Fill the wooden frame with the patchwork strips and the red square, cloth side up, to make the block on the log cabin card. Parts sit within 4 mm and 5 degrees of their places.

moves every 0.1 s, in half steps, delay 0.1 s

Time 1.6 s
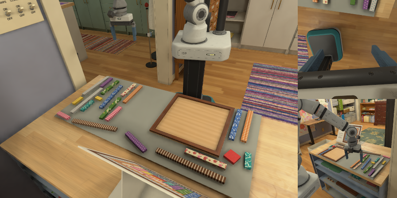C537 R462588501501600500405501531110e532474528

hold
B503500497
B512500490
B523500478
B532499466
R498502499 B539499456
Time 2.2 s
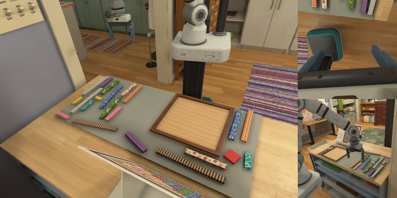C537 R458588497501600500405501533110e530474523

B544498450
B545498446
B542498448
B535497452
B525496462
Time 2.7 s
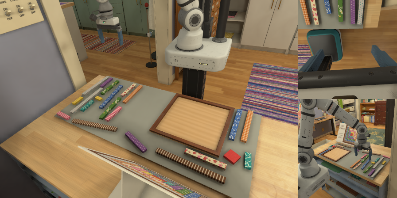C537 R444588491501600500411501545110e519474507

B514495478
hold
R502498501
hold
hold
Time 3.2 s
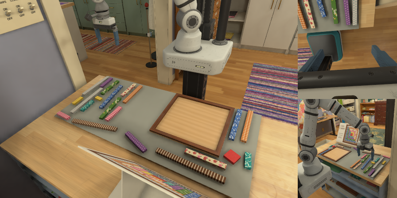C537 R441588492501600500413501550110e515474503

hold
hold
R506500489500504500460 B500500500
R512504472500508500460
R525508447500516500460
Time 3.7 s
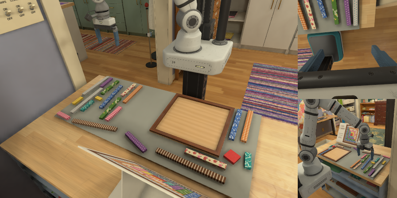C537 R441588490501600500414501551105e515474503

R535514423500524500460
R544518403500530500460
R548524392500534500460
R552526387497536501460
R552528387497536501468
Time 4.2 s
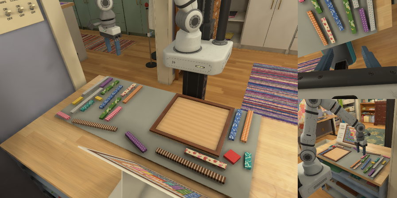C537 R452593467500600501430500571060e517474496

R552530387498536499500
R552532385498536499500
R551532384498536499500
R552532387498536499500
R552534387498536499500
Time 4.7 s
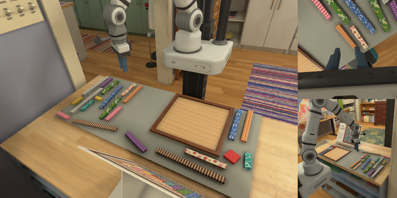C537 R468602434500600501461499592032e517478479

R552536385498534499500
R552536385498534499500
R550538386498536499500
R550538386498536499500
R552538385498536499500
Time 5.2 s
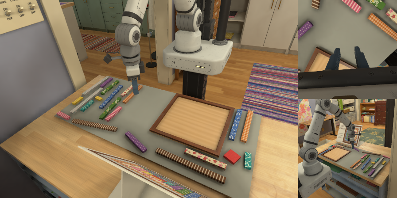C537 R482612403500600501493499600032e517487459

R552538385498536499500
R552540387497536501500
R550540386497536501500
R550540386498536499500
R550542386498536499500
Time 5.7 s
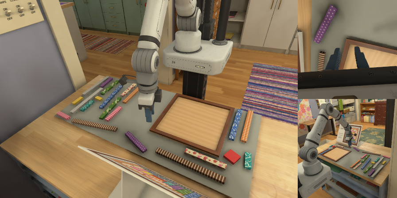C537 R495621376499600501523499597032e520499442

R549542388498534499500
R546538397498532499500
R539532412498528499500
R527522440497520501500
R517514463497512501500
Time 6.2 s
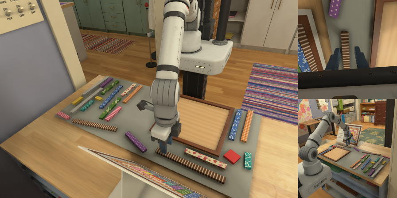C537 R507631349500600501550500586032e526519424

R506506483
hold
R498498499500500500500
hold
hold
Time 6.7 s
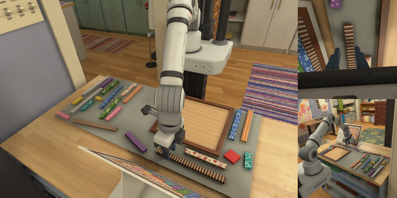C537 R508633346499600500554500584032e527523422

R509508503501496498500
R517514506501494498500
R513522505501496498500
R506528502
R499526502
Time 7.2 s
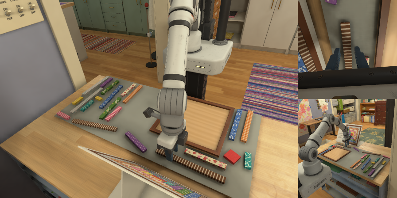C537 R511637347500600501551499586032e528525420

R500518500
R500508500
R500504500500500500477
hold
hold
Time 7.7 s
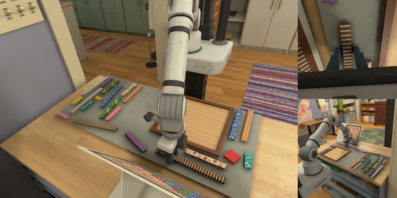C537 R511640347500600501551499586025e527526420

hold
hold
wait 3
R500486500
R499470502500498500500
R500458506500494500500
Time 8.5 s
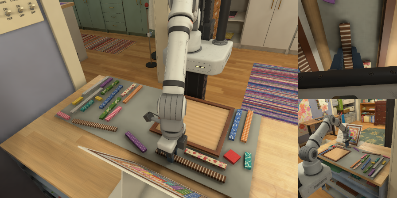C537 R511638347500600501551499586019e528525421

R499458515500486500500
R500468532500468500500
R498480548500450500500
R497492564500434500500
R497498575502420501500
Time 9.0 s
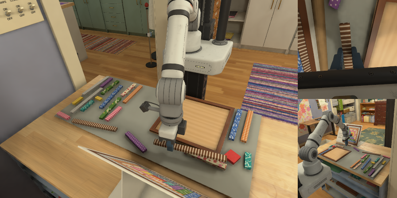C537 R510630353500600501530499595019e528516425

R495500581502414501500
R495500583503414499500
R495504583503414499500
R495506581500414500500
R496508573500422500500
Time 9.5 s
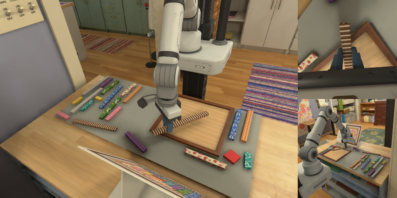C537 R509631377500600501447499585019e526502437

R497508564502434501500
R499508546502452501500
R499506527503470499500
R500504513501486498500
R499500504500496500500
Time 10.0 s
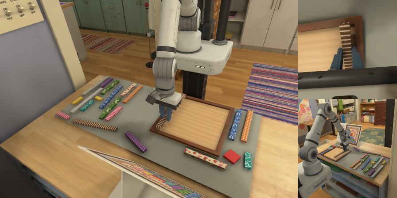C537 R508632389500600501415499553019e526498440

R500498500
hold
R502502501
R505504504
R508506507500498500500
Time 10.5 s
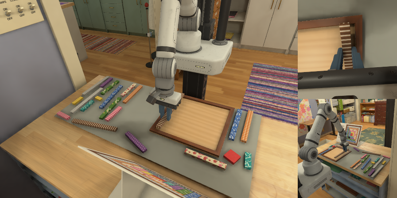C537 R508633390500600501414499551019e526498441

R508512507501498498500
R505516504
R502516501503500499500
R501512498
R499508497
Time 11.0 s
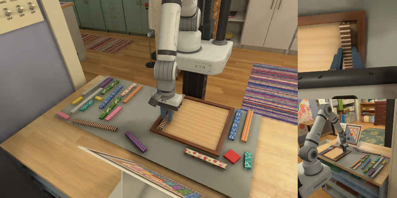C537 R510636391501600503414499550019e525500438

R497504497
R498504499497500501500
R498504499
R500504500497500501500
R500502500497500501510
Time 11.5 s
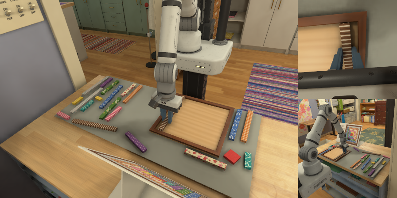C537 R510638391500600501414500550019e525501438

R500502500500500500506
R500500500
hold
hold
R500492500
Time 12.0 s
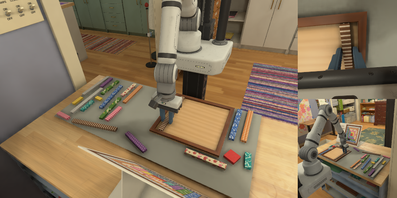C537 R510638390500600501414500550025e525501438

R500486500
hold
R500496500
R500498500
hold
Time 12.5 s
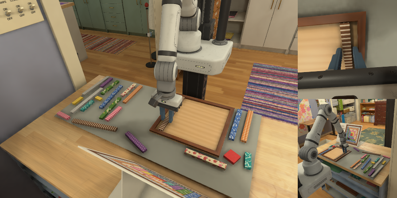C537 R510636391500600501414500550025e525500439

hold
hold
hold
R500498500500500500485
hold
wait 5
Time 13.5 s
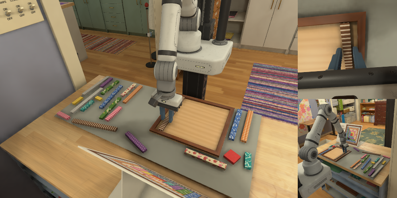C537 R510636390500600501414500550025e525500439

hold
hold
hold
R499500502
R494500504
R489500507
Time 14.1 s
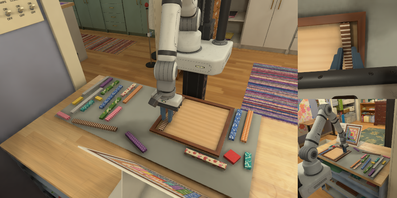C537 R510636391500600501414500550019e525500439

R487500508
R489500509
R492500506
R492500504500500500514
hold
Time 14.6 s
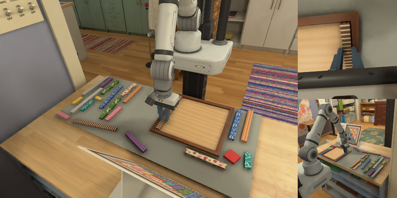C537 R506636392500600501414500550022e523499440

hold
hold
hold
hold
R500486500
R496474501500502500500
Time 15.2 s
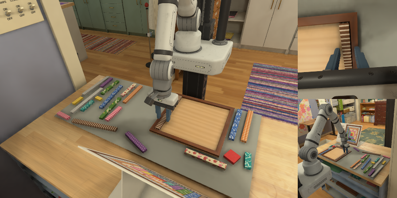C537 R506635392500600501414500550033e524499441

R476466502500510500500
R453464503500522500500
R421472502500534500500
R396484507500546500500
R379494507500552500500
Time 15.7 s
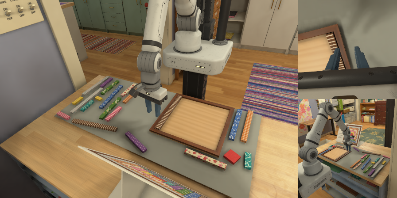C537 R493628393500600501425500566033e520496445

R373498507500556500500
R369500506499558502500
R369500506499558502500
R369500506500556500500
R371502506500556500500
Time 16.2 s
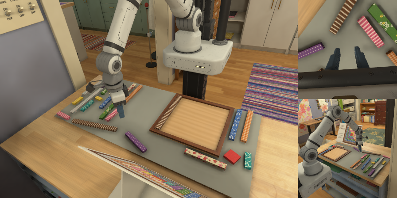C537 R459627394501600500469500595033e502504447

R371506506499558502500
R373510507499556502500
R384512506499552502500
R401512506499544502500
R429508503499530502500
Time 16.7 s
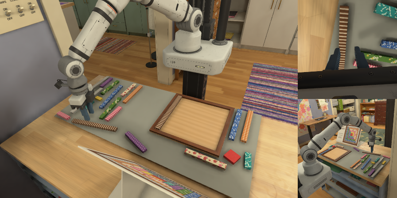C537 R423630396501600500524500597033e482523449

R458506500500518500500
R481504500500510500500
hold
hold
hold
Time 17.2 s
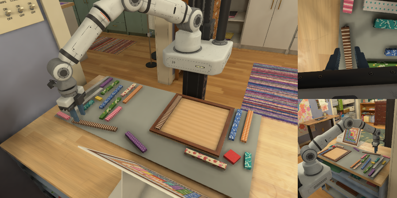C537 R417631396501600500532500595033e479528449

hold
hold
R500516500
R500532500
R500532500
R500520500
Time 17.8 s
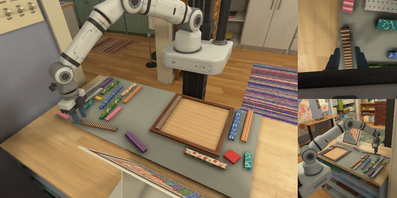C537 R417636396501600500532499595033e478530449

R500512500
R500506500500498500477
hold
hold
hold
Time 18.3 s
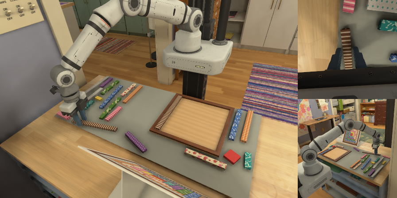C537 R417638396501600500531500595022e477532448

hold
hold
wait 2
R500486500
R502470501
R509458499500502500500
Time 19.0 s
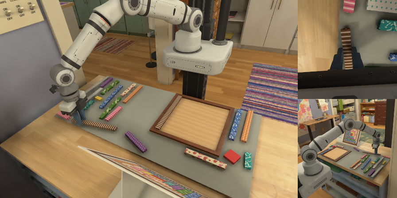C537 R417635396501600500531500595019e478530449

R521458495
R547468487500502500500
R576482482500504500500
R603490476500506500500
R622496472501508498500
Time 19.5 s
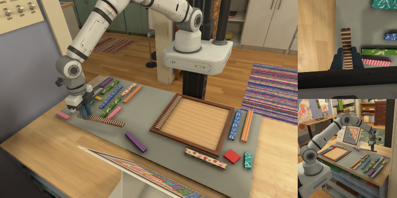C537 R433628392500600500535500594019e487518447

R631500469501508498500
R633500470500508500500
R631498469500508500500
R631498469501508498500
R631500469501508498500
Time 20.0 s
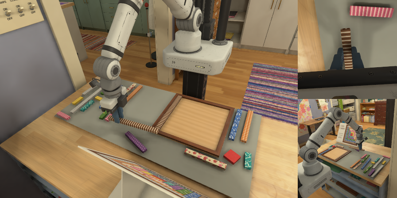C537 R469628384500600501542499591019e506507442

R631502469499508497500
R631504469498508499500
R629506470500506500500
R619508473501506498500
R601510478501506498500
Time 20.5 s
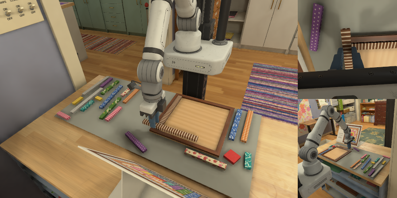C537 R500629377500600501547499588019e520503438

R569508484
R542506489498502499500
R518502496
R506500500
hold
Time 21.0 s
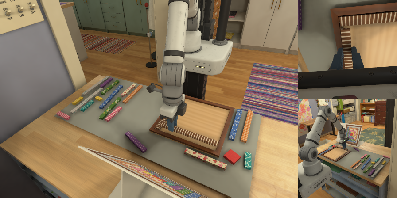C537 R514631374500600500550500587019e529503435

hold
R497510501
R495518502
R495518502
R496512501
R497508501
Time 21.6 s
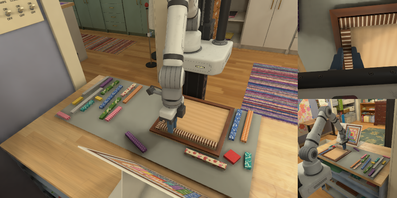C537 R513634374500600500550499587019e528505433

R496510501501500498500
R494512498
R494514498500500500513
R494512498
hold
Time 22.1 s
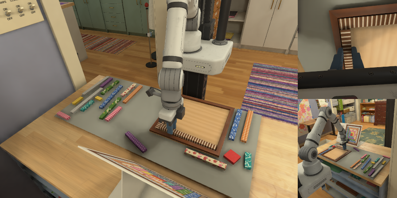C537 R513635374501600501550499586019e528506432

hold
hold
hold
hold
R500488500
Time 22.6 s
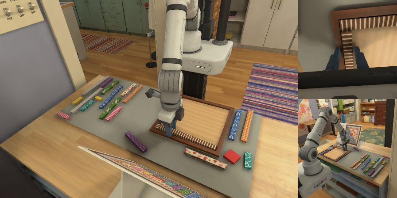C537 R512636374500600501550499587032e528507432

R497474503500498500500
R483466513500488500500
R466466526500478500500
R443472544500464500500
R425484559500452500500
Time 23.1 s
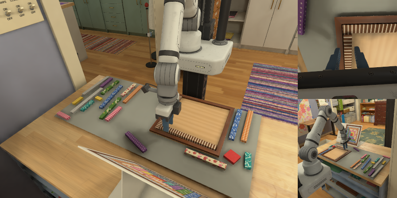C537 R509630376500600501543499591032e526502436

R413494567500444500500
R408498570500440500500
R405500573500438500500
R405500573502438501500
R406498571501438503500
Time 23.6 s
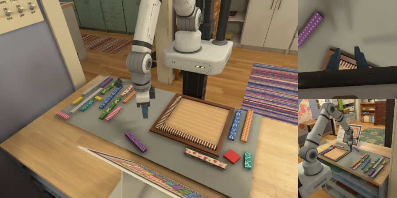C537 R483628396501600500487500599032e511497448

R408500572499438502500
R407500574500438500500
R405502573502438501500
R405506573501438503500
R408510572501438503500
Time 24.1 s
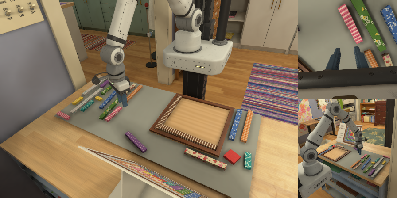C537 R460628413501600500439501579032e500498457

R416510564501444503500
R429512554502452501500
R448510539500466500500
R468506525499480502500
R486502510499490502500
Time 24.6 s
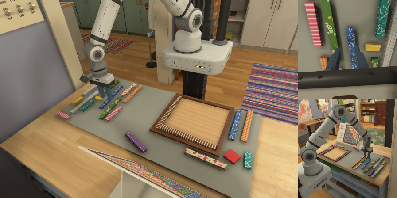C537 R439631429501600500410501543032e488501465

hold
R500500500
hold
R500502500
R501516498
R503528499
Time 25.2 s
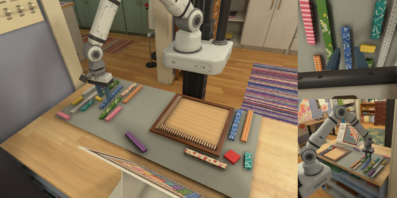C537 R438631430500600500408500539032e487502466

R502528501
R502520501
R500512500
R500506500502500501478
hold
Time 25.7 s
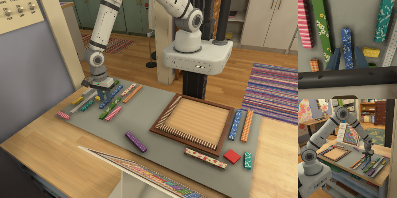C537 R438637430500600500408500539032e485505464

hold
hold
hold
hold
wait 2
R500486500
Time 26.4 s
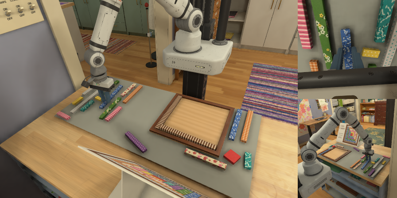C537 R438638430500600500408500539019e485506463

R502470501
R508458496
R518458489
R544468477501502498500
R569482465501504498500
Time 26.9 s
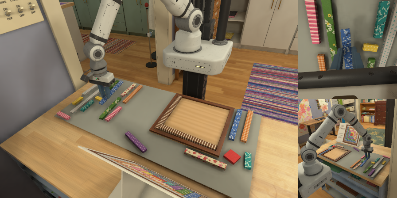C537 R443629428500600501408500540019e491499465

R593492450500504500500
R611498441500504500500
R618498439498506499500
R618500439498506499500
R619500437501506498500
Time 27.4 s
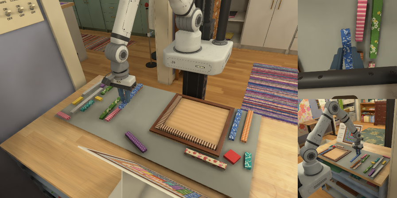C537 R468628415500600500410499544019e503495458

R621502438501506498500
R621504438499506497500
R618506439499504497500
R606508444500504500500
R591510451500504500500
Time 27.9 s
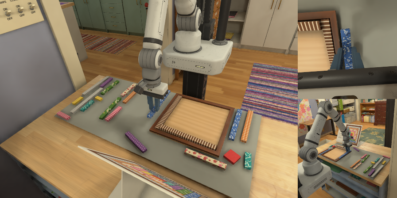C537 R503629397499600501413499549019e523494446

R565508465
R539506480499502497500
R518502491
R505500498
hold
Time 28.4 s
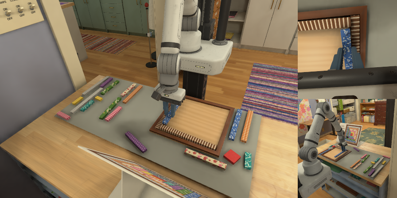C537 R513630392500600501413500550019e528495443

hold
R500510500
R500518500
R498518499
R496514499
R496510501
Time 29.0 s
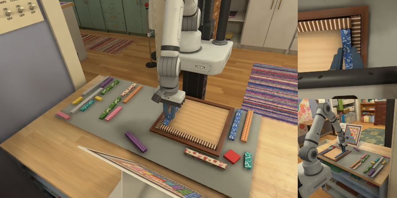C537 R512634392500600501413500550019e527498440

R494506500
R496504499
R498502499500500500511
hold
hold
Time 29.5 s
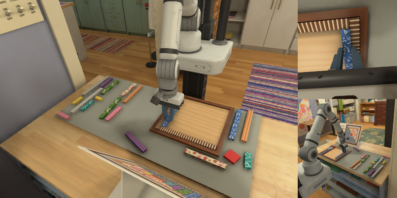C537 R512635391500600501414500550019e527499440

hold
hold
hold
R502490501500500500493
R506478500
R522468497
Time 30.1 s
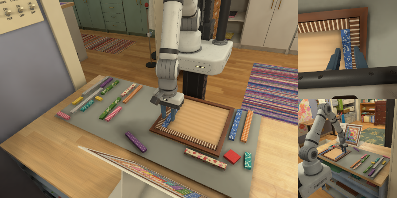C537 R512634391500600501414500550024e527497441

R542466493
R569476490
R591486487
R607494484
R613498484
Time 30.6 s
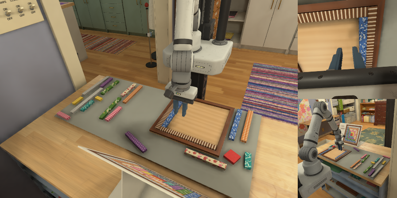C537 R526628389500600501414500550023e536494443

R616500483
R616502483
R616504483
R613508484
R603512485
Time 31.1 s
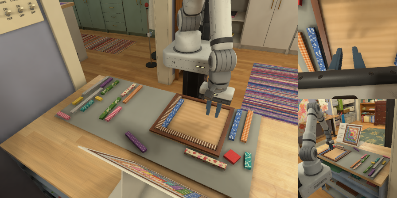C537 R557628385500600501414499550023e553495440

R587512488
R562510492
R538506494
R518504498
R504502499
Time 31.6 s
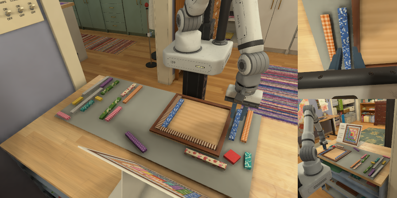C537 R578631382500600501414499550023e565499438

hold
hold
R518512489500500500511
R532522479499502502521
R527518482
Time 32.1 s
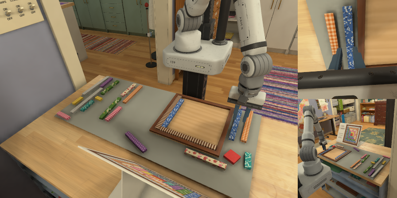C537 R580633381500600501414499550028e565500437

R508506494500500500500
hold
R500502500
R500508500
R500514500
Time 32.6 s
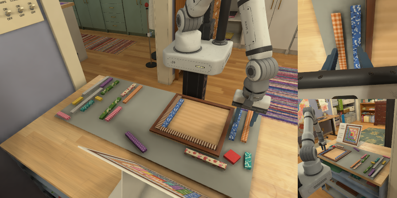C537 R583635379499600501414499551044e568503435

R500514500
R502510501
R508504496
R513504492
R518504489
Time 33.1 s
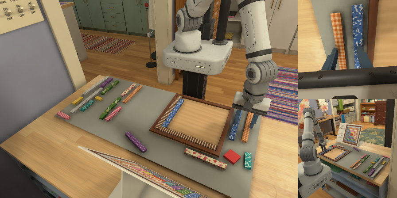C537 R583637378500600501414499551044e568505433

R518504489
hold
R503502499
R500492500
R497480501
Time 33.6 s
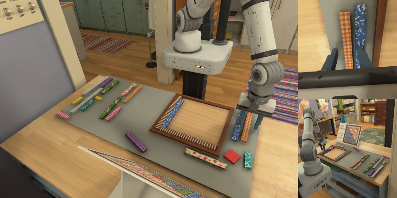C537 R586637377499600501414499551044e570506433

R483472511
R471472517
R476482513
hold
hold
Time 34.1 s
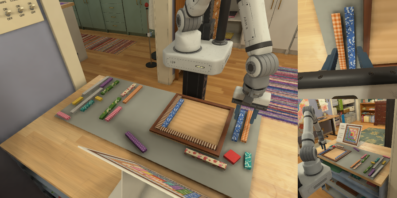C537 R582631379500600501414499551044e567501436

hold
R489512507500502500507
R481522512
R484526509
R494522504
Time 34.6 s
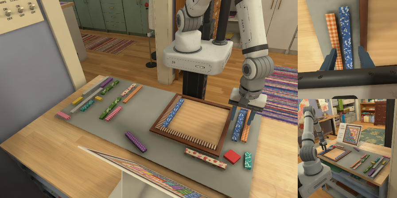C537 R579634381499600501414499551051e566502436

R500514500
R501508498
R506506496
R511506493
R516504491
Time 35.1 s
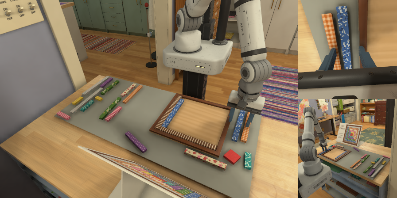C537 R580637381499600501414498551052e567504434

R518504489
hold
hold
R500494500
R500486500
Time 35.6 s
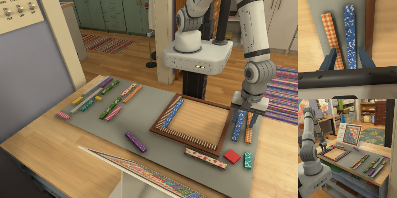C537 R582637379500600501414499551051e568504434

R492480504
R486480510
R487488506
R495496502
R500500500
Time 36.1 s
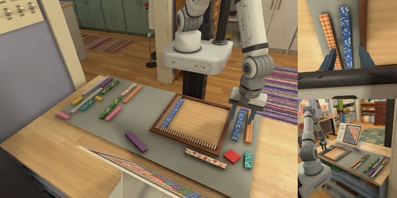C537 R580633381499600501414499551051e566501436

hold
R500498500500500500479
R496496492
R491494484
R482492473
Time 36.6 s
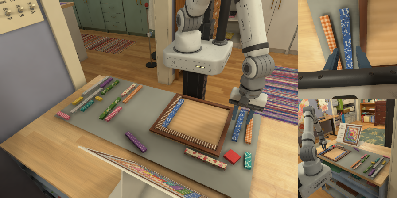C537 R579632379499600501414499551034e566501436

R476492464
R479496468
R486500478
R495500490
R499500497
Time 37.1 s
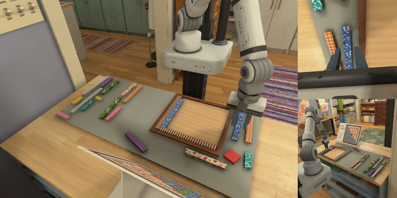C537 R575631372500600501414499551030e563504433

hold
hold
R500516500
R500530500
R499530497
R500520500
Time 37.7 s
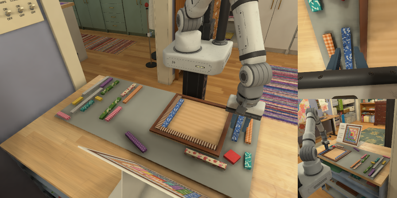C537 R575636372499600501414499551030e563506431

R500512500
R500506500500500500480
hold
hold
hold
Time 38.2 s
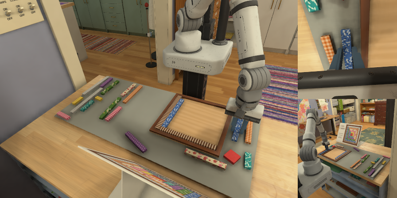C537 R575638372499600501414499551019e563508430

hold
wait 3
R500484500
R500470500
R493460502500506500500
R482460502500514500500
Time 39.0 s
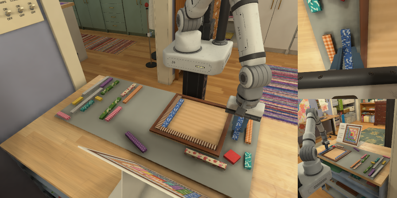C537 R575635372499600501414499551019e563506431

R461468502500532500500
R439482504500550500500
R417492507500566500500
R404498509500578500500
R397500509500584500500
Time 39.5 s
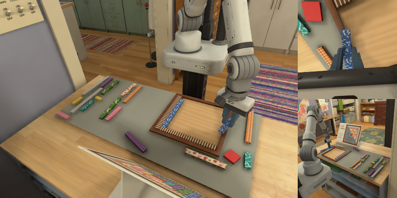C537 R559628373500600501445499583019e553500435

R396500507500586500500
R396504507500586500500
R397508509499584502500
R406510508499576502500
R420508506500566500500
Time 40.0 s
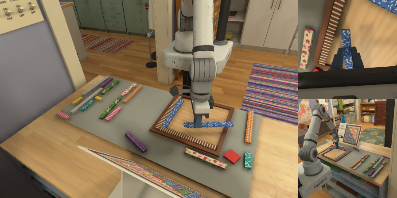C537 R531629375500600501521499598019e538501435

R444506504500548500500
R465506503500528500500
R485502501499512502500
R496500501
R502498501500500500500
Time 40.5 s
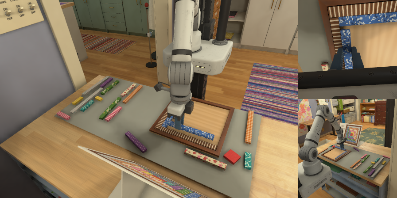C537 R520631376500600501550499587019e533502435

hold
R500500500
R500502500
R501510498
R501516498
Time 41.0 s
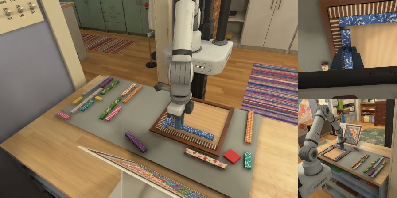C537 R520631376500600501550499587019e533502435

R501516498
R500512500
R496510499
R494508500
R496504501
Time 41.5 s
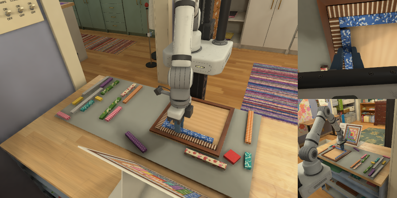C537 R520635375501600501550499587019e532505433

R498502499500500500513
hold
hold
R500500500
hold
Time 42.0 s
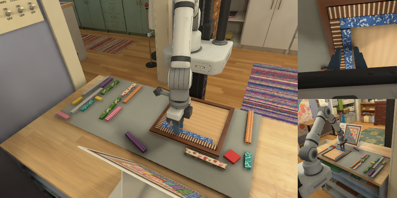C537 R520636375500600501550499587031e532505433

hold
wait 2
R504496506
R508494513
R514496522
R515500524
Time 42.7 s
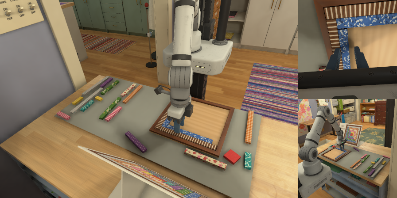C537 R521635377500600501550499587032e532504433

R509506516
R504508508
R499506502
hold
R497504501
R495504502
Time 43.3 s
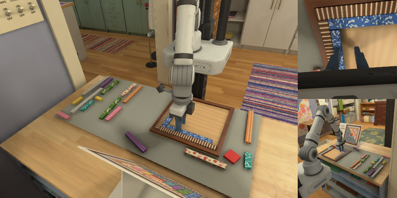C537 R522636380500600500550499587032e533502434

hold
R497502503
R497496501
R497490501
hold
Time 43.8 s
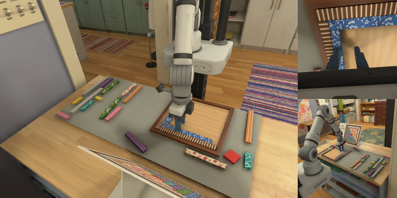C537 R522635380501600501550499587032e533502435

R500496500
hold
hold
R500490500
R497480503500498500500
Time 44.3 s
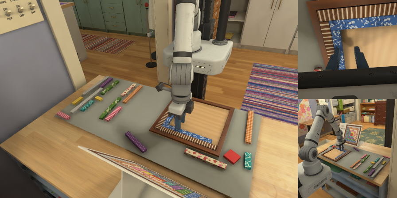C537 R522634380501600501550499587032e533502435

R481474512500488500500
R461472522500474500500
R433478536500458500500
R413488550500446500500
R398494558500438500500
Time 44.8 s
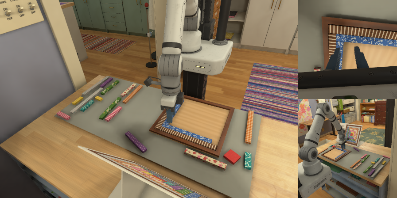C537 R511628386501600501528499596032e529497441

R392498562500432500500
R390500561499430502500
R392500562501430503500
R391500564501430503500
R389502563502430501500
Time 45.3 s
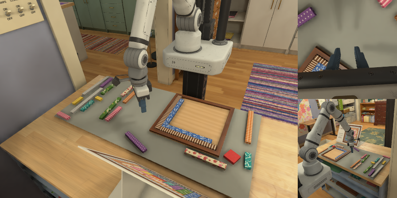C537 R479628404500600500460500592032e510495452

R390506561500430500500
R392510560499430502500
R403512555501436503500
R416512547501446503500
R440510532502460501500
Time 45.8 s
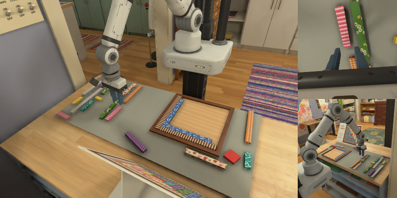C537 R452630419501600500415501553032e495499459

R463506521500476500500
R484502509499490502500
hold
hold
hold
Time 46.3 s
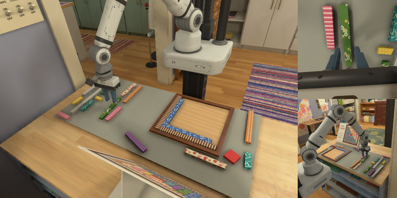C537 R447631422500600500410500543032e492501461

R502516501
R502530501
R500530500
R498520499
R500512500
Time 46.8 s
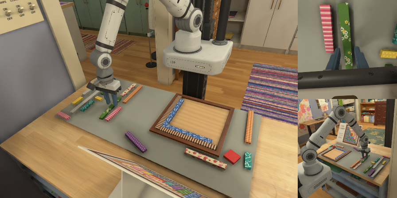C537 R447637422500600500410500544032e490504459

R500506500500500500478
hold
hold
hold
hold
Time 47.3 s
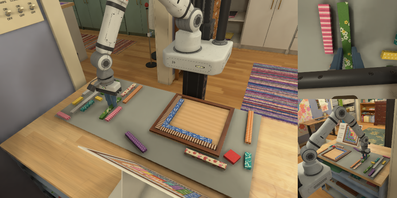C537 R447638422500600500410500544019e489505459

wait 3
R500486500
R502470501
R509460499
R521460495
R546470488
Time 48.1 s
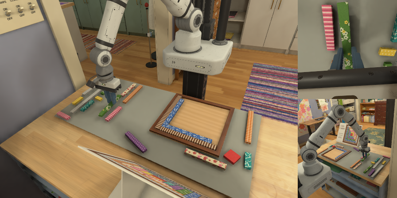C537 R448632422500600500410500544019e492501460

R574482483500502500500
R597492476500504500500
R615496472
R622498470501502498500
R625500469501504498500
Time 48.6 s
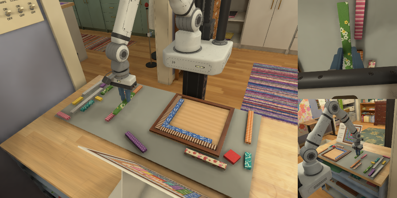C537 R472628416500600500411499545019e508492457

R625502469
R625502469498504499500
R625504469
R622506470501504498500
R611508473501504498500
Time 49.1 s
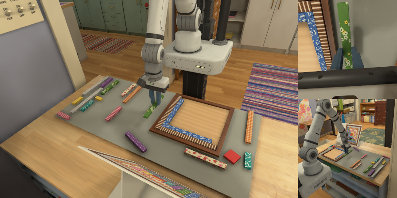C537 R502628409499600500412499548019e523490452

R595510476
R569508484
R542506489501502498500
R518504496
hold
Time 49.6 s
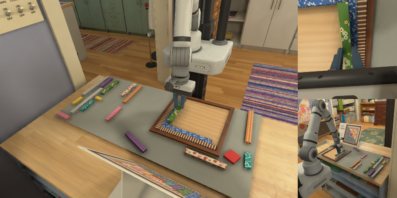C537 R524630404500600501414499550019e534490447

hold
hold
R498508499
R498516499
R498518499
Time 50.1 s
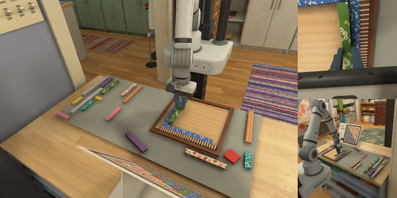C537 R525632404500600501414499550019e534491446

R496512499
R496510499497500501500
R494508498
R496504501500500500500
R498502499500500500514
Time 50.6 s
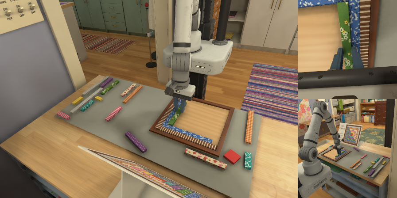C537 R524635403500600500414500550019e533493444

hold
hold
hold
hold
hold
R499488502
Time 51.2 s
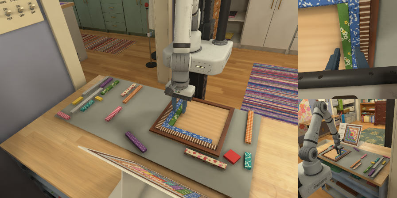C537 R524635403500600500414500551033e533493444

R496476505
R480470514
R461470527
R434476545
R413486563
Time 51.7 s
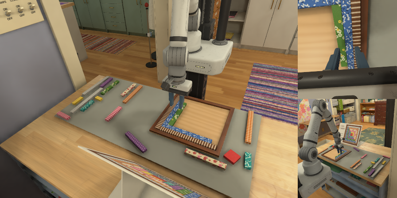C537 R519630406500600500414500550033e532489449

R399494573
R395498576
R393500577
R390500579
R390500580502502501500
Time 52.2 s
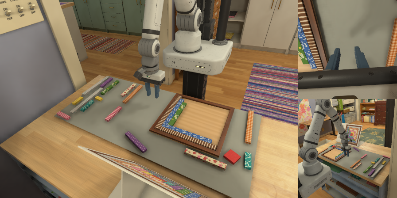C537 R493628425500600500414500550033e517486461

R390500580
R390502579
R390502579
R390506579
R391510577
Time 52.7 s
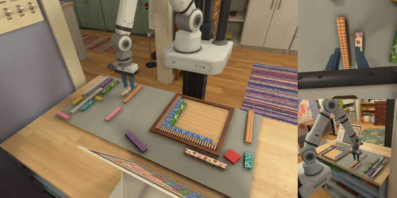C537 R461628448501600500414501551033e497489475

R399512571
R415512562
R439510542
R464508526
R482504511
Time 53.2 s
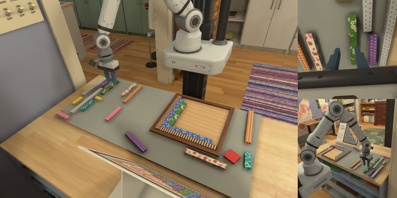C537 R440631463501600500414501551033e487494483

hold
hold
hold
R500514500
R500528500
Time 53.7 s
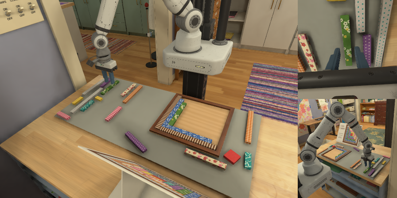C537 R438632464500600500414500551033e485495483

R500530500
R500522500
R500512500
R500506500500500500477
hold
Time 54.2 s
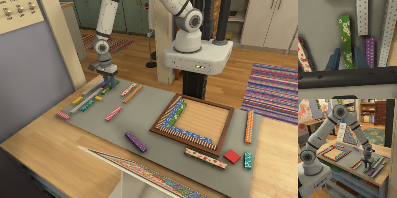C537 R438638464500600500414500551033e482499482

hold
hold
hold
hold
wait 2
R500486500
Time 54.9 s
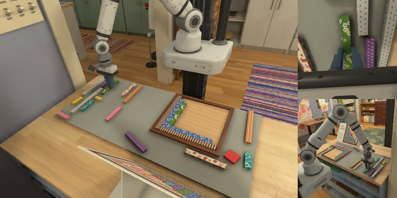C537 R438638464500600500414500551019e482499482

R500470500
R508460494500498500500
R516460484500492500500
R535470466500482500500
R556482447500474500500
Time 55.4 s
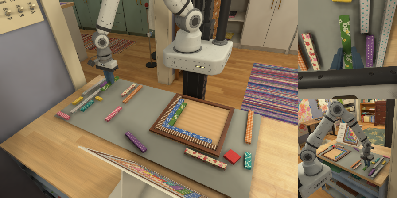C537 R440629461500600500412500547019e487494483

R576492427500464500500
R589498412500456500500
R596500406500452500500
R598500407499452497500
R598500407499452497500
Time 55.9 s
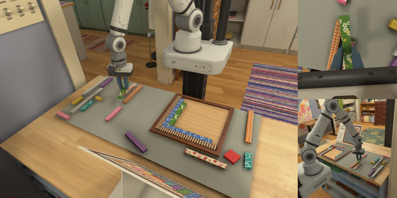C537 R463628440500600501401499512019e499490471

R596500406498452499500
R598500405498452499500
R598498405500452500500
R598498407501452498500
R596500406499452497500
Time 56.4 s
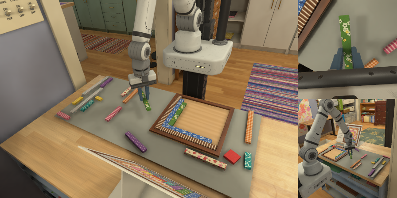C537 R492628413500600501407500463019e517490455

R596502404498452499500
R598502405498452499500
R598504405500452500500
R595506408501454498500
R586508415499458497500
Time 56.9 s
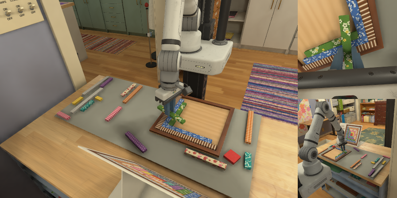C537 R515629390499600501429500429019e529494444

R573510428498464499500
R552508448498474499500
R531506466498484499500
R513502486
R503500497500498500500
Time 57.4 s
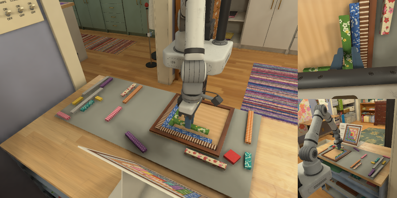C537 R530631376500600500449500414019e538501435

R500500500
hold
hold
R499508502
R497518501
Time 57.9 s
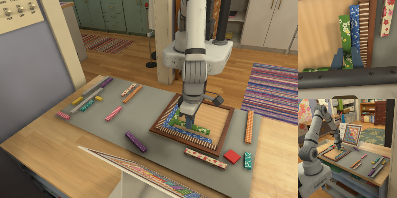C537 R530631375500600500450500414019e538501435

R496518501
R496512499
R496508499
R496508499
hold
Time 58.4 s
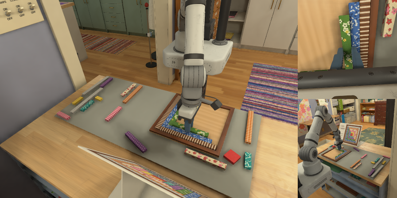C537 R529635375500600500450500414019e538503433

R498502499500500500513
hold
hold
hold
hold
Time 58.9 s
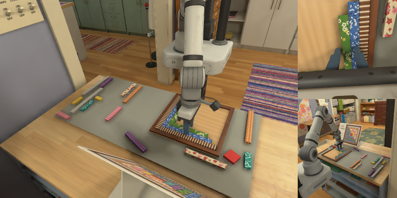C537 R529635375500600500450500414032e537504432

hold
R500490500
R496480501
R480472497500504500500
R461470491500508500500
R436476484500514500500
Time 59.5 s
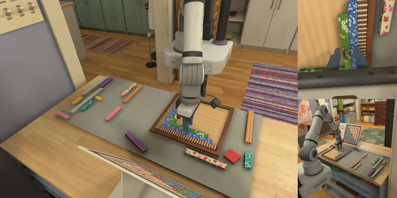C537 R526631375500600500448500415032e535502435

R415486481500518500500
R402494479500522500500
R394500476500522500500
R392506475500522500500
R394508476500522500500
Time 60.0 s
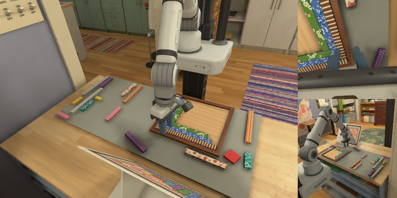C537 R502629369501600500434501425032e521508433

R405508480499520502500
R419510483499516502500
R443508487500512500500
R465506492500508500500
R484502497
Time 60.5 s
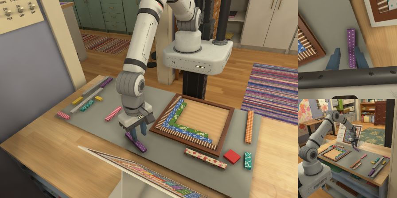C537 R481631364501600501423501436032e512516431

hold
hold
hold
hold
R500514500
R500530500
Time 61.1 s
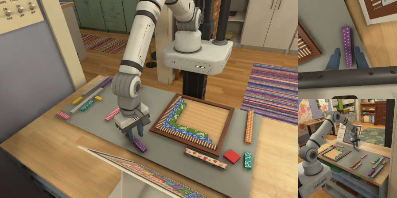C537 R479632364501600500422501437032e511517431

R500530500
R500520500
R499510502
R500506500500500500478
hold
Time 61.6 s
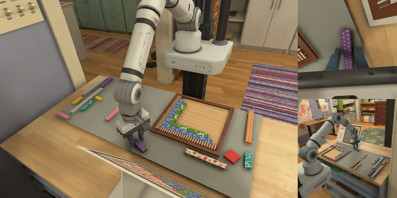C537 R479638364501600500423501437032e510520429

hold
hold
hold
hold
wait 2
R499486502
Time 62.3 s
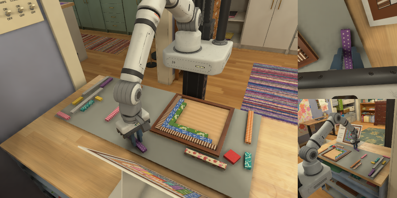C537 R479638364501600500422501437019e510521429

R501470503
R507458504500504500500
R516458510500512500500
R533468522500524500500
R552482535500538500500
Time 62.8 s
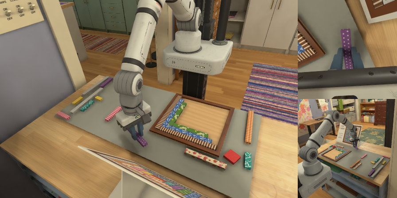C537 R482629365500600500419500442019e512515432

R572492548500552500500
R584498557500562500500
R589500560501566498500
R589502560501566498500
R590504558503566499500
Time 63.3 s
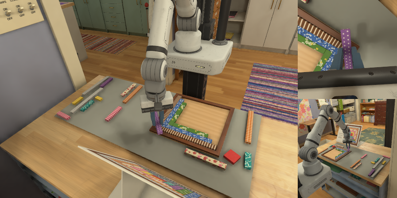C537 R502628379500600500400500491019e522502438

R588506558503566499500
R581508553500562500500
R568510547500552500500
R548508533501536498500
R529506521501522498500
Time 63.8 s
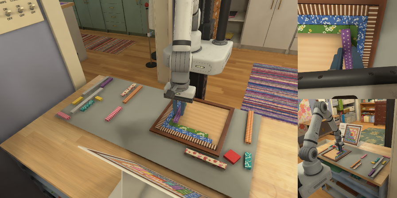C537 R523630394499600501410499544019e534494443

R514502509500512500500
R506500502500504500500
hold
hold
R498508499
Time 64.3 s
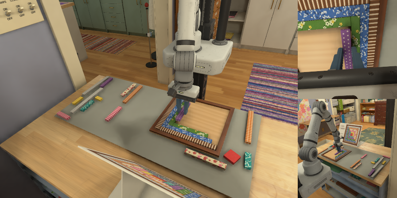C537 R526631395500600501414500550019e535493443

R498518499
R498518499
R498514499
R496510501
R494508500
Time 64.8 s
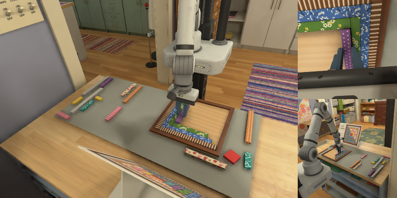C537 R525634395500600501414500550019e535495441

hold
R500502500500500500510
R500502500500500500507
hold
hold
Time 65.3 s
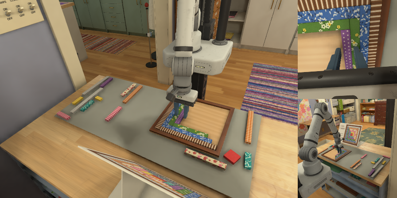C537 R525635395500600501414500550029e534496440

hold
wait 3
R500488500
R497476503
R482468515
R464468526
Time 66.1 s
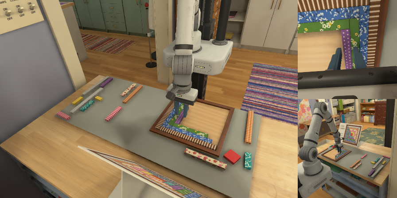C537 R525633395500600501414500550026e534495442

R439476542
R421486557500498500500
R409494568
R402500570
R399500571
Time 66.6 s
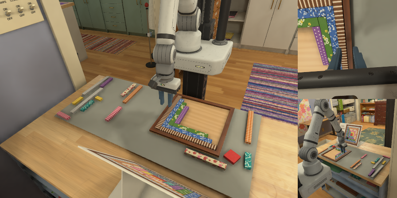C537 R505628409501600500413501550026e522489454

R401500574
R401500574501498503500
R401500574
R399500571
R399500571500498500500
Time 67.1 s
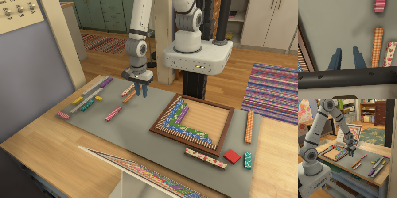C537 R481628427500600500413500549026e510488462

R399500573
R401500574
R401500574
R399502571501498503500
R399506571
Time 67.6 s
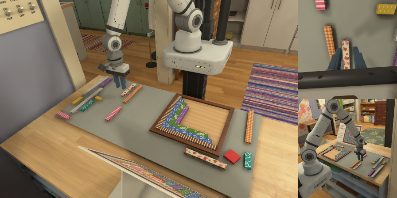C537 R451628448501600499412501548026e493492476

R401508572
R411512567
R424512556
R445510538502498501500
R467508522
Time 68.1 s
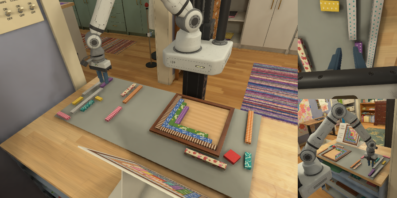C537 R429630464501600499412501547026e482498484

R486504510
hold
hold
hold
hold
R500514500
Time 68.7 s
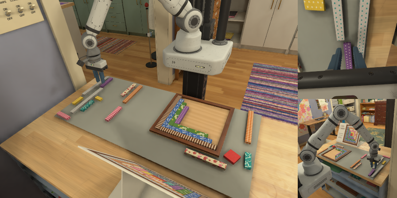C537 R425631467501600500411500546026e479500485

R500528500
R500530500
R500522500
R500510500
R500504500500500500484
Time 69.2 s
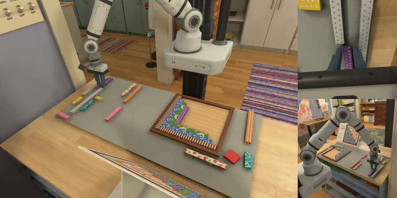C537 R425637467500600500411500546026e476503484

R500502500
hold
hold
hold
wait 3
R500486500
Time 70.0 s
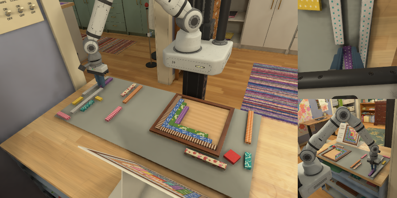C537 R425638467500600500411500546019e476503484

R503470499
R508460494500504500500
R515458486500508500500
R535468472500516500500
R555482456500524500500
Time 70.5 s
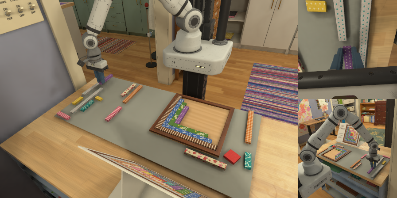C537 R426630465500600500413500549019e481498485

R572492438500534500500
R587498426498540499500
R593500422498542499500
R594500423499544497500
R595500421499544497500
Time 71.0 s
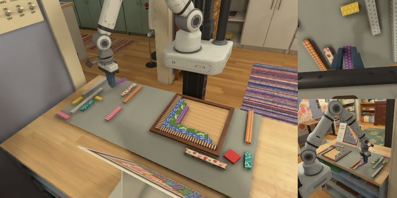C537 R446628449500600500433500574019e492492476

R595500421500544500500
R595498421500544500500
R594500423499544497500
R594500423499544497500
R595500421498544499500
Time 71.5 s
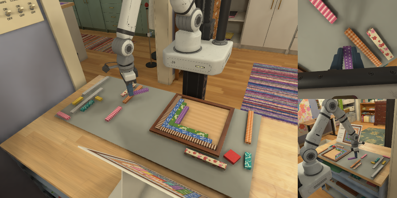C537 R475628426500600501472499596019e508490461

R595500421498544499500
R595500421498544499500
R595500421501544498500
R595502421501544498500
R593504420498544499500
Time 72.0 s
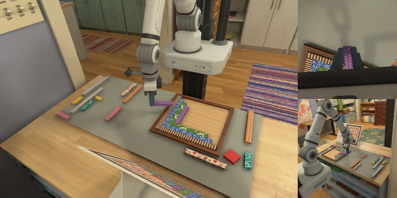C537 R500628405500600501513499599019e523492449

R593506422498544499500
R585508430499540497500
R572510438499534497500
R551508456500524500500
R530506474500514500500
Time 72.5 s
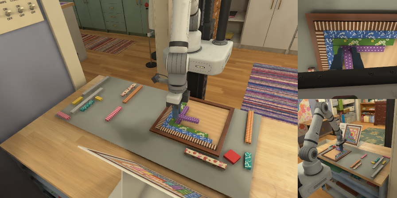C537 R521630388500600501545499589019e533496441

R513502487
R503500497498502499500
hold
hold
R498508499
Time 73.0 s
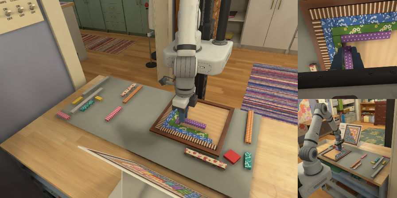C537 R525630384500600501550499586019e535497439

R497518501
R497518501
R497514501
R496510499
R494508498
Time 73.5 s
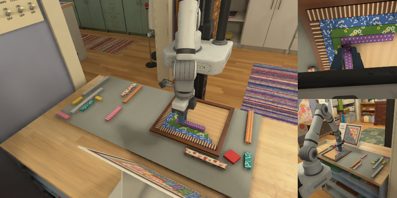C537 R525634384500600501550499586019e534500437

R496506499
R498502499500500500511
R500500500
hold
hold
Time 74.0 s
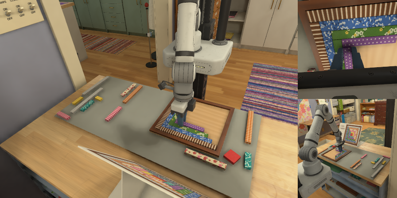C537 R524635384500600501550499586020e534500436

hold
hold
R499490502500500500493
R495478502500498500500
R477468507500492500500
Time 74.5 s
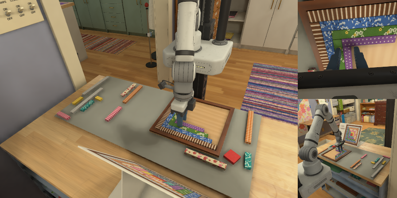C537 R524633384500600501550499587029e534499438

R455468514500482500500
R426476525500470500500
R402486534500460500500
R385494539500452500500
R378498540500450500500
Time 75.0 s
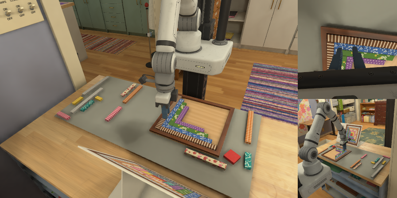C537 R506628390501600500527499596023e526496443

R376500542501448503500
R376500542501448503500
R376500540499448502500
R376500540500448500500
R376500542502448501500
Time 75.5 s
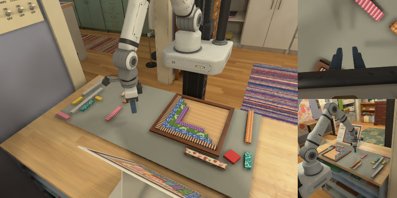C537 R472628401501600500479500598023e508498450

R376500542501448503500
R376500542499448502500
R376502542499448502500
R376504540499450502500
R379508539501450503500
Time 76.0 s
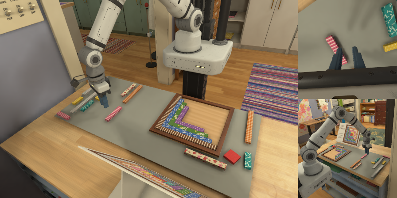C537 R435628413501600500432501574023e487507458

R390512536502454501500
R405512531500460500500
R433510521499472502500
R459506513499482502500
R483502507
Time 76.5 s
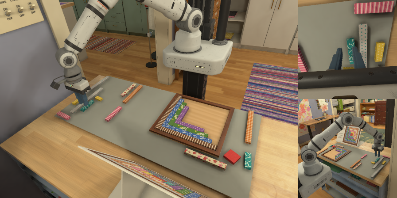C537 R414631420501600500413501550023e477517461

hold
R500500500
hold
R500502500
R500514500
R502528501
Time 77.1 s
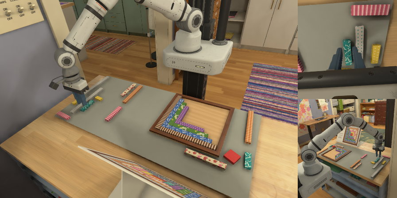C537 R412632420501600500412501548023e475519461

R500530500
R501520498
R500510500
R500506500500500500487
hold
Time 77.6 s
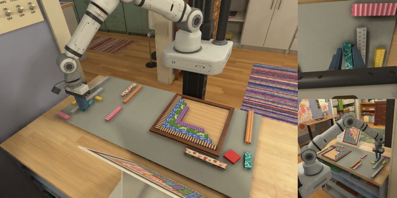C537 R412637420501600500412501548023e474522460

hold
hold
hold
hold
R502486501
R502470501
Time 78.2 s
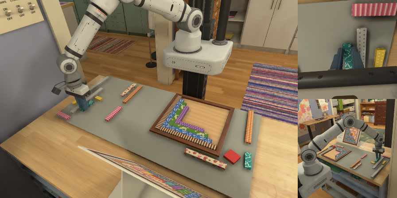C537 R412638420501600500412501548019e474521461

R509460499
R519458494
R544468488
R572480482
R595492476
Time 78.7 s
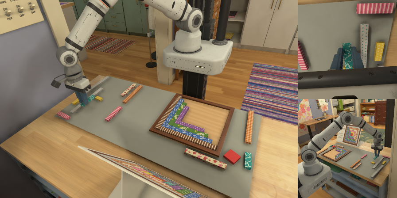C537 R419628418500600500412501548019e481512461

R612498469
R621500468
R623500468500502500500
R623500468
R621500468
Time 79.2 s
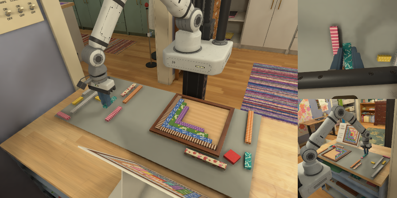C537 R447628411500600500413500549019e494502456

R621498468
R621498468
R623500468501502498500
R621500468
R621500468
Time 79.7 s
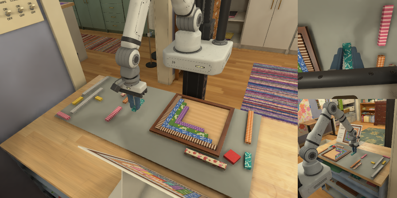C537 R480628403500600501413499550019e511496451

R622500466
R623504468
R619508467
R610510470
R593508475
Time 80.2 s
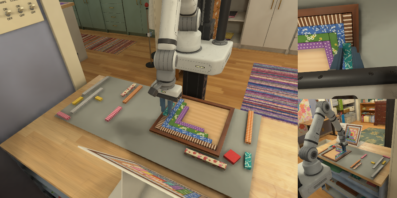C537 R516629393499600501413499550019e532494443

R565506482499502497500
R539506490
R516504495
R505500498500500500500
hold
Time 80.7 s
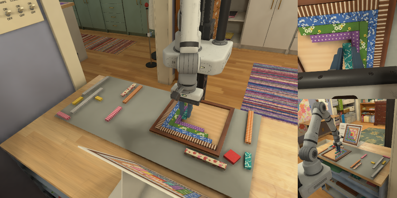C537 R529631390500600500414500551019e537495441

hold
R499510502
R497518501
R498518499
R499512497
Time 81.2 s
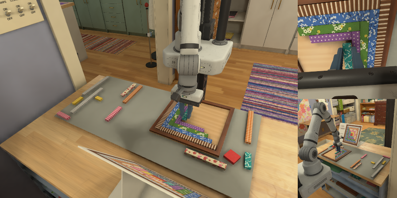C537 R528633390500600501414500551019e537496440

R496510499
R494508500
R496506501
R500502500500500500511
hold
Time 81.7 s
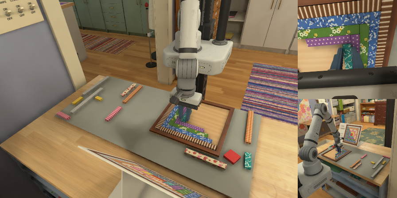C537 R527635390500600500414500551019e536498438

hold
hold
hold
hold
R500490500
R503478497
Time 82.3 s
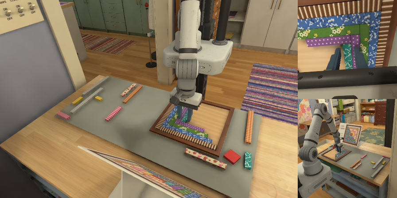C537 R528635390500600501414500551030e536497439

R514470484500498500500
R527468465
R543476443500496500500
R558486425500494500500
R568496413500494500500
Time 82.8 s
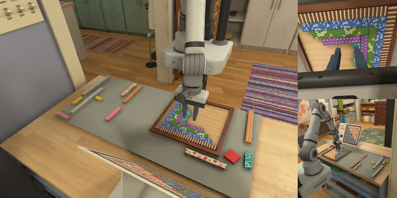C537 R533629383500600500413500549030e540496439

R572498406500494500500
R573500405500494500500
R573502405500494500500
R573506405498494499500
R572510406498494499500
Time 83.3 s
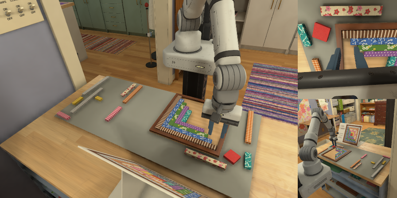C537 R554628355499600501410499543030e553512425

R565512417498494499500
R556512428498494499500
R538508450
R524506468
R510504484
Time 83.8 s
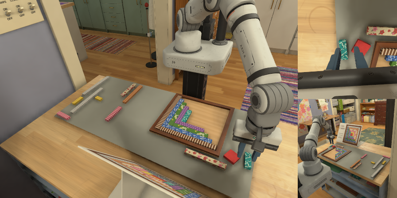C537 R568631337500600501408499539030e559527418

R503502497
hold
hold
R498514499
R498528499
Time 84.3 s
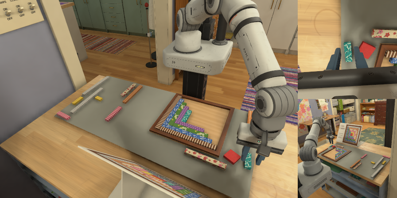C537 R570632335500600500408500539030e560529417

R500530500
R500522500
R500510500
R499504502500500500480
R499502502
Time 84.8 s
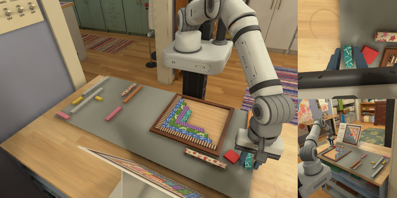C537 R570638335500600500408500539030e560533415

hold
hold
hold
hold
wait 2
R500486500
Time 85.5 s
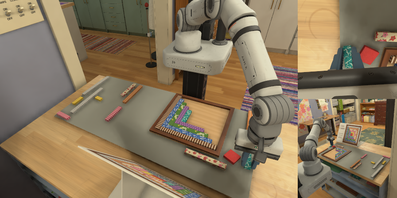C537 R570638335500600500408500539019e560533415

R499470502500498500500
R497458508500492500500
R490458518500484500500
R473468541502464501500
R459480564502442501500
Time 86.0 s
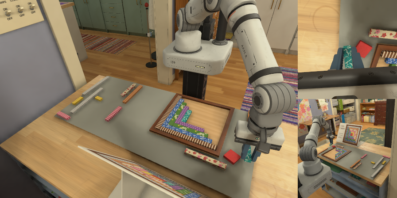C537 R568630338500600500405500530019e559526418

R445492587500422500500
R435500602500408500500
R430504611502400501500
R432506610502400501500
R438508601502408501500
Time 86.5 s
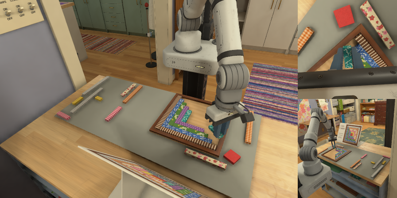C537 R550629366500600500416500445019e549504432

R447510587500422500500
R462508561500444500500
R477506536501464503500
R490504516
R497500503500496500500
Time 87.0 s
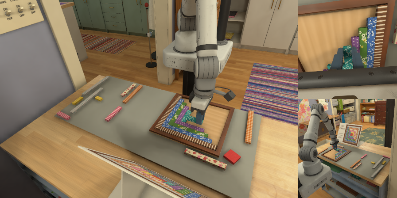C537 R541631381500600500449500414019e544498437

R500498500
hold
R500502500
R498510499
R497516501
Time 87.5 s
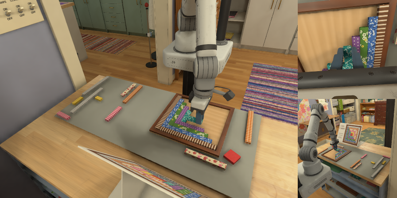C537 R541631381500600500450500414019e544498437

R497516501
R497514501
R496510499
R494508498
R496504499
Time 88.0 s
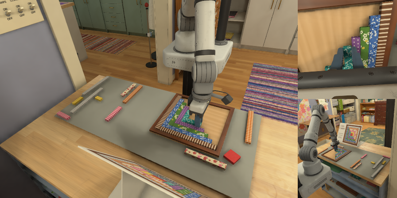C537 R540635381500600500449500414019e543500435

R500502500500500500511
hold
hold
R500500500
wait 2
R500490500500500500520
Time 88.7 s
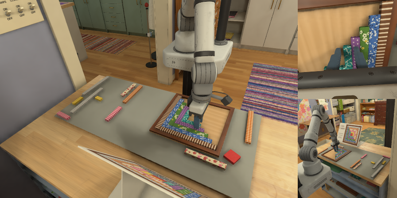C537 R540635381500600500449500414030e543501435

R501480496
R510474482500506500500
R521472465500512500500
R534480440500520500500
R546490421500526500500
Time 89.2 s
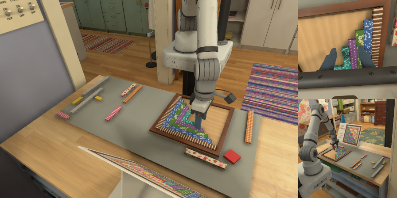C537 R542630377500600500446500416050e544499436

R553500406500530500500
R555504403500532500500
R550508411500530500500
R545508425500526500500
R531506447498518499500
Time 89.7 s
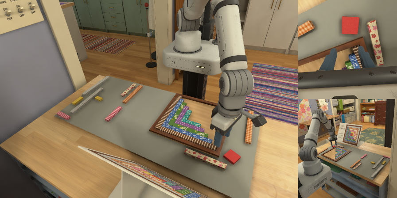C537 R555630353500600501425500434050e552513425

R518504466498512499500
R507502486
hold
hold
hold
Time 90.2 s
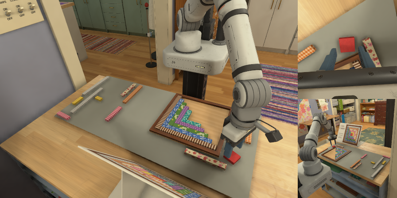C537 R560631345500600501419500441050e554520421

R503506497
R504514493
R504520495
R502522501
R501520503
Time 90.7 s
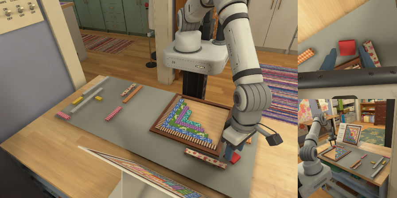C537 R561635344500600501419500441050e555522420

R500516500
R500510500
R500504500500500500480
hold
hold
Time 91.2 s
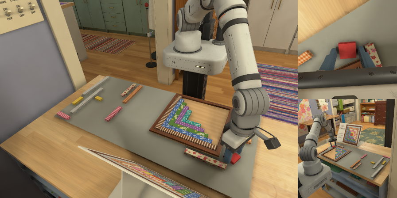C537 R561638344500600501419500441050e555524419

hold
hold
hold
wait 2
R500486500
R499470502
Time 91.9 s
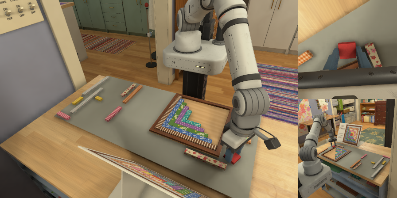C537 R561638344500600501419500441039e555524419

R497458509500498500500
R491458520500496500500
R479468542500490500500
R467482565500484500500
R457492589500476500500
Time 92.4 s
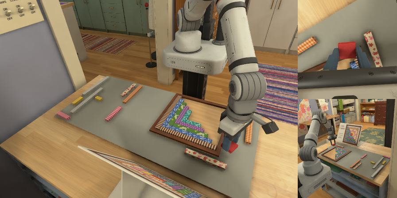C537 R557628351500600500422500437039e553515424

R451498606502472501500
R446504615502472501500
R446508613502472501500
R452508602502474501500
R459508587502478501500
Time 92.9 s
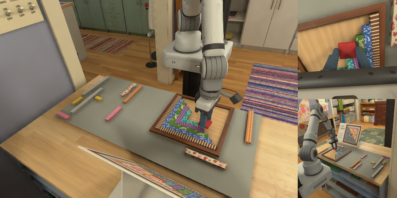C537 R544629379500600500441500419039e546499436

R470508564500484500500
R481506538500490500500
R492504516
hold
hold
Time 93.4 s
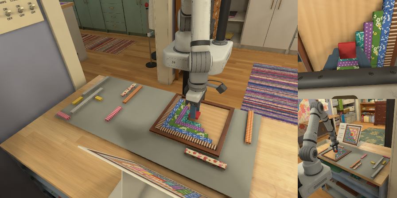C537 R538631391500600500450501414039e542494442

R500498500
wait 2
R500510500
R500518500
R498518499
R498512499
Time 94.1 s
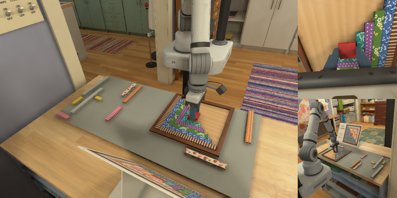C537 R538632391500600501450501414039e542495440

R496510499
R494508498
R496506501
R499502502500500500510
hold
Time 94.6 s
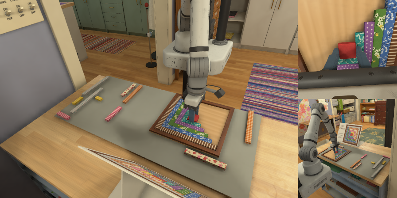C537 R537635391500600500450501414039e541497439

R500500500
hold
hold
hold
hold
hold
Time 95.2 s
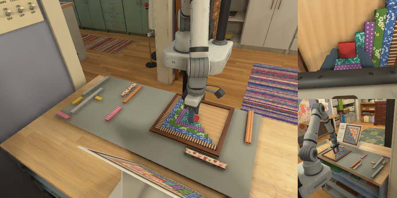C537 R537635391500600501450501414049e541497438

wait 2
R500488500500500500483
R495478502
R477470511
R455468520
R426474531500502500500
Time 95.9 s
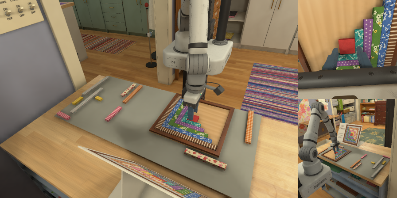C537 R535631392500600500450501414037e540494441

R402486540
R386494549500504500500
R379498551
R377500555
R377500555501502503500
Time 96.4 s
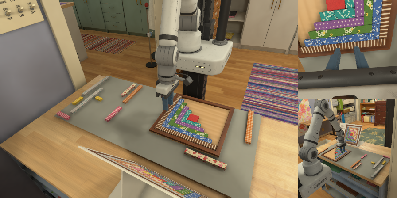C537 R505628404501600500447500415032e522490451

R375500554501504503500
R376500552
R375500554500502500500
R375500554500504500500
R375502554
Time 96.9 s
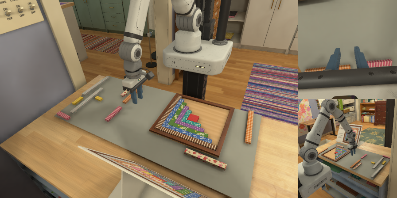C537 R472628419501600500445500416032e504493460

R376502552501502503500
R376504552501504503500
R378510553
R388512548
R406512540500502500500
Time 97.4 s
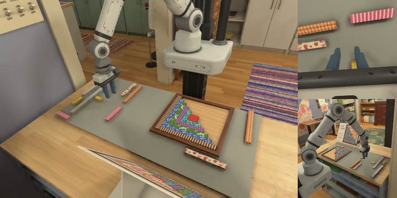C537 R439629433501600500443501418032e487501468

R433510528
R458508517
R482504509
hold
hold
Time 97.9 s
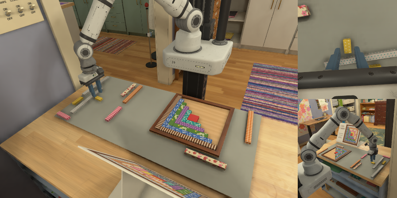C537 R426631438502600500442501418032e481505470

R501498498
hold
hold
R500516500
R500530500
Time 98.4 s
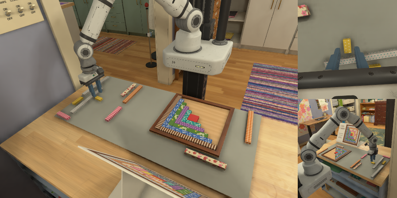C537 R426632438501600500442500418032e481505470

R500530500
R500520500
R500510500
R500506500500500500478
hold
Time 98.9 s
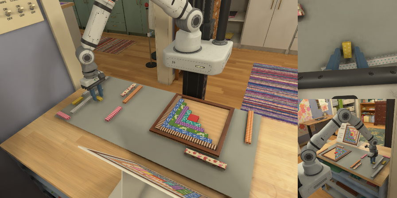C537 R426638438501600500442500418032e479509469

hold
hold
hold
hold
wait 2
R500486500
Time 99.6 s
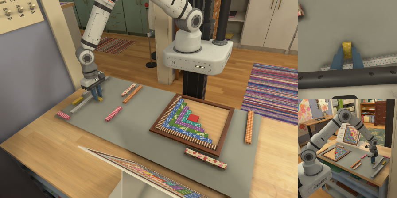C537 R426638438501600500442500418019e478509469

R502470501
R510460497
R520458492
R546470484
R570482475500498500500
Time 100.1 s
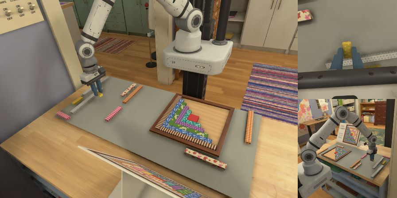C537 R431629436501600500442500418019e485502470

R594492467
R611496460500498500500
R621500457500498500500
R621500457501496498500
R621500457
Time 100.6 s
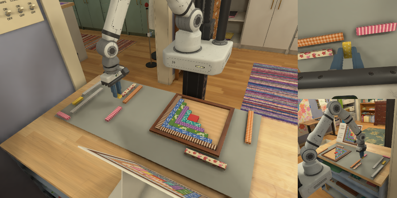C537 R457628427500600500444500417019e497495465

R621500457498498499500
R621500457498498499500
R621498457
R621500455501496498500
R623500456
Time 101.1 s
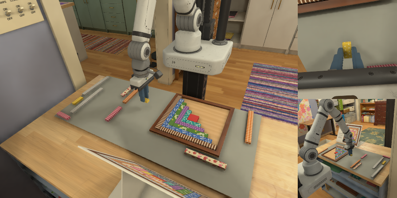C537 R490628416500600500446500416019e514489457

R623500456
R621500457499498497500
R621504457499496497500
R619508456
R609510459500498500500
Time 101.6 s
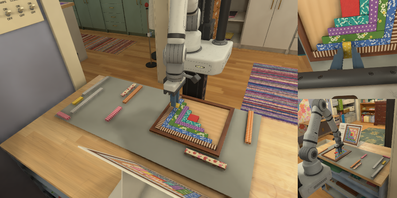C537 R523628405500600500448501414019e532488450

R593510464500498500500
R566508474499498497500
R539506484499498497500
R518502491
hold
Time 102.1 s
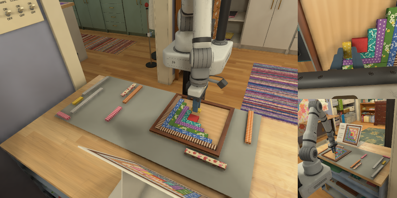C537 R541631398500600500450500414019e544491445

hold
hold
hold
R499510502
R497518501
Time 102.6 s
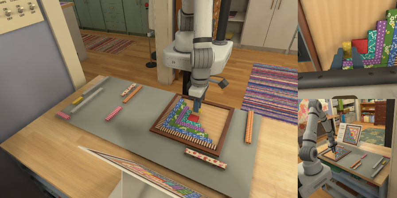C537 R542631398501600500450500414019e544492444

R498518499
R498512499
R496510501
R494508498
R496506499
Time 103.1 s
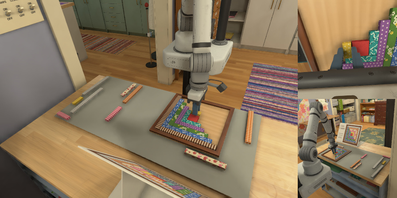C537 R541635398501600500450500414019e543494441

R500502500500500500513
hold
R500500500
hold
hold
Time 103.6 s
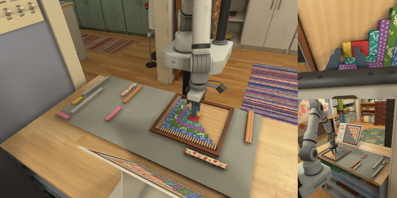C537 R540635398501600500450500414032e543494441

hold
R499490502
R495478502500502500500
R477470507500508500500
R453468513500514500500
R423476522500524500500
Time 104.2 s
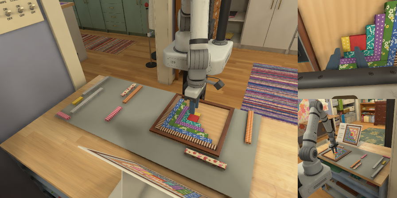C537 R537631399501600500446500416032e542492444

R400484527500532500500
R383494532502538501500
R376498535502540501500
R373500537499540502500
R373500537499540502500
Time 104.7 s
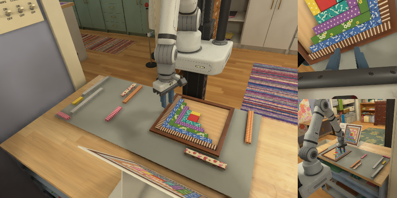C537 R508628407501600500422501437032e527489451

R373500537501540503500
R371500536502540501500
R372500534500542500500
R372500534499542502500
R373500537501540503500
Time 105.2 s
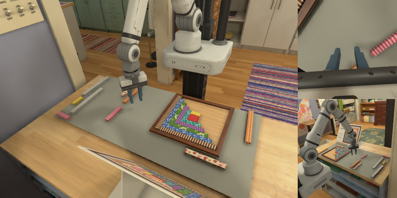C537 R474628416501600500404501471032e509492457

R371500536501540503500
R371500536500540500500
R374500535500540500500
R376500535501540503500
R376502535501540503500
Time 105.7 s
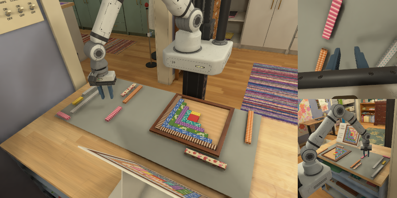C537 R439628425501600500400501508032e491500463

R374506535500540500500
R376510535500540500500
R387512533499536502500
R404510528499532502500
R432508519499522502500
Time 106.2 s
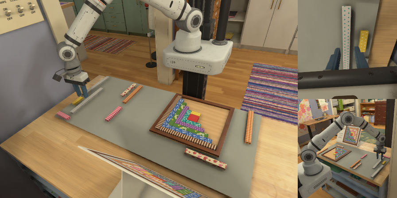C537 R407630434501600500410501543032e474514469

R458508511501514503500
R482504504
hold
hold
hold
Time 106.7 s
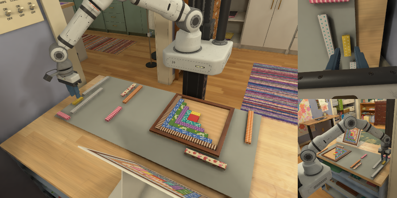C537 R399631437500600500414500551032e469521470

R503514499
R500528500
R500530500
R500522500
R502512501
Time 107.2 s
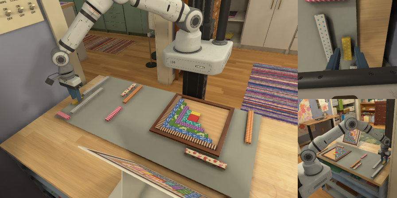C537 R399637436500600500414500551032e467524470

R500506500500500500478
hold
hold
hold
hold
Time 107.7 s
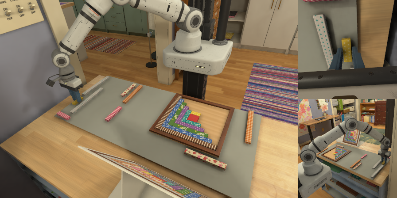C537 R399638436500600500414500551019e467525469

hold
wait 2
R502486501
R502470501
R510458497
R520458492
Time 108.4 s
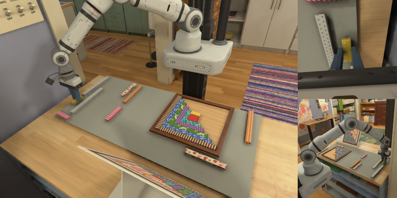C537 R399635436500600500414500551019e468523470

R546468484
R571482478
R598492468
R615498461
R624498460
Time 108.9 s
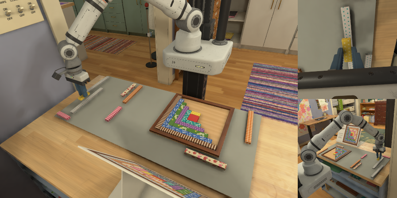C537 R414628432500600500414500551019e477511468

R626498461499500497500
R626500459
R624500458
R624500458
R624500458
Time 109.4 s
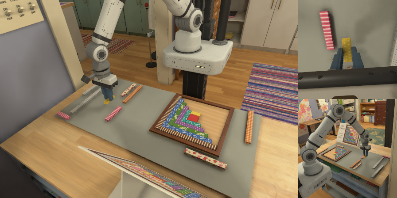C537 R448628421500600500414500551019e494499461

R624500460
R624500460
R624498458
R626500459
R626500459
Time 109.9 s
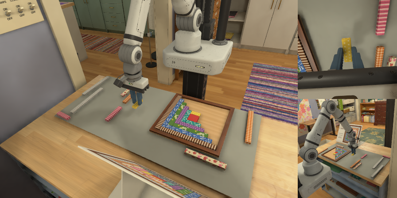C537 R482628410500600500414500551019e512493454

R624500458
R624500458
R624500458
R624504458
R624506458
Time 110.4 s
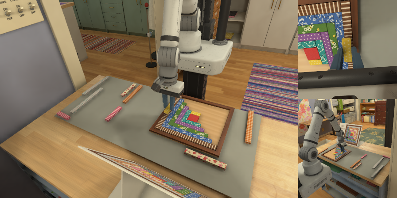C537 R516628399499600500414499551019e530491447

R613508461
R596510466
R567510477
R541506485
R519502494
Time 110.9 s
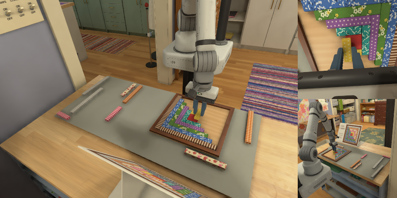C537 R543630391499600501414499551019e545494441

R505500498
hold
hold
R500510500
R498518499500498500500
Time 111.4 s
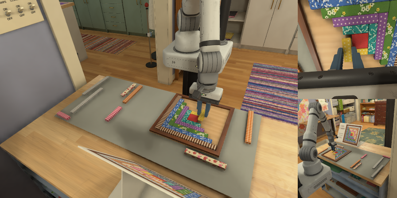C537 R546631390500600500414500551019e547494441

R498518499
R496512499
R496508501
R496508501
R496506499
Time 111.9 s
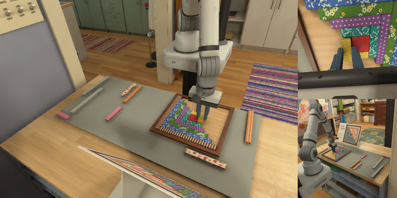C537 R545635389500600500413500550019e546497438

R498502499500500500512
R500500500
hold
hold
hold
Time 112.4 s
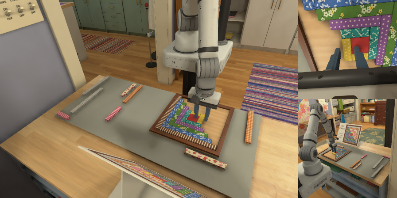C537 R544635389500600500413500550031e546497438

hold
R498488499
R494478500
R477470505500494500500
R455468508500486500500
R425476510500478500500
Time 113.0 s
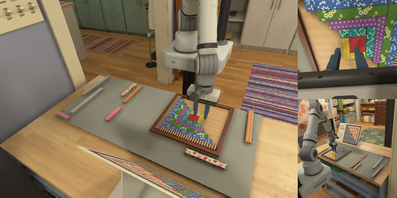C537 R541631390500600500412500547031e543494442

R400486514502472501500
R384494517502468501500
R376498516500466500500
R374500516499464502500
R374500516499464502500
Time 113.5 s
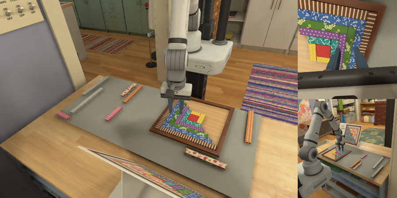C537 R516628393501600501403501524031e530493445

R375500518499464502500
R373500518499464502500
R373500518501464503500
R375500518502464501500
R375500518500464500500
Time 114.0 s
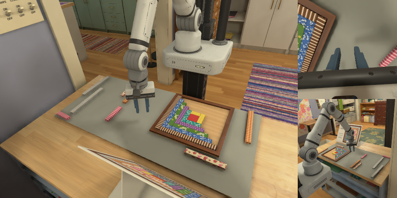C537 R482628397500600500400500491031e512497448

R374500516499464502500
R374498516499464502500
R375500518499464502500
R375500518499464502500
R376500516502464501500
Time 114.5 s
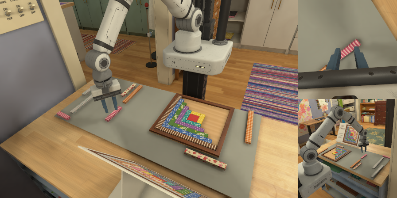C537 R448628402501600500409501458031e494506452

R374500516502464501500
R373502518499464502500
R375504518499464502500
R378508517499466502500
R389512515499470502500
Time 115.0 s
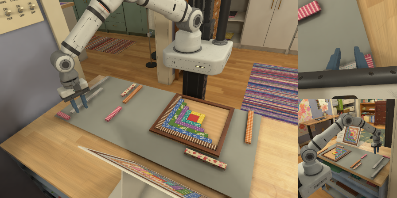C537 R413628406501600500428501430031e477523455

R404514514499474502500
R433510509499480502500
R458506505500488500500
R481500500
R494500500499498502500
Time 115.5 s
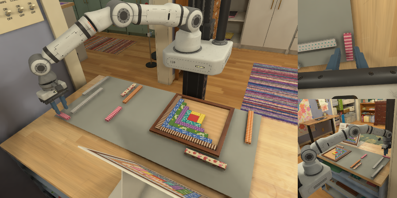C537 R391631409501600500445501416031e465546457

hold
hold
R500516500
R500530500
R500530500
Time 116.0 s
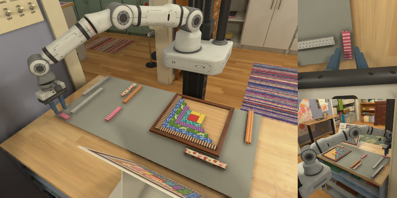C537 R391632409501600500446500416031e465546457

R500520500
R502512501
R500506500500500500479
hold
hold
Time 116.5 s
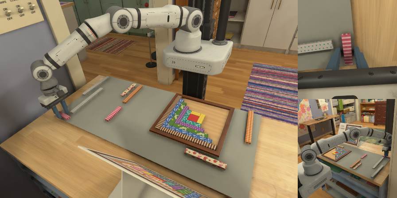C537 R391638409501600500446500416031e465549456

hold
hold
hold
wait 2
R502486501
R502470501
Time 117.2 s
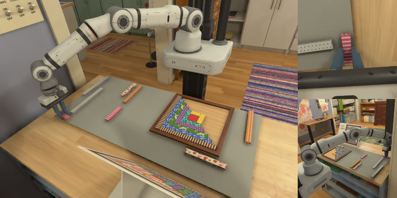C537 R391638409501600500446500416019e465549456

R509458499
R522458499
R547468497
R575480496500498500500
R604492493
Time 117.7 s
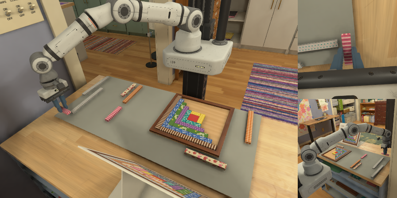C537 R396629409500600500446500416019e468537457

R623496494
R631500494
R633500495501498498500
R633500495
R631500494
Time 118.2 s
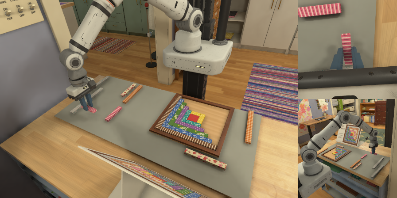C537 R428628407500600500447500415019e484513455

R632500492
R632500492
R632500492501498498500
R631500494
R631500494
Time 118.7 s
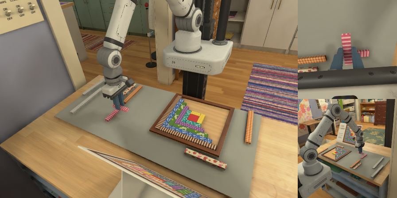C537 R467628406500600500448500415019e506497452

R632500492500498500500
R632500492
R632500492
R632500492
R632500492
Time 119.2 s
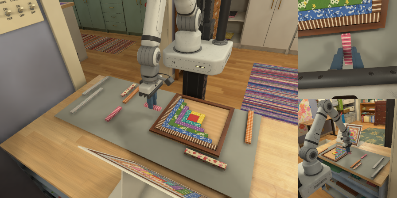C537 R499628404499600500449500414019e521491450

R632504492501498498500
R629508494
R616508494
R600508492
R572508493
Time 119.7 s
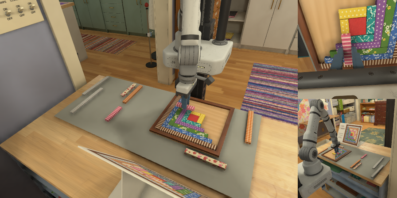C537 R533629403499600501449500414019e540489447

R544506496
R520502498
hold
hold
hold
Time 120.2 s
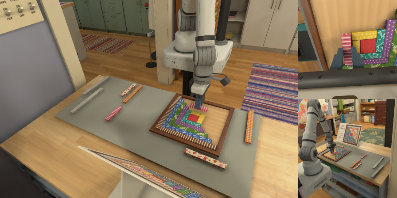C537 R544630402500600501449501414019e546490446

hold
R500510500
R498518499
R498518499
R498512499
R496510501
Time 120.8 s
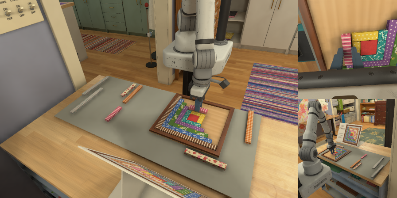C537 R544633402500600501449501414019e546492444

R494508498
R496506499
R500502500500498500514
hold
hold
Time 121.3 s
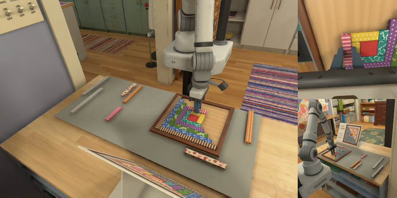C537 R543635402500600501450501413020e545493442

R500500500
hold
hold
R498488499500502500500
R494478500500504500500
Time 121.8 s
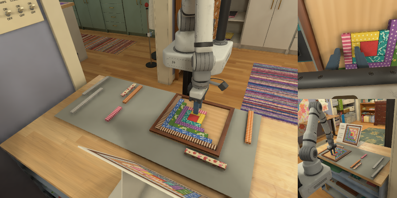C537 R543635402500600501450501413033e545493442

R478470503500510500500
R458468505500520500500
R430476506500534500500
R407486506500546500500
R390494506500554500500
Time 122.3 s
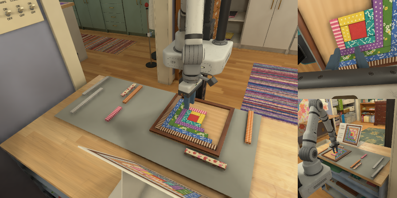C537 R532628403500600501434501425033e540489448

R385498509500558500500
R382500510499558502500
R381500508499558502500
R383500508500558500500
R383500508500558500500
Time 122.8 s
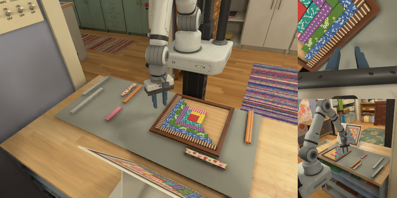C537 R497628405501600500403501475033e520492451

R383500508499556502500
R383502508501556503500
R383504508502558501500
R385510509500558500500
R396512508499552502500
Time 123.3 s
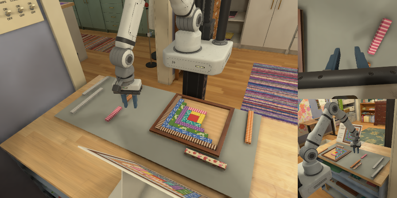C537 R469629406501600501403501524033e506497452

R411512505499544502500
R437508504499530502500
R461506502500518500500
R483504500500508500500
hold
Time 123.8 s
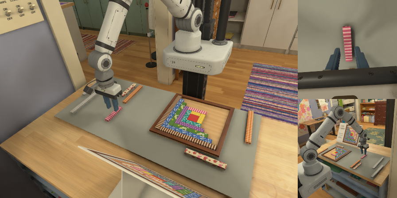C537 R450631408501600500415501552033e495504453

hold
R502498501
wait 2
R500514500
R500528500
R500530500
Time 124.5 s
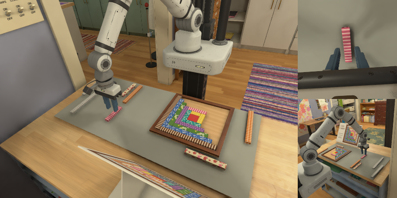C537 R450632408501600500415500552033e494505453

R500522500
R500512500
R500506500500502500477
hold
hold
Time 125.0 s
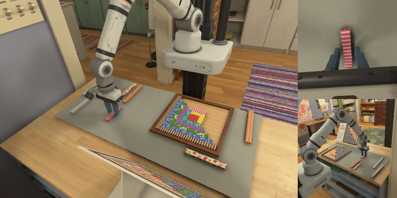C537 R450638408501600500415500553027e492508451

hold
hold
hold
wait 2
R500486500
R502470501
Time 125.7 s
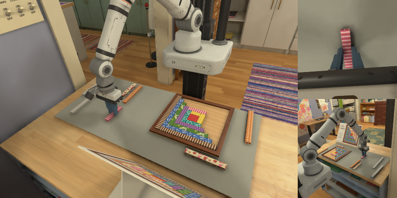C537 R450637407501600500415500553019e493508451

R508460501
R520458496
R544470490500498500500
R568482486
R593492481
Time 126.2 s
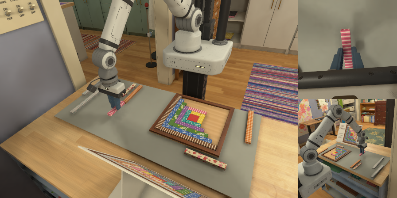C537 R457629406500600500415500552019e498502453

R610496476
R617498475
R617500475
R617500475500498500500
R619500475
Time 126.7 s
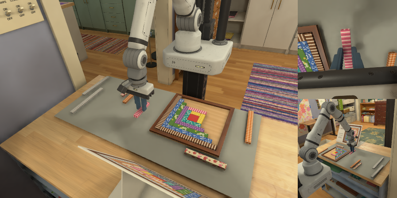C537 R490628399500600501415499552019e516495448

R619500475
R618500477
R617500475501498498500
R617500475
R619504475
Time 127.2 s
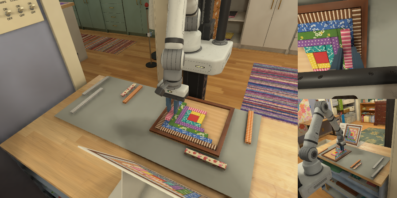C537 R519628393499600501414499551019e530493445

R617508475
R605510477
R589508480
R564506486
R539506492
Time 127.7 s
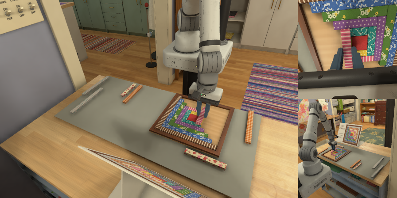C537 R548630388499600501414499551019e548495440

R516504497
R504500499
hold
hold
R498510499500498500500
R498518499
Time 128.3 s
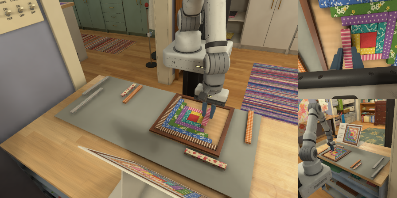C537 R550631387500600501414499551019e549496439

R498518499
R498512499
R496510499
R494508498
hold
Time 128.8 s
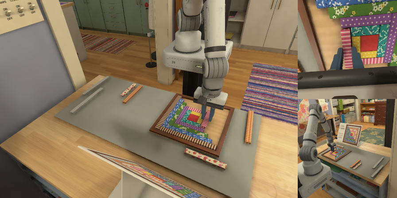C537 R549635387500600501413499550019e549498437

R500502500500500500513
hold
R500500500
hold
hold
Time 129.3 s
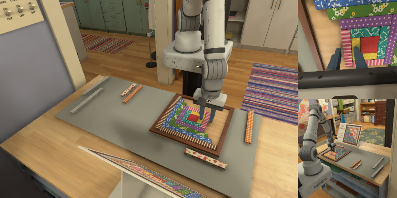C537 R549635387500600501413499550032e549498437

hold
R499488502
R496478505
R483468513
R466468526
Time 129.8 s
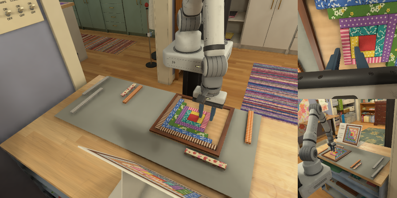C537 R548632387500600501413499550032e548497438

R441476543
R423486558
R411494567500502500500
R406498571
R405500573
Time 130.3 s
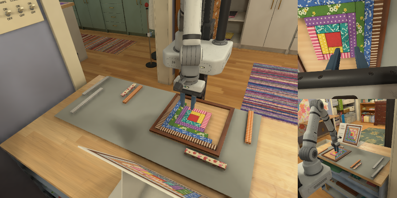C537 R529628401500600501414500551032e539490447

R405498573
R403500572
R403500572
R403500572
R403500572
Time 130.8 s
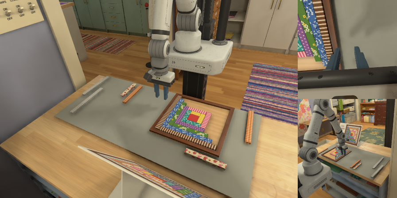C537 R503628421501600500414500551032e524486457

R402500574
R402502574499502502500
R403506572
R404508570
R410510564
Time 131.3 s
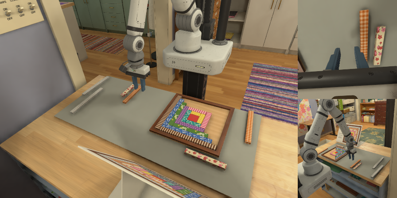C537 R478629440501600499414501552032e508486468

R424512556502500501500
R446512539
R469508523
R486504510
R494500504
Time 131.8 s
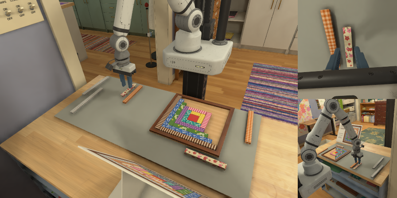C537 R463631451501600500414501552032e497489475

hold
hold
R501516498
R500530500
R500530500
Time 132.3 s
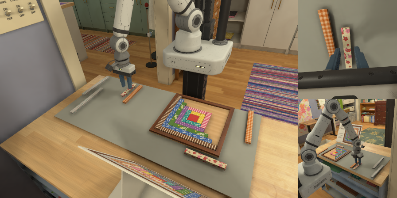C537 R462634451501600500414500552032e495491473

R500520500
R502512501
R500506500500500500478
hold
hold
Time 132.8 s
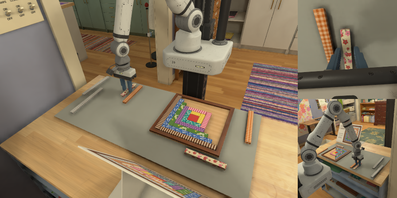C537 R462638452501600500414500552025e493493472

hold
hold
hold
R500486500
R502472501
R510460497500504500500
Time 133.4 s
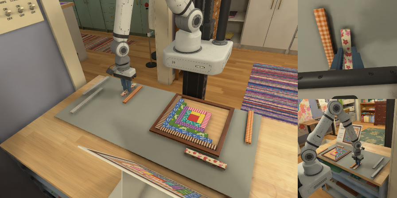C537 R462637451501600500414500552019e494493472

R518460489500510500500
R539470478500522500500
R563482465500536500500
R588492452500548500500
R604498445500554500500
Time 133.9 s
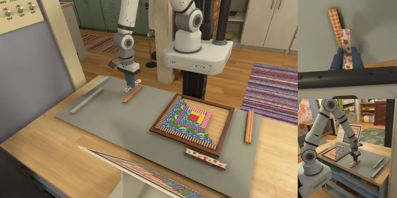C537 R471628447500600500424500565019e504486473

R609500440498558499500
R612500439499562497500
R612500439499562497500
R613500437499562497500
R614500438498562499500
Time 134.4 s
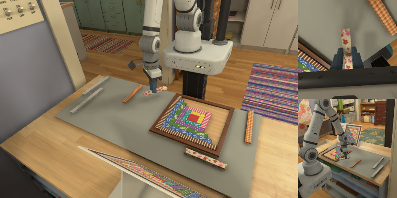C537 R500628432500600501469499595019e520484463

R614500440498560499500
R612504439499560497500
R610508439499560497500
R602510444501556498500
R587510452501548498500
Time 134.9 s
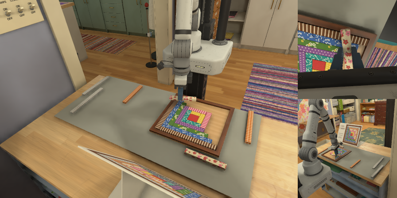C537 R530629416500600501524499597019e537485453

R560508466498534499500
R537506479498520499500
R518502491498510499500
R505500498
hold
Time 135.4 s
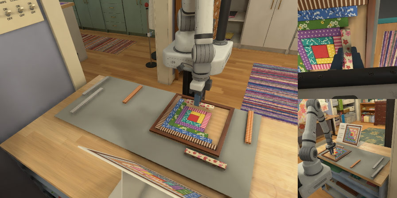C537 R544631408500600501550499586019e546488448

hold
hold
R500510500
R498518499
R498518499
R498512499
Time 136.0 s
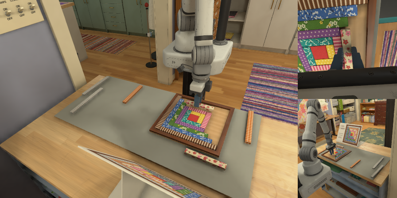C537 R544633408500600501550499586019e546489447

R496510499
R494508498
R496506499
R500502500500500500510
R500502500500500500508
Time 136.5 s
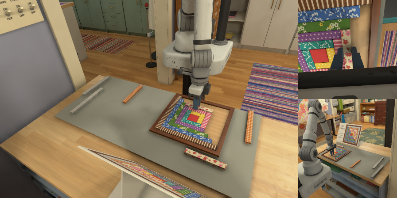C537 R543635407500600501550499586019e545491444

R500500500
hold
hold
hold
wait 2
R500488500
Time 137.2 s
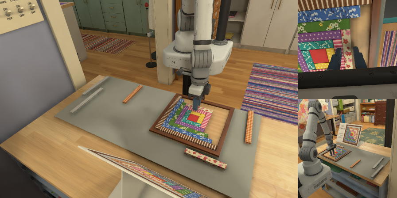C537 R543635407500600501550499586027e545491444

R499478496
R495470477
R491470452
R487476421
R483486397
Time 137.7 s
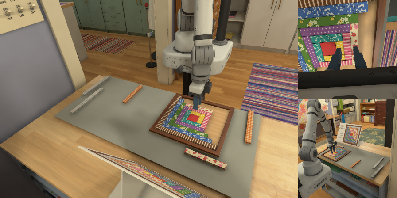C537 R542629400500600501550499586027e545489447

R478496378
R477500371500502500500
R477504369
R479508372
R481512383
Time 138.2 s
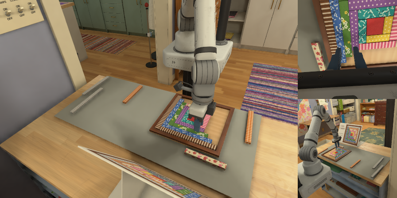C537 R537629367500600501551499586027e542502433

R484514399
R489510428
R493508458
R498504482
hold
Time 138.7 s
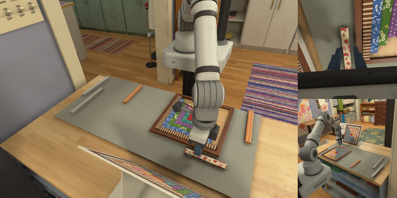C537 R533631347500600501551499586027e540518422

R500500500
hold
R500502500
R500514500
R499528502
R500528500
R500520500
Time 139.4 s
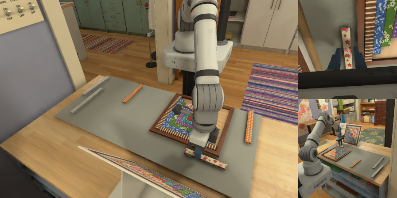C537 R533635346500600501551499586027e540521420

R500512500
R500506500500502500483
hold
R500498500500500500500
hold
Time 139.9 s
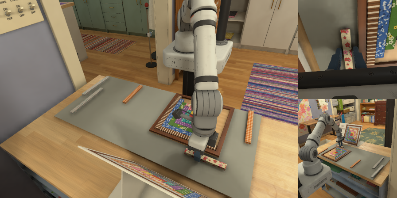C537 R533638346500600501552499586021e540523419

hold
hold
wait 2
R499486502
R501472503
R502460505500494500500
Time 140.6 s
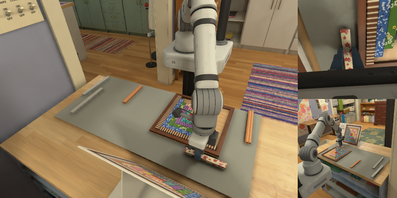C537 R533636346500600501551499586019e540522420

R507458511500486500500
R513468524500468500500
R520482539500450500500
R529492552502432501500
R534496560502420501500
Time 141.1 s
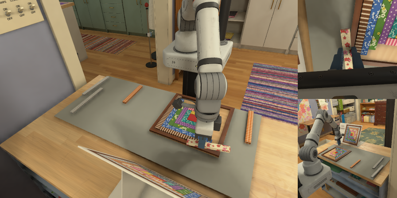C537 R537628353500600500524500597019e542513425

R535500565500414500500
R534502567501412498500
R537504566503412499500
R535506563502414501500
R533508558500422500500
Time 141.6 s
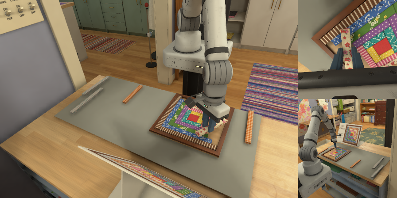C537 R546629370500600501446499584019e546503433

R527508550500432500500
R517508536500452500500
R511506523500470500500
hold
R501500503502496501500
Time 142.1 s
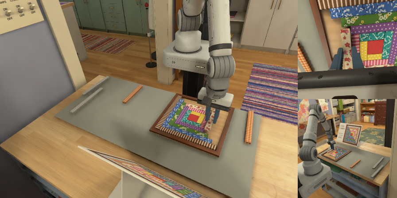C537 R551631380500600500414500551019e550498437

hold
hold
R500510500
R500518500
R500518500
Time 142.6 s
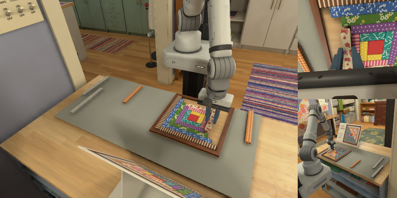C537 R552633380499600501414499550019e550499436

R498512499498500499500
R496508499
R494508498
R496506499
R500502500500500500513
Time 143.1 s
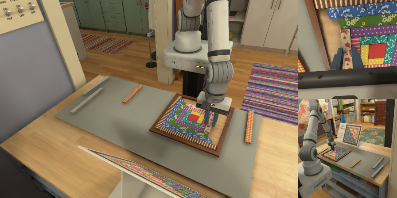C537 R551635380500600501414499550019e550501434

hold
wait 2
R499500502
hold
R500500500
hold
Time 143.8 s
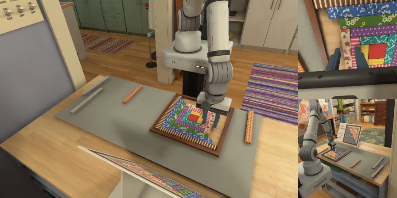C537 R551635380500600500414499550032e550501434

hold
R499488502
R494476504
R480468514
R462468525
R436476544
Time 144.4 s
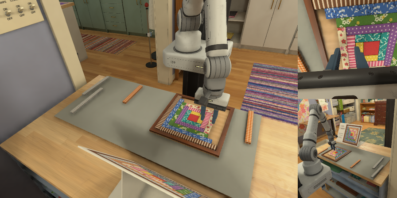C537 R548631382500600500413499550032e549498437

R415484557
R401492567
R395498572
R394500574
R394500574
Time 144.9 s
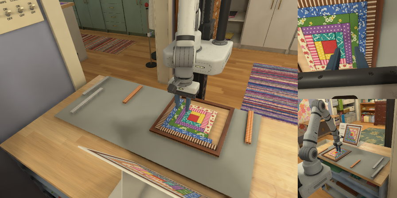C537 R520628401500600500413500550032e533490448

R392500573
R392500573
R392502573
R392502575
R392506575
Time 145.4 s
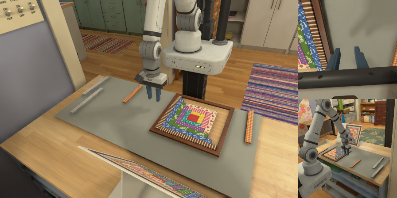C537 R495628418501600500414501550032e519488456

R394508574
R403512566
R415512555
R440510539
R464508524
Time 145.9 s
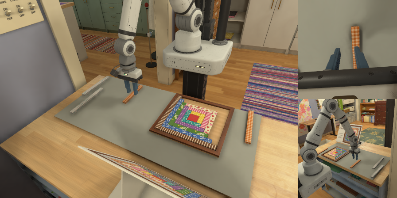C537 R470630436501600500414501550032e503490466

R483504511
hold
hold
hold
hold
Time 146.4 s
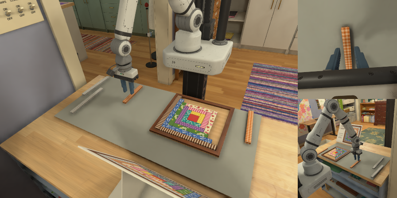C537 R466631438500600500414500550032e500491467

R500516500
R500530500
R500530500
R502520501
R502510501
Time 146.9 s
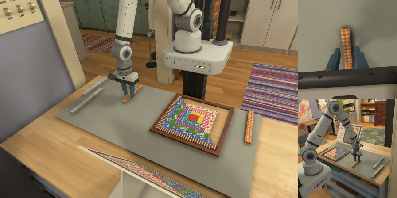C537 R466636438500600500414500550032e498494465

R500506500500500500478
hold
hold
hold
hold
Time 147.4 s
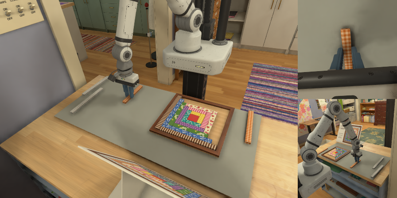C537 R466637438500600500414500550019e497495464

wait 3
R500486500
R503472499500502500500
R510460497500506500500
R519458494500512500500
R543468487500526500500
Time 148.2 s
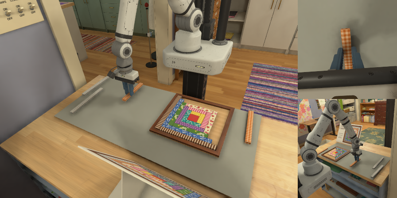C537 R468631437500600500415500553019e502490467

R570482480500540500500
R597494470501556498500
R612498464501566498500
R619500461500570500500
R623500462498572499500
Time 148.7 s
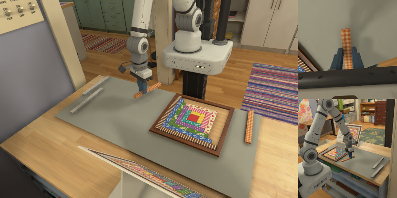C537 R487628431500600501443499582019e513486464

R623500462498572499500
R623502462499572497500
R623504462499572497500
R621506461498572499500
R611510466500566500500
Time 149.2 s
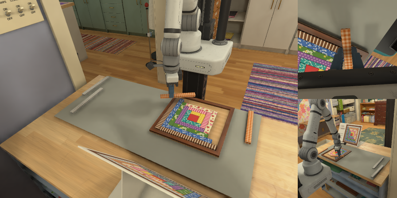C537 R520628421499600501506499600019e532484457

R595510469501556498500
R567508479499540497500
R541506487499524497500
R519504494498512499500
R505502498500504500500
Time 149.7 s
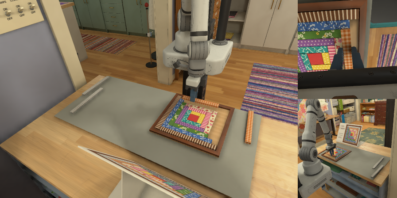C537 R542630415500600501550499587019e545486451

R500500500
hold
hold
R500508500
R500518500
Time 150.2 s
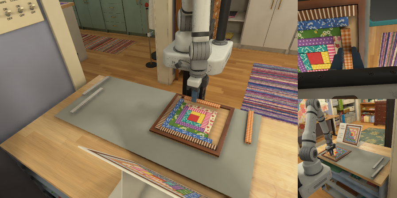C537 R543631415500600501550499586019e545486451

R498518499
R496512499
R494510498
R494508498
R496504499
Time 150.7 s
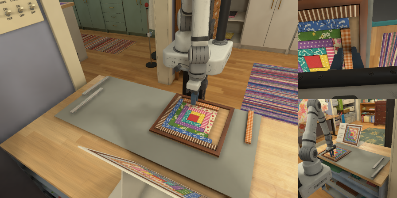C537 R542635414500600501550499586019e544489447

R497502501500502500513
hold
hold
R500500500
hold
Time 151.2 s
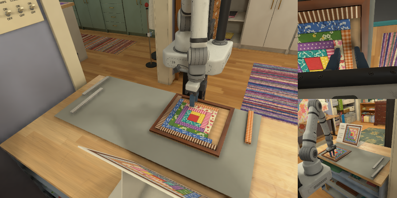C537 R541635414500600501551499586032e544490447

hold
R503488499500498500500
R506478496500494500500
R517470482500482500500
R533470467500464500500
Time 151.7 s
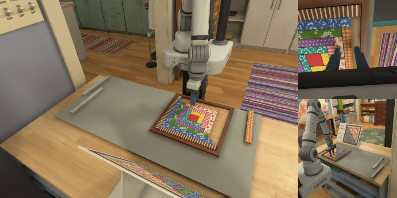C537 R542632413500600501548499588032e544488448

R554476442500440500500
R574486422500420500500
R586494409500408500500
R590500404500402500500
R591506402501398498500
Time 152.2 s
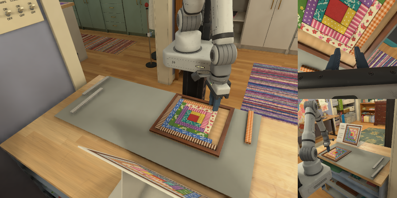C537 R560628395499600501482499598032e554490446

R590510404501400498500
R582512414499410497500
R572512427498422499500
R550510447498444499500
R530506468498466499500
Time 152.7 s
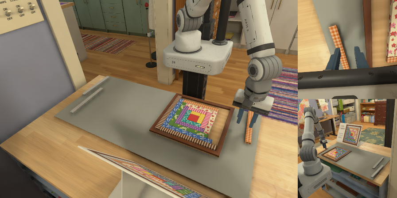C537 R583631371499600501414499550032e567505433

R512502485498484499500
hold
hold
hold
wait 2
R500514500
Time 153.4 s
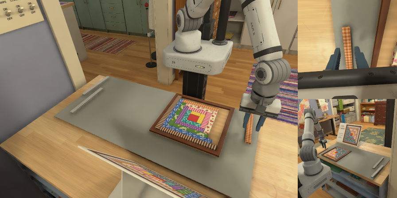C537 R584631369499600500410499544032e568506432

R500528500500502500500
R498530499
R498522499
R499512502
R500506500500500500478
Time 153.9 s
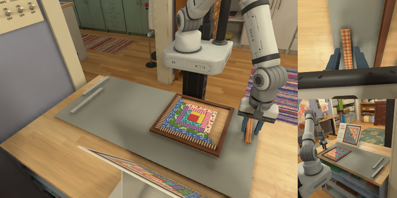C537 R584637369499600500411499545032e569510429

hold
hold
hold
hold
hold
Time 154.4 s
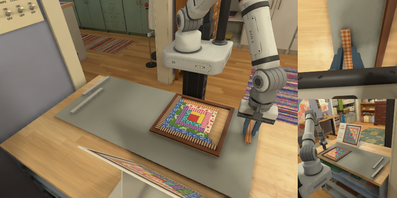C537 R584638369499600500411499545019e569510429

R502484501
R500470500
R493460502
R482460504
R462470506500502500500
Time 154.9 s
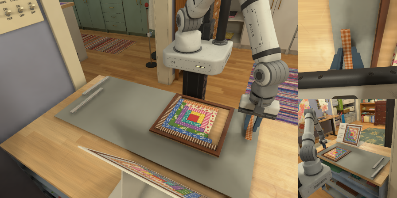C537 R583632369499600500411499545019e568507431

R442484510500504500500
R420496512500506500500
R406504514502506501500
R411508514502506501500
R424510512500504500500
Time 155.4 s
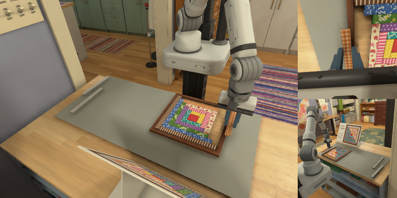C537 R564629372500600501413499549019e558502434

R446508509
R466506507499502502500
R484502503
hold
hold
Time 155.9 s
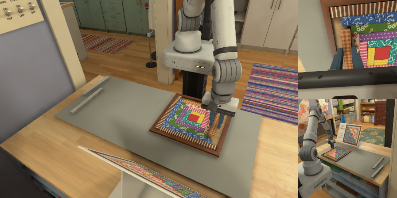C537 R553631374499600500414499550019e551501434

hold
R500510500
R498518499
R498518499
R498512499
R496508499
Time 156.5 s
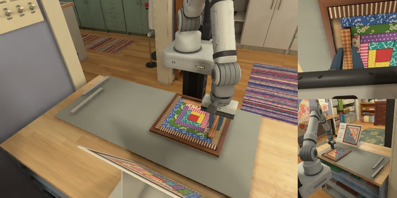C537 R553634373499600500414499550019e551503432

R494508498
R494506498
R498502499500500500513
hold
hold
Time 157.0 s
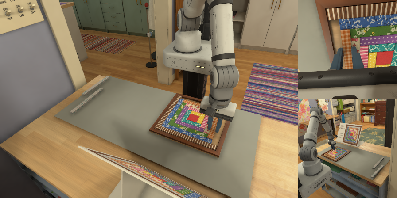C537 R552635373499600500414499550019e551504431

hold
hold
hold
R500488500
R495476502
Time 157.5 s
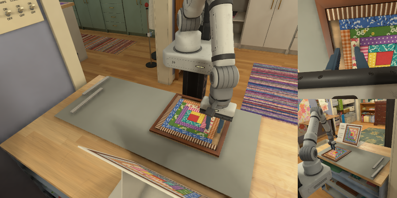C537 R552635373499600500414499550032e551504432

R481468512
R462468525
R436476539
R414486553
R401494561
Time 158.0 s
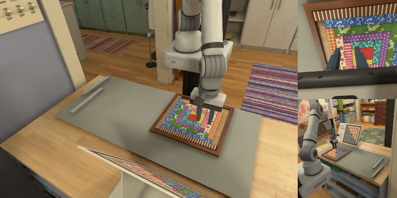C537 R542628379499600500414499550032e546498437

R396498563500502500500
R393500565
R392500567
R392500567
R392500567
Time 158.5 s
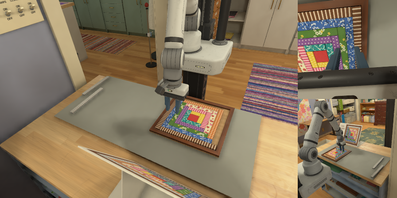C537 R513628397500600500414500551032e530492446

R393500565
R393500565
R393500565502502501500
R393500565
R393500565
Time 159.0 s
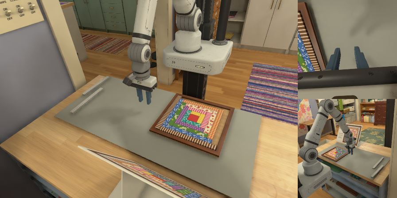C537 R484628414501600500414500552032e514491455

R392498567
R391498566
R391500564
R391500564
R393500565500502500500
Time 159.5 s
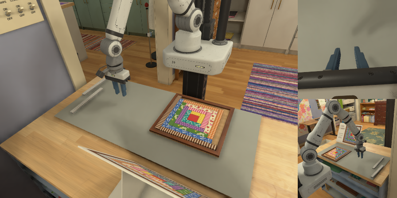C537 R452628433501600500414501552032e495494467

R392500567
R392502567
R393506565
R396508563
R406512558
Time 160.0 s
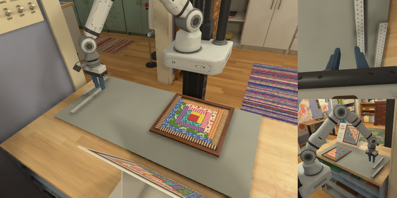C537 R423629451501600499415501552032e480502478

R419512550501502503500
R441510535
R465506522
R484502509
hold
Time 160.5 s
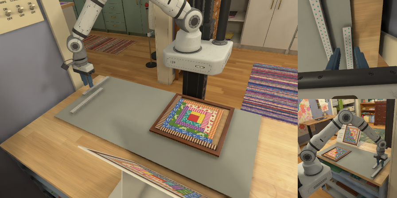C537 R410631459501600500415501553032e473508482

R500500500500500500500
hold
R500502500
R500516500
R500528500
R500528500
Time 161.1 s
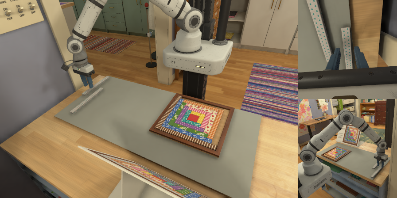C537 R409634460501600500415501553032e472509482

R500520500
R502512501
R500506500500500500478
hold
hold
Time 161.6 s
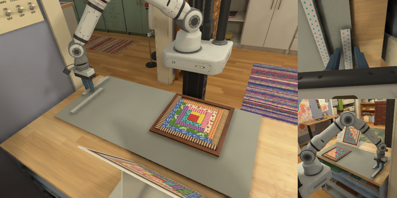C537 R409638459501600500415501553032e470512481

hold
hold
hold
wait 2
R500486500
R502470501
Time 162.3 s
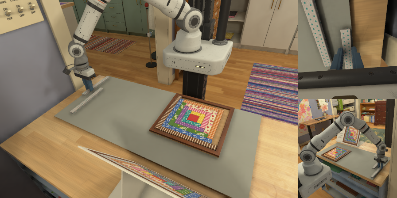C537 R409638459501600500415501553019e470512481

R509460499500504500500
R521460495500508500500
R545468486500514500500
R571480478500522500500
R599492471501532498500
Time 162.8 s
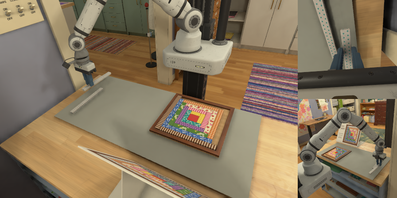C537 R414629458500600500419500558019e476504482

R615498466501538498500
R622500464500542500500
R625500463500542500500
R625500463499542497500
R622500464499542497500
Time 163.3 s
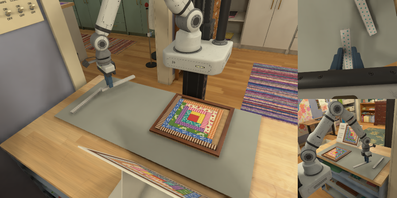C537 R445628449500600501444499583019e491493476

R622500464501542498500
R625500463500540500500
R625500463498540499500
R625498463499542497500
R623500462499542497500
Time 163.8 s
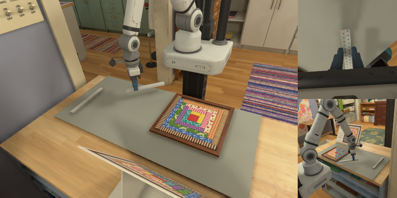C537 R482628439500600501483499599019e511485467

R624500460501542498500
R625500463501542498500
R625500463499542497500
R626504461498542499500
R623508462498540499500
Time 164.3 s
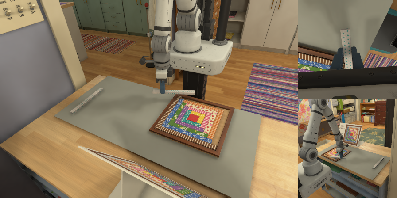C537 R512628430500600501518499598019e526483461

R614510465501538498500
R597510470501532498500
R567508477499522497500
R541506485499514497500
R518502491
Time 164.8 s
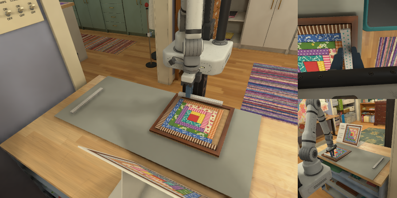C537 R540630422500600501549499587019e543484454

R506502496500502500500
hold
R500500500
R500500500
R498508499
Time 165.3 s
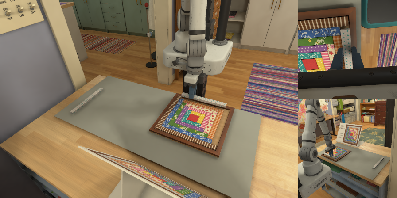C537 R541631421500600501550499586019e544485453

R498518499
R498518499
R498512499
R496508501
R494508500
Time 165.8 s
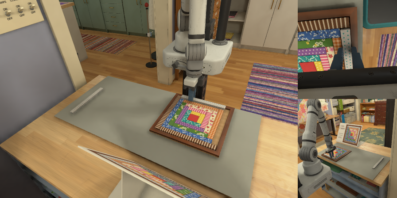C537 R541634421500600501550499586019e543487450

hold
R498502499500500500514
hold
hold
hold
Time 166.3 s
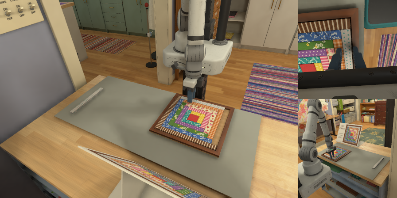C537 R540635421500600501550499586033e542488449

hold
hold
R499488502
R496478501500498500500
R477470500500492500500
R451470502500484500500
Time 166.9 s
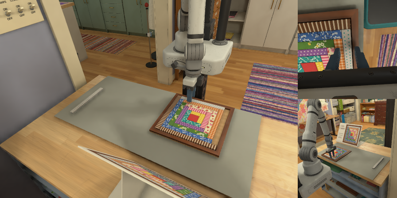C537 R539633421500600501550499587033e542486451

R419476502500474500500
R393486503500464500500
R375494501500458500500
R367498505500456500500
R365500504499454502500
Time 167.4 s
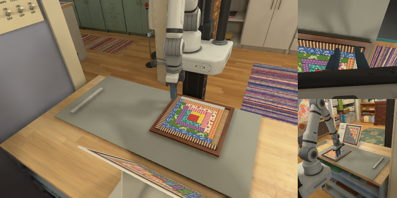C537 R517628422501600501525499597033e529484457

R365500504499454502500
R365500504501454503500
R365500504501454503500
R363500504499454502500
R363500504499454502500
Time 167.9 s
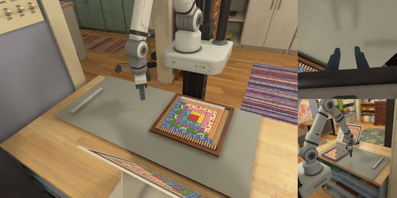C537 R481628422501600501483500598033e510489460

R365500504501454503500
R365500504501456503500
R366502502500456500500
R366504502500454500500
R365506504499454502500
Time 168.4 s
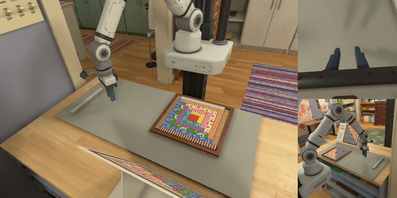C537 R440628423502600500440501580033e488503463

R370508504499456502500
R380512503499460502500
R398514503501464503500
R428510501501474503500
R458506500499484502500
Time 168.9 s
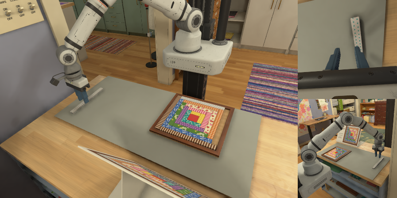C537 R411630424501600500417501555033e475517464

R481504500
hold
R500500500
hold
hold
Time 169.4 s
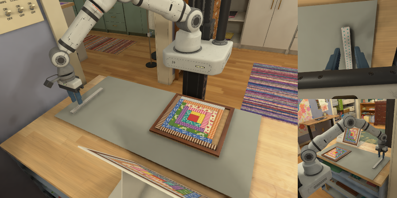C537 R405631424500600500413500549033e472522464

hold
R500516500
R500530500
R500530500
R500518500
R502510501
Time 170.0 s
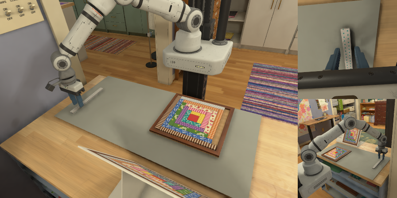C537 R405636424501600500413500549033e471524463

R500506500500500500477
hold
R500500500
hold
hold
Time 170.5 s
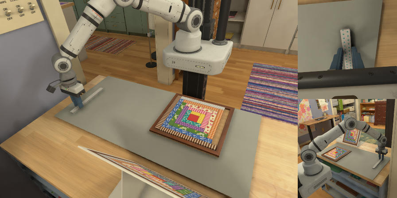C537 R405638424501600500413500549019e470525463

hold
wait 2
R500486500
R502470501
R509460499
R519460494
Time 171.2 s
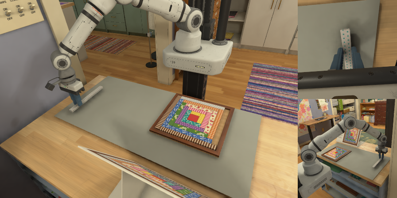C537 R406633424500600500413500549019e472522463

R542468483
R569480473
R593492462
R610498457
R617500456
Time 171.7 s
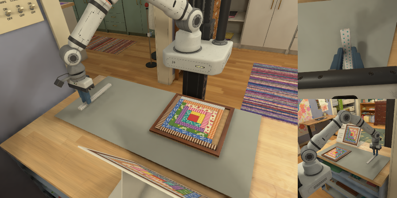C537 R426628416500600500413500549019e483510460

R617498454
R617498454
R617500456
R617500456
R617500454
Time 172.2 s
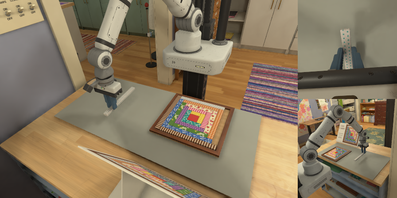C537 R457628404500600500413500549019e499502452

R617498454
R617500456
R617500456501502498500
R617500454
R617500454
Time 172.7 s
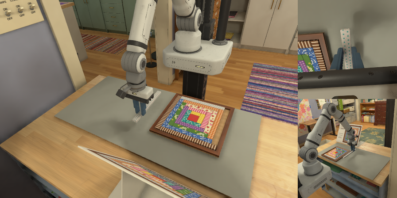C537 R486628393500600501413499550019e513498446

R617498454
R619498456
R619498456
R617500454
R617502454
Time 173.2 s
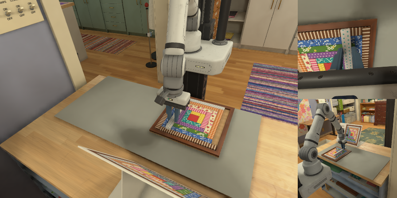C537 R521628380500600501413499550019e534498438

R617504454
R614506457
R605508460
R590510466
R564508475
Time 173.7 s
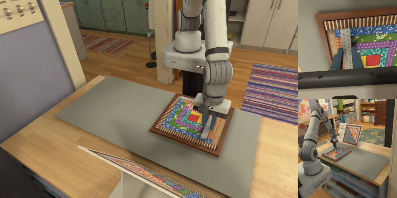C537 R548630370500600501413499550019e547502433

R537506485
R515502493
hold
hold
hold
hold
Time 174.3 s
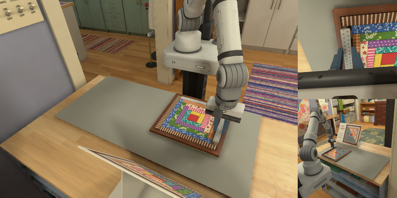C537 R555631367500600501413500550019e552505431

R499508502
R497518501
R496518499
R496514499500502500500
R498510499
R497508501
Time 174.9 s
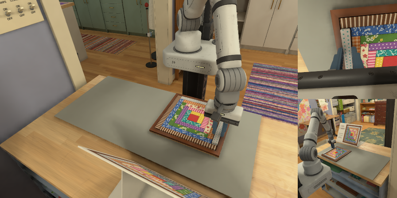C537 R555634367500600501414500550019e552507429

R498504499
R498502499500500500511
hold
hold
hold
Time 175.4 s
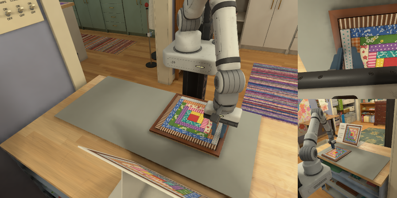C537 R554636366500600501414500551023e551508428

hold
hold
R499484502500500500540
R500464506500500500540
R500434519500500500540
R500410536500500500540
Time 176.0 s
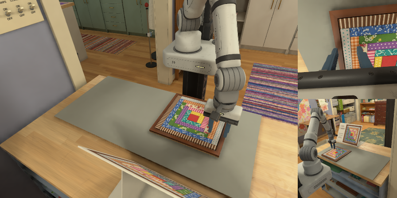C537 R554632367500600501414500551047e551505430

R498392561500500500540
R497386588500500500535
R496388611
R496398621
R497426601
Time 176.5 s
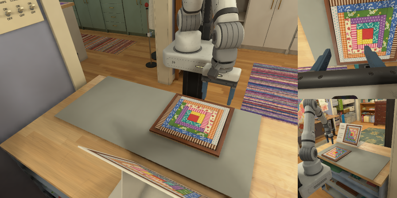C537 R553602389500600500414500551085e550479462

R499454571
R499480534
R501494511
hold
hold
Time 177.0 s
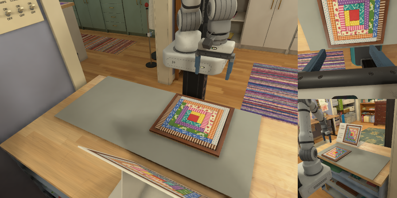C537 R553593402500600500414500551100e550475473

hold
hold
hold
hold
hold
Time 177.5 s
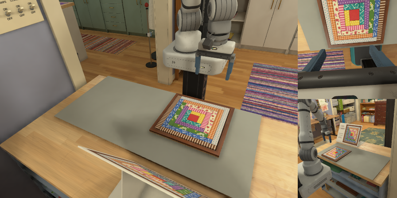C537 R553593402500600501414500551100e550475473

hold
hold
hold
hold
hold
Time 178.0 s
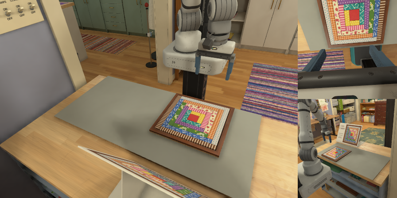C537 R553593402500600501414500551100e550475473

done
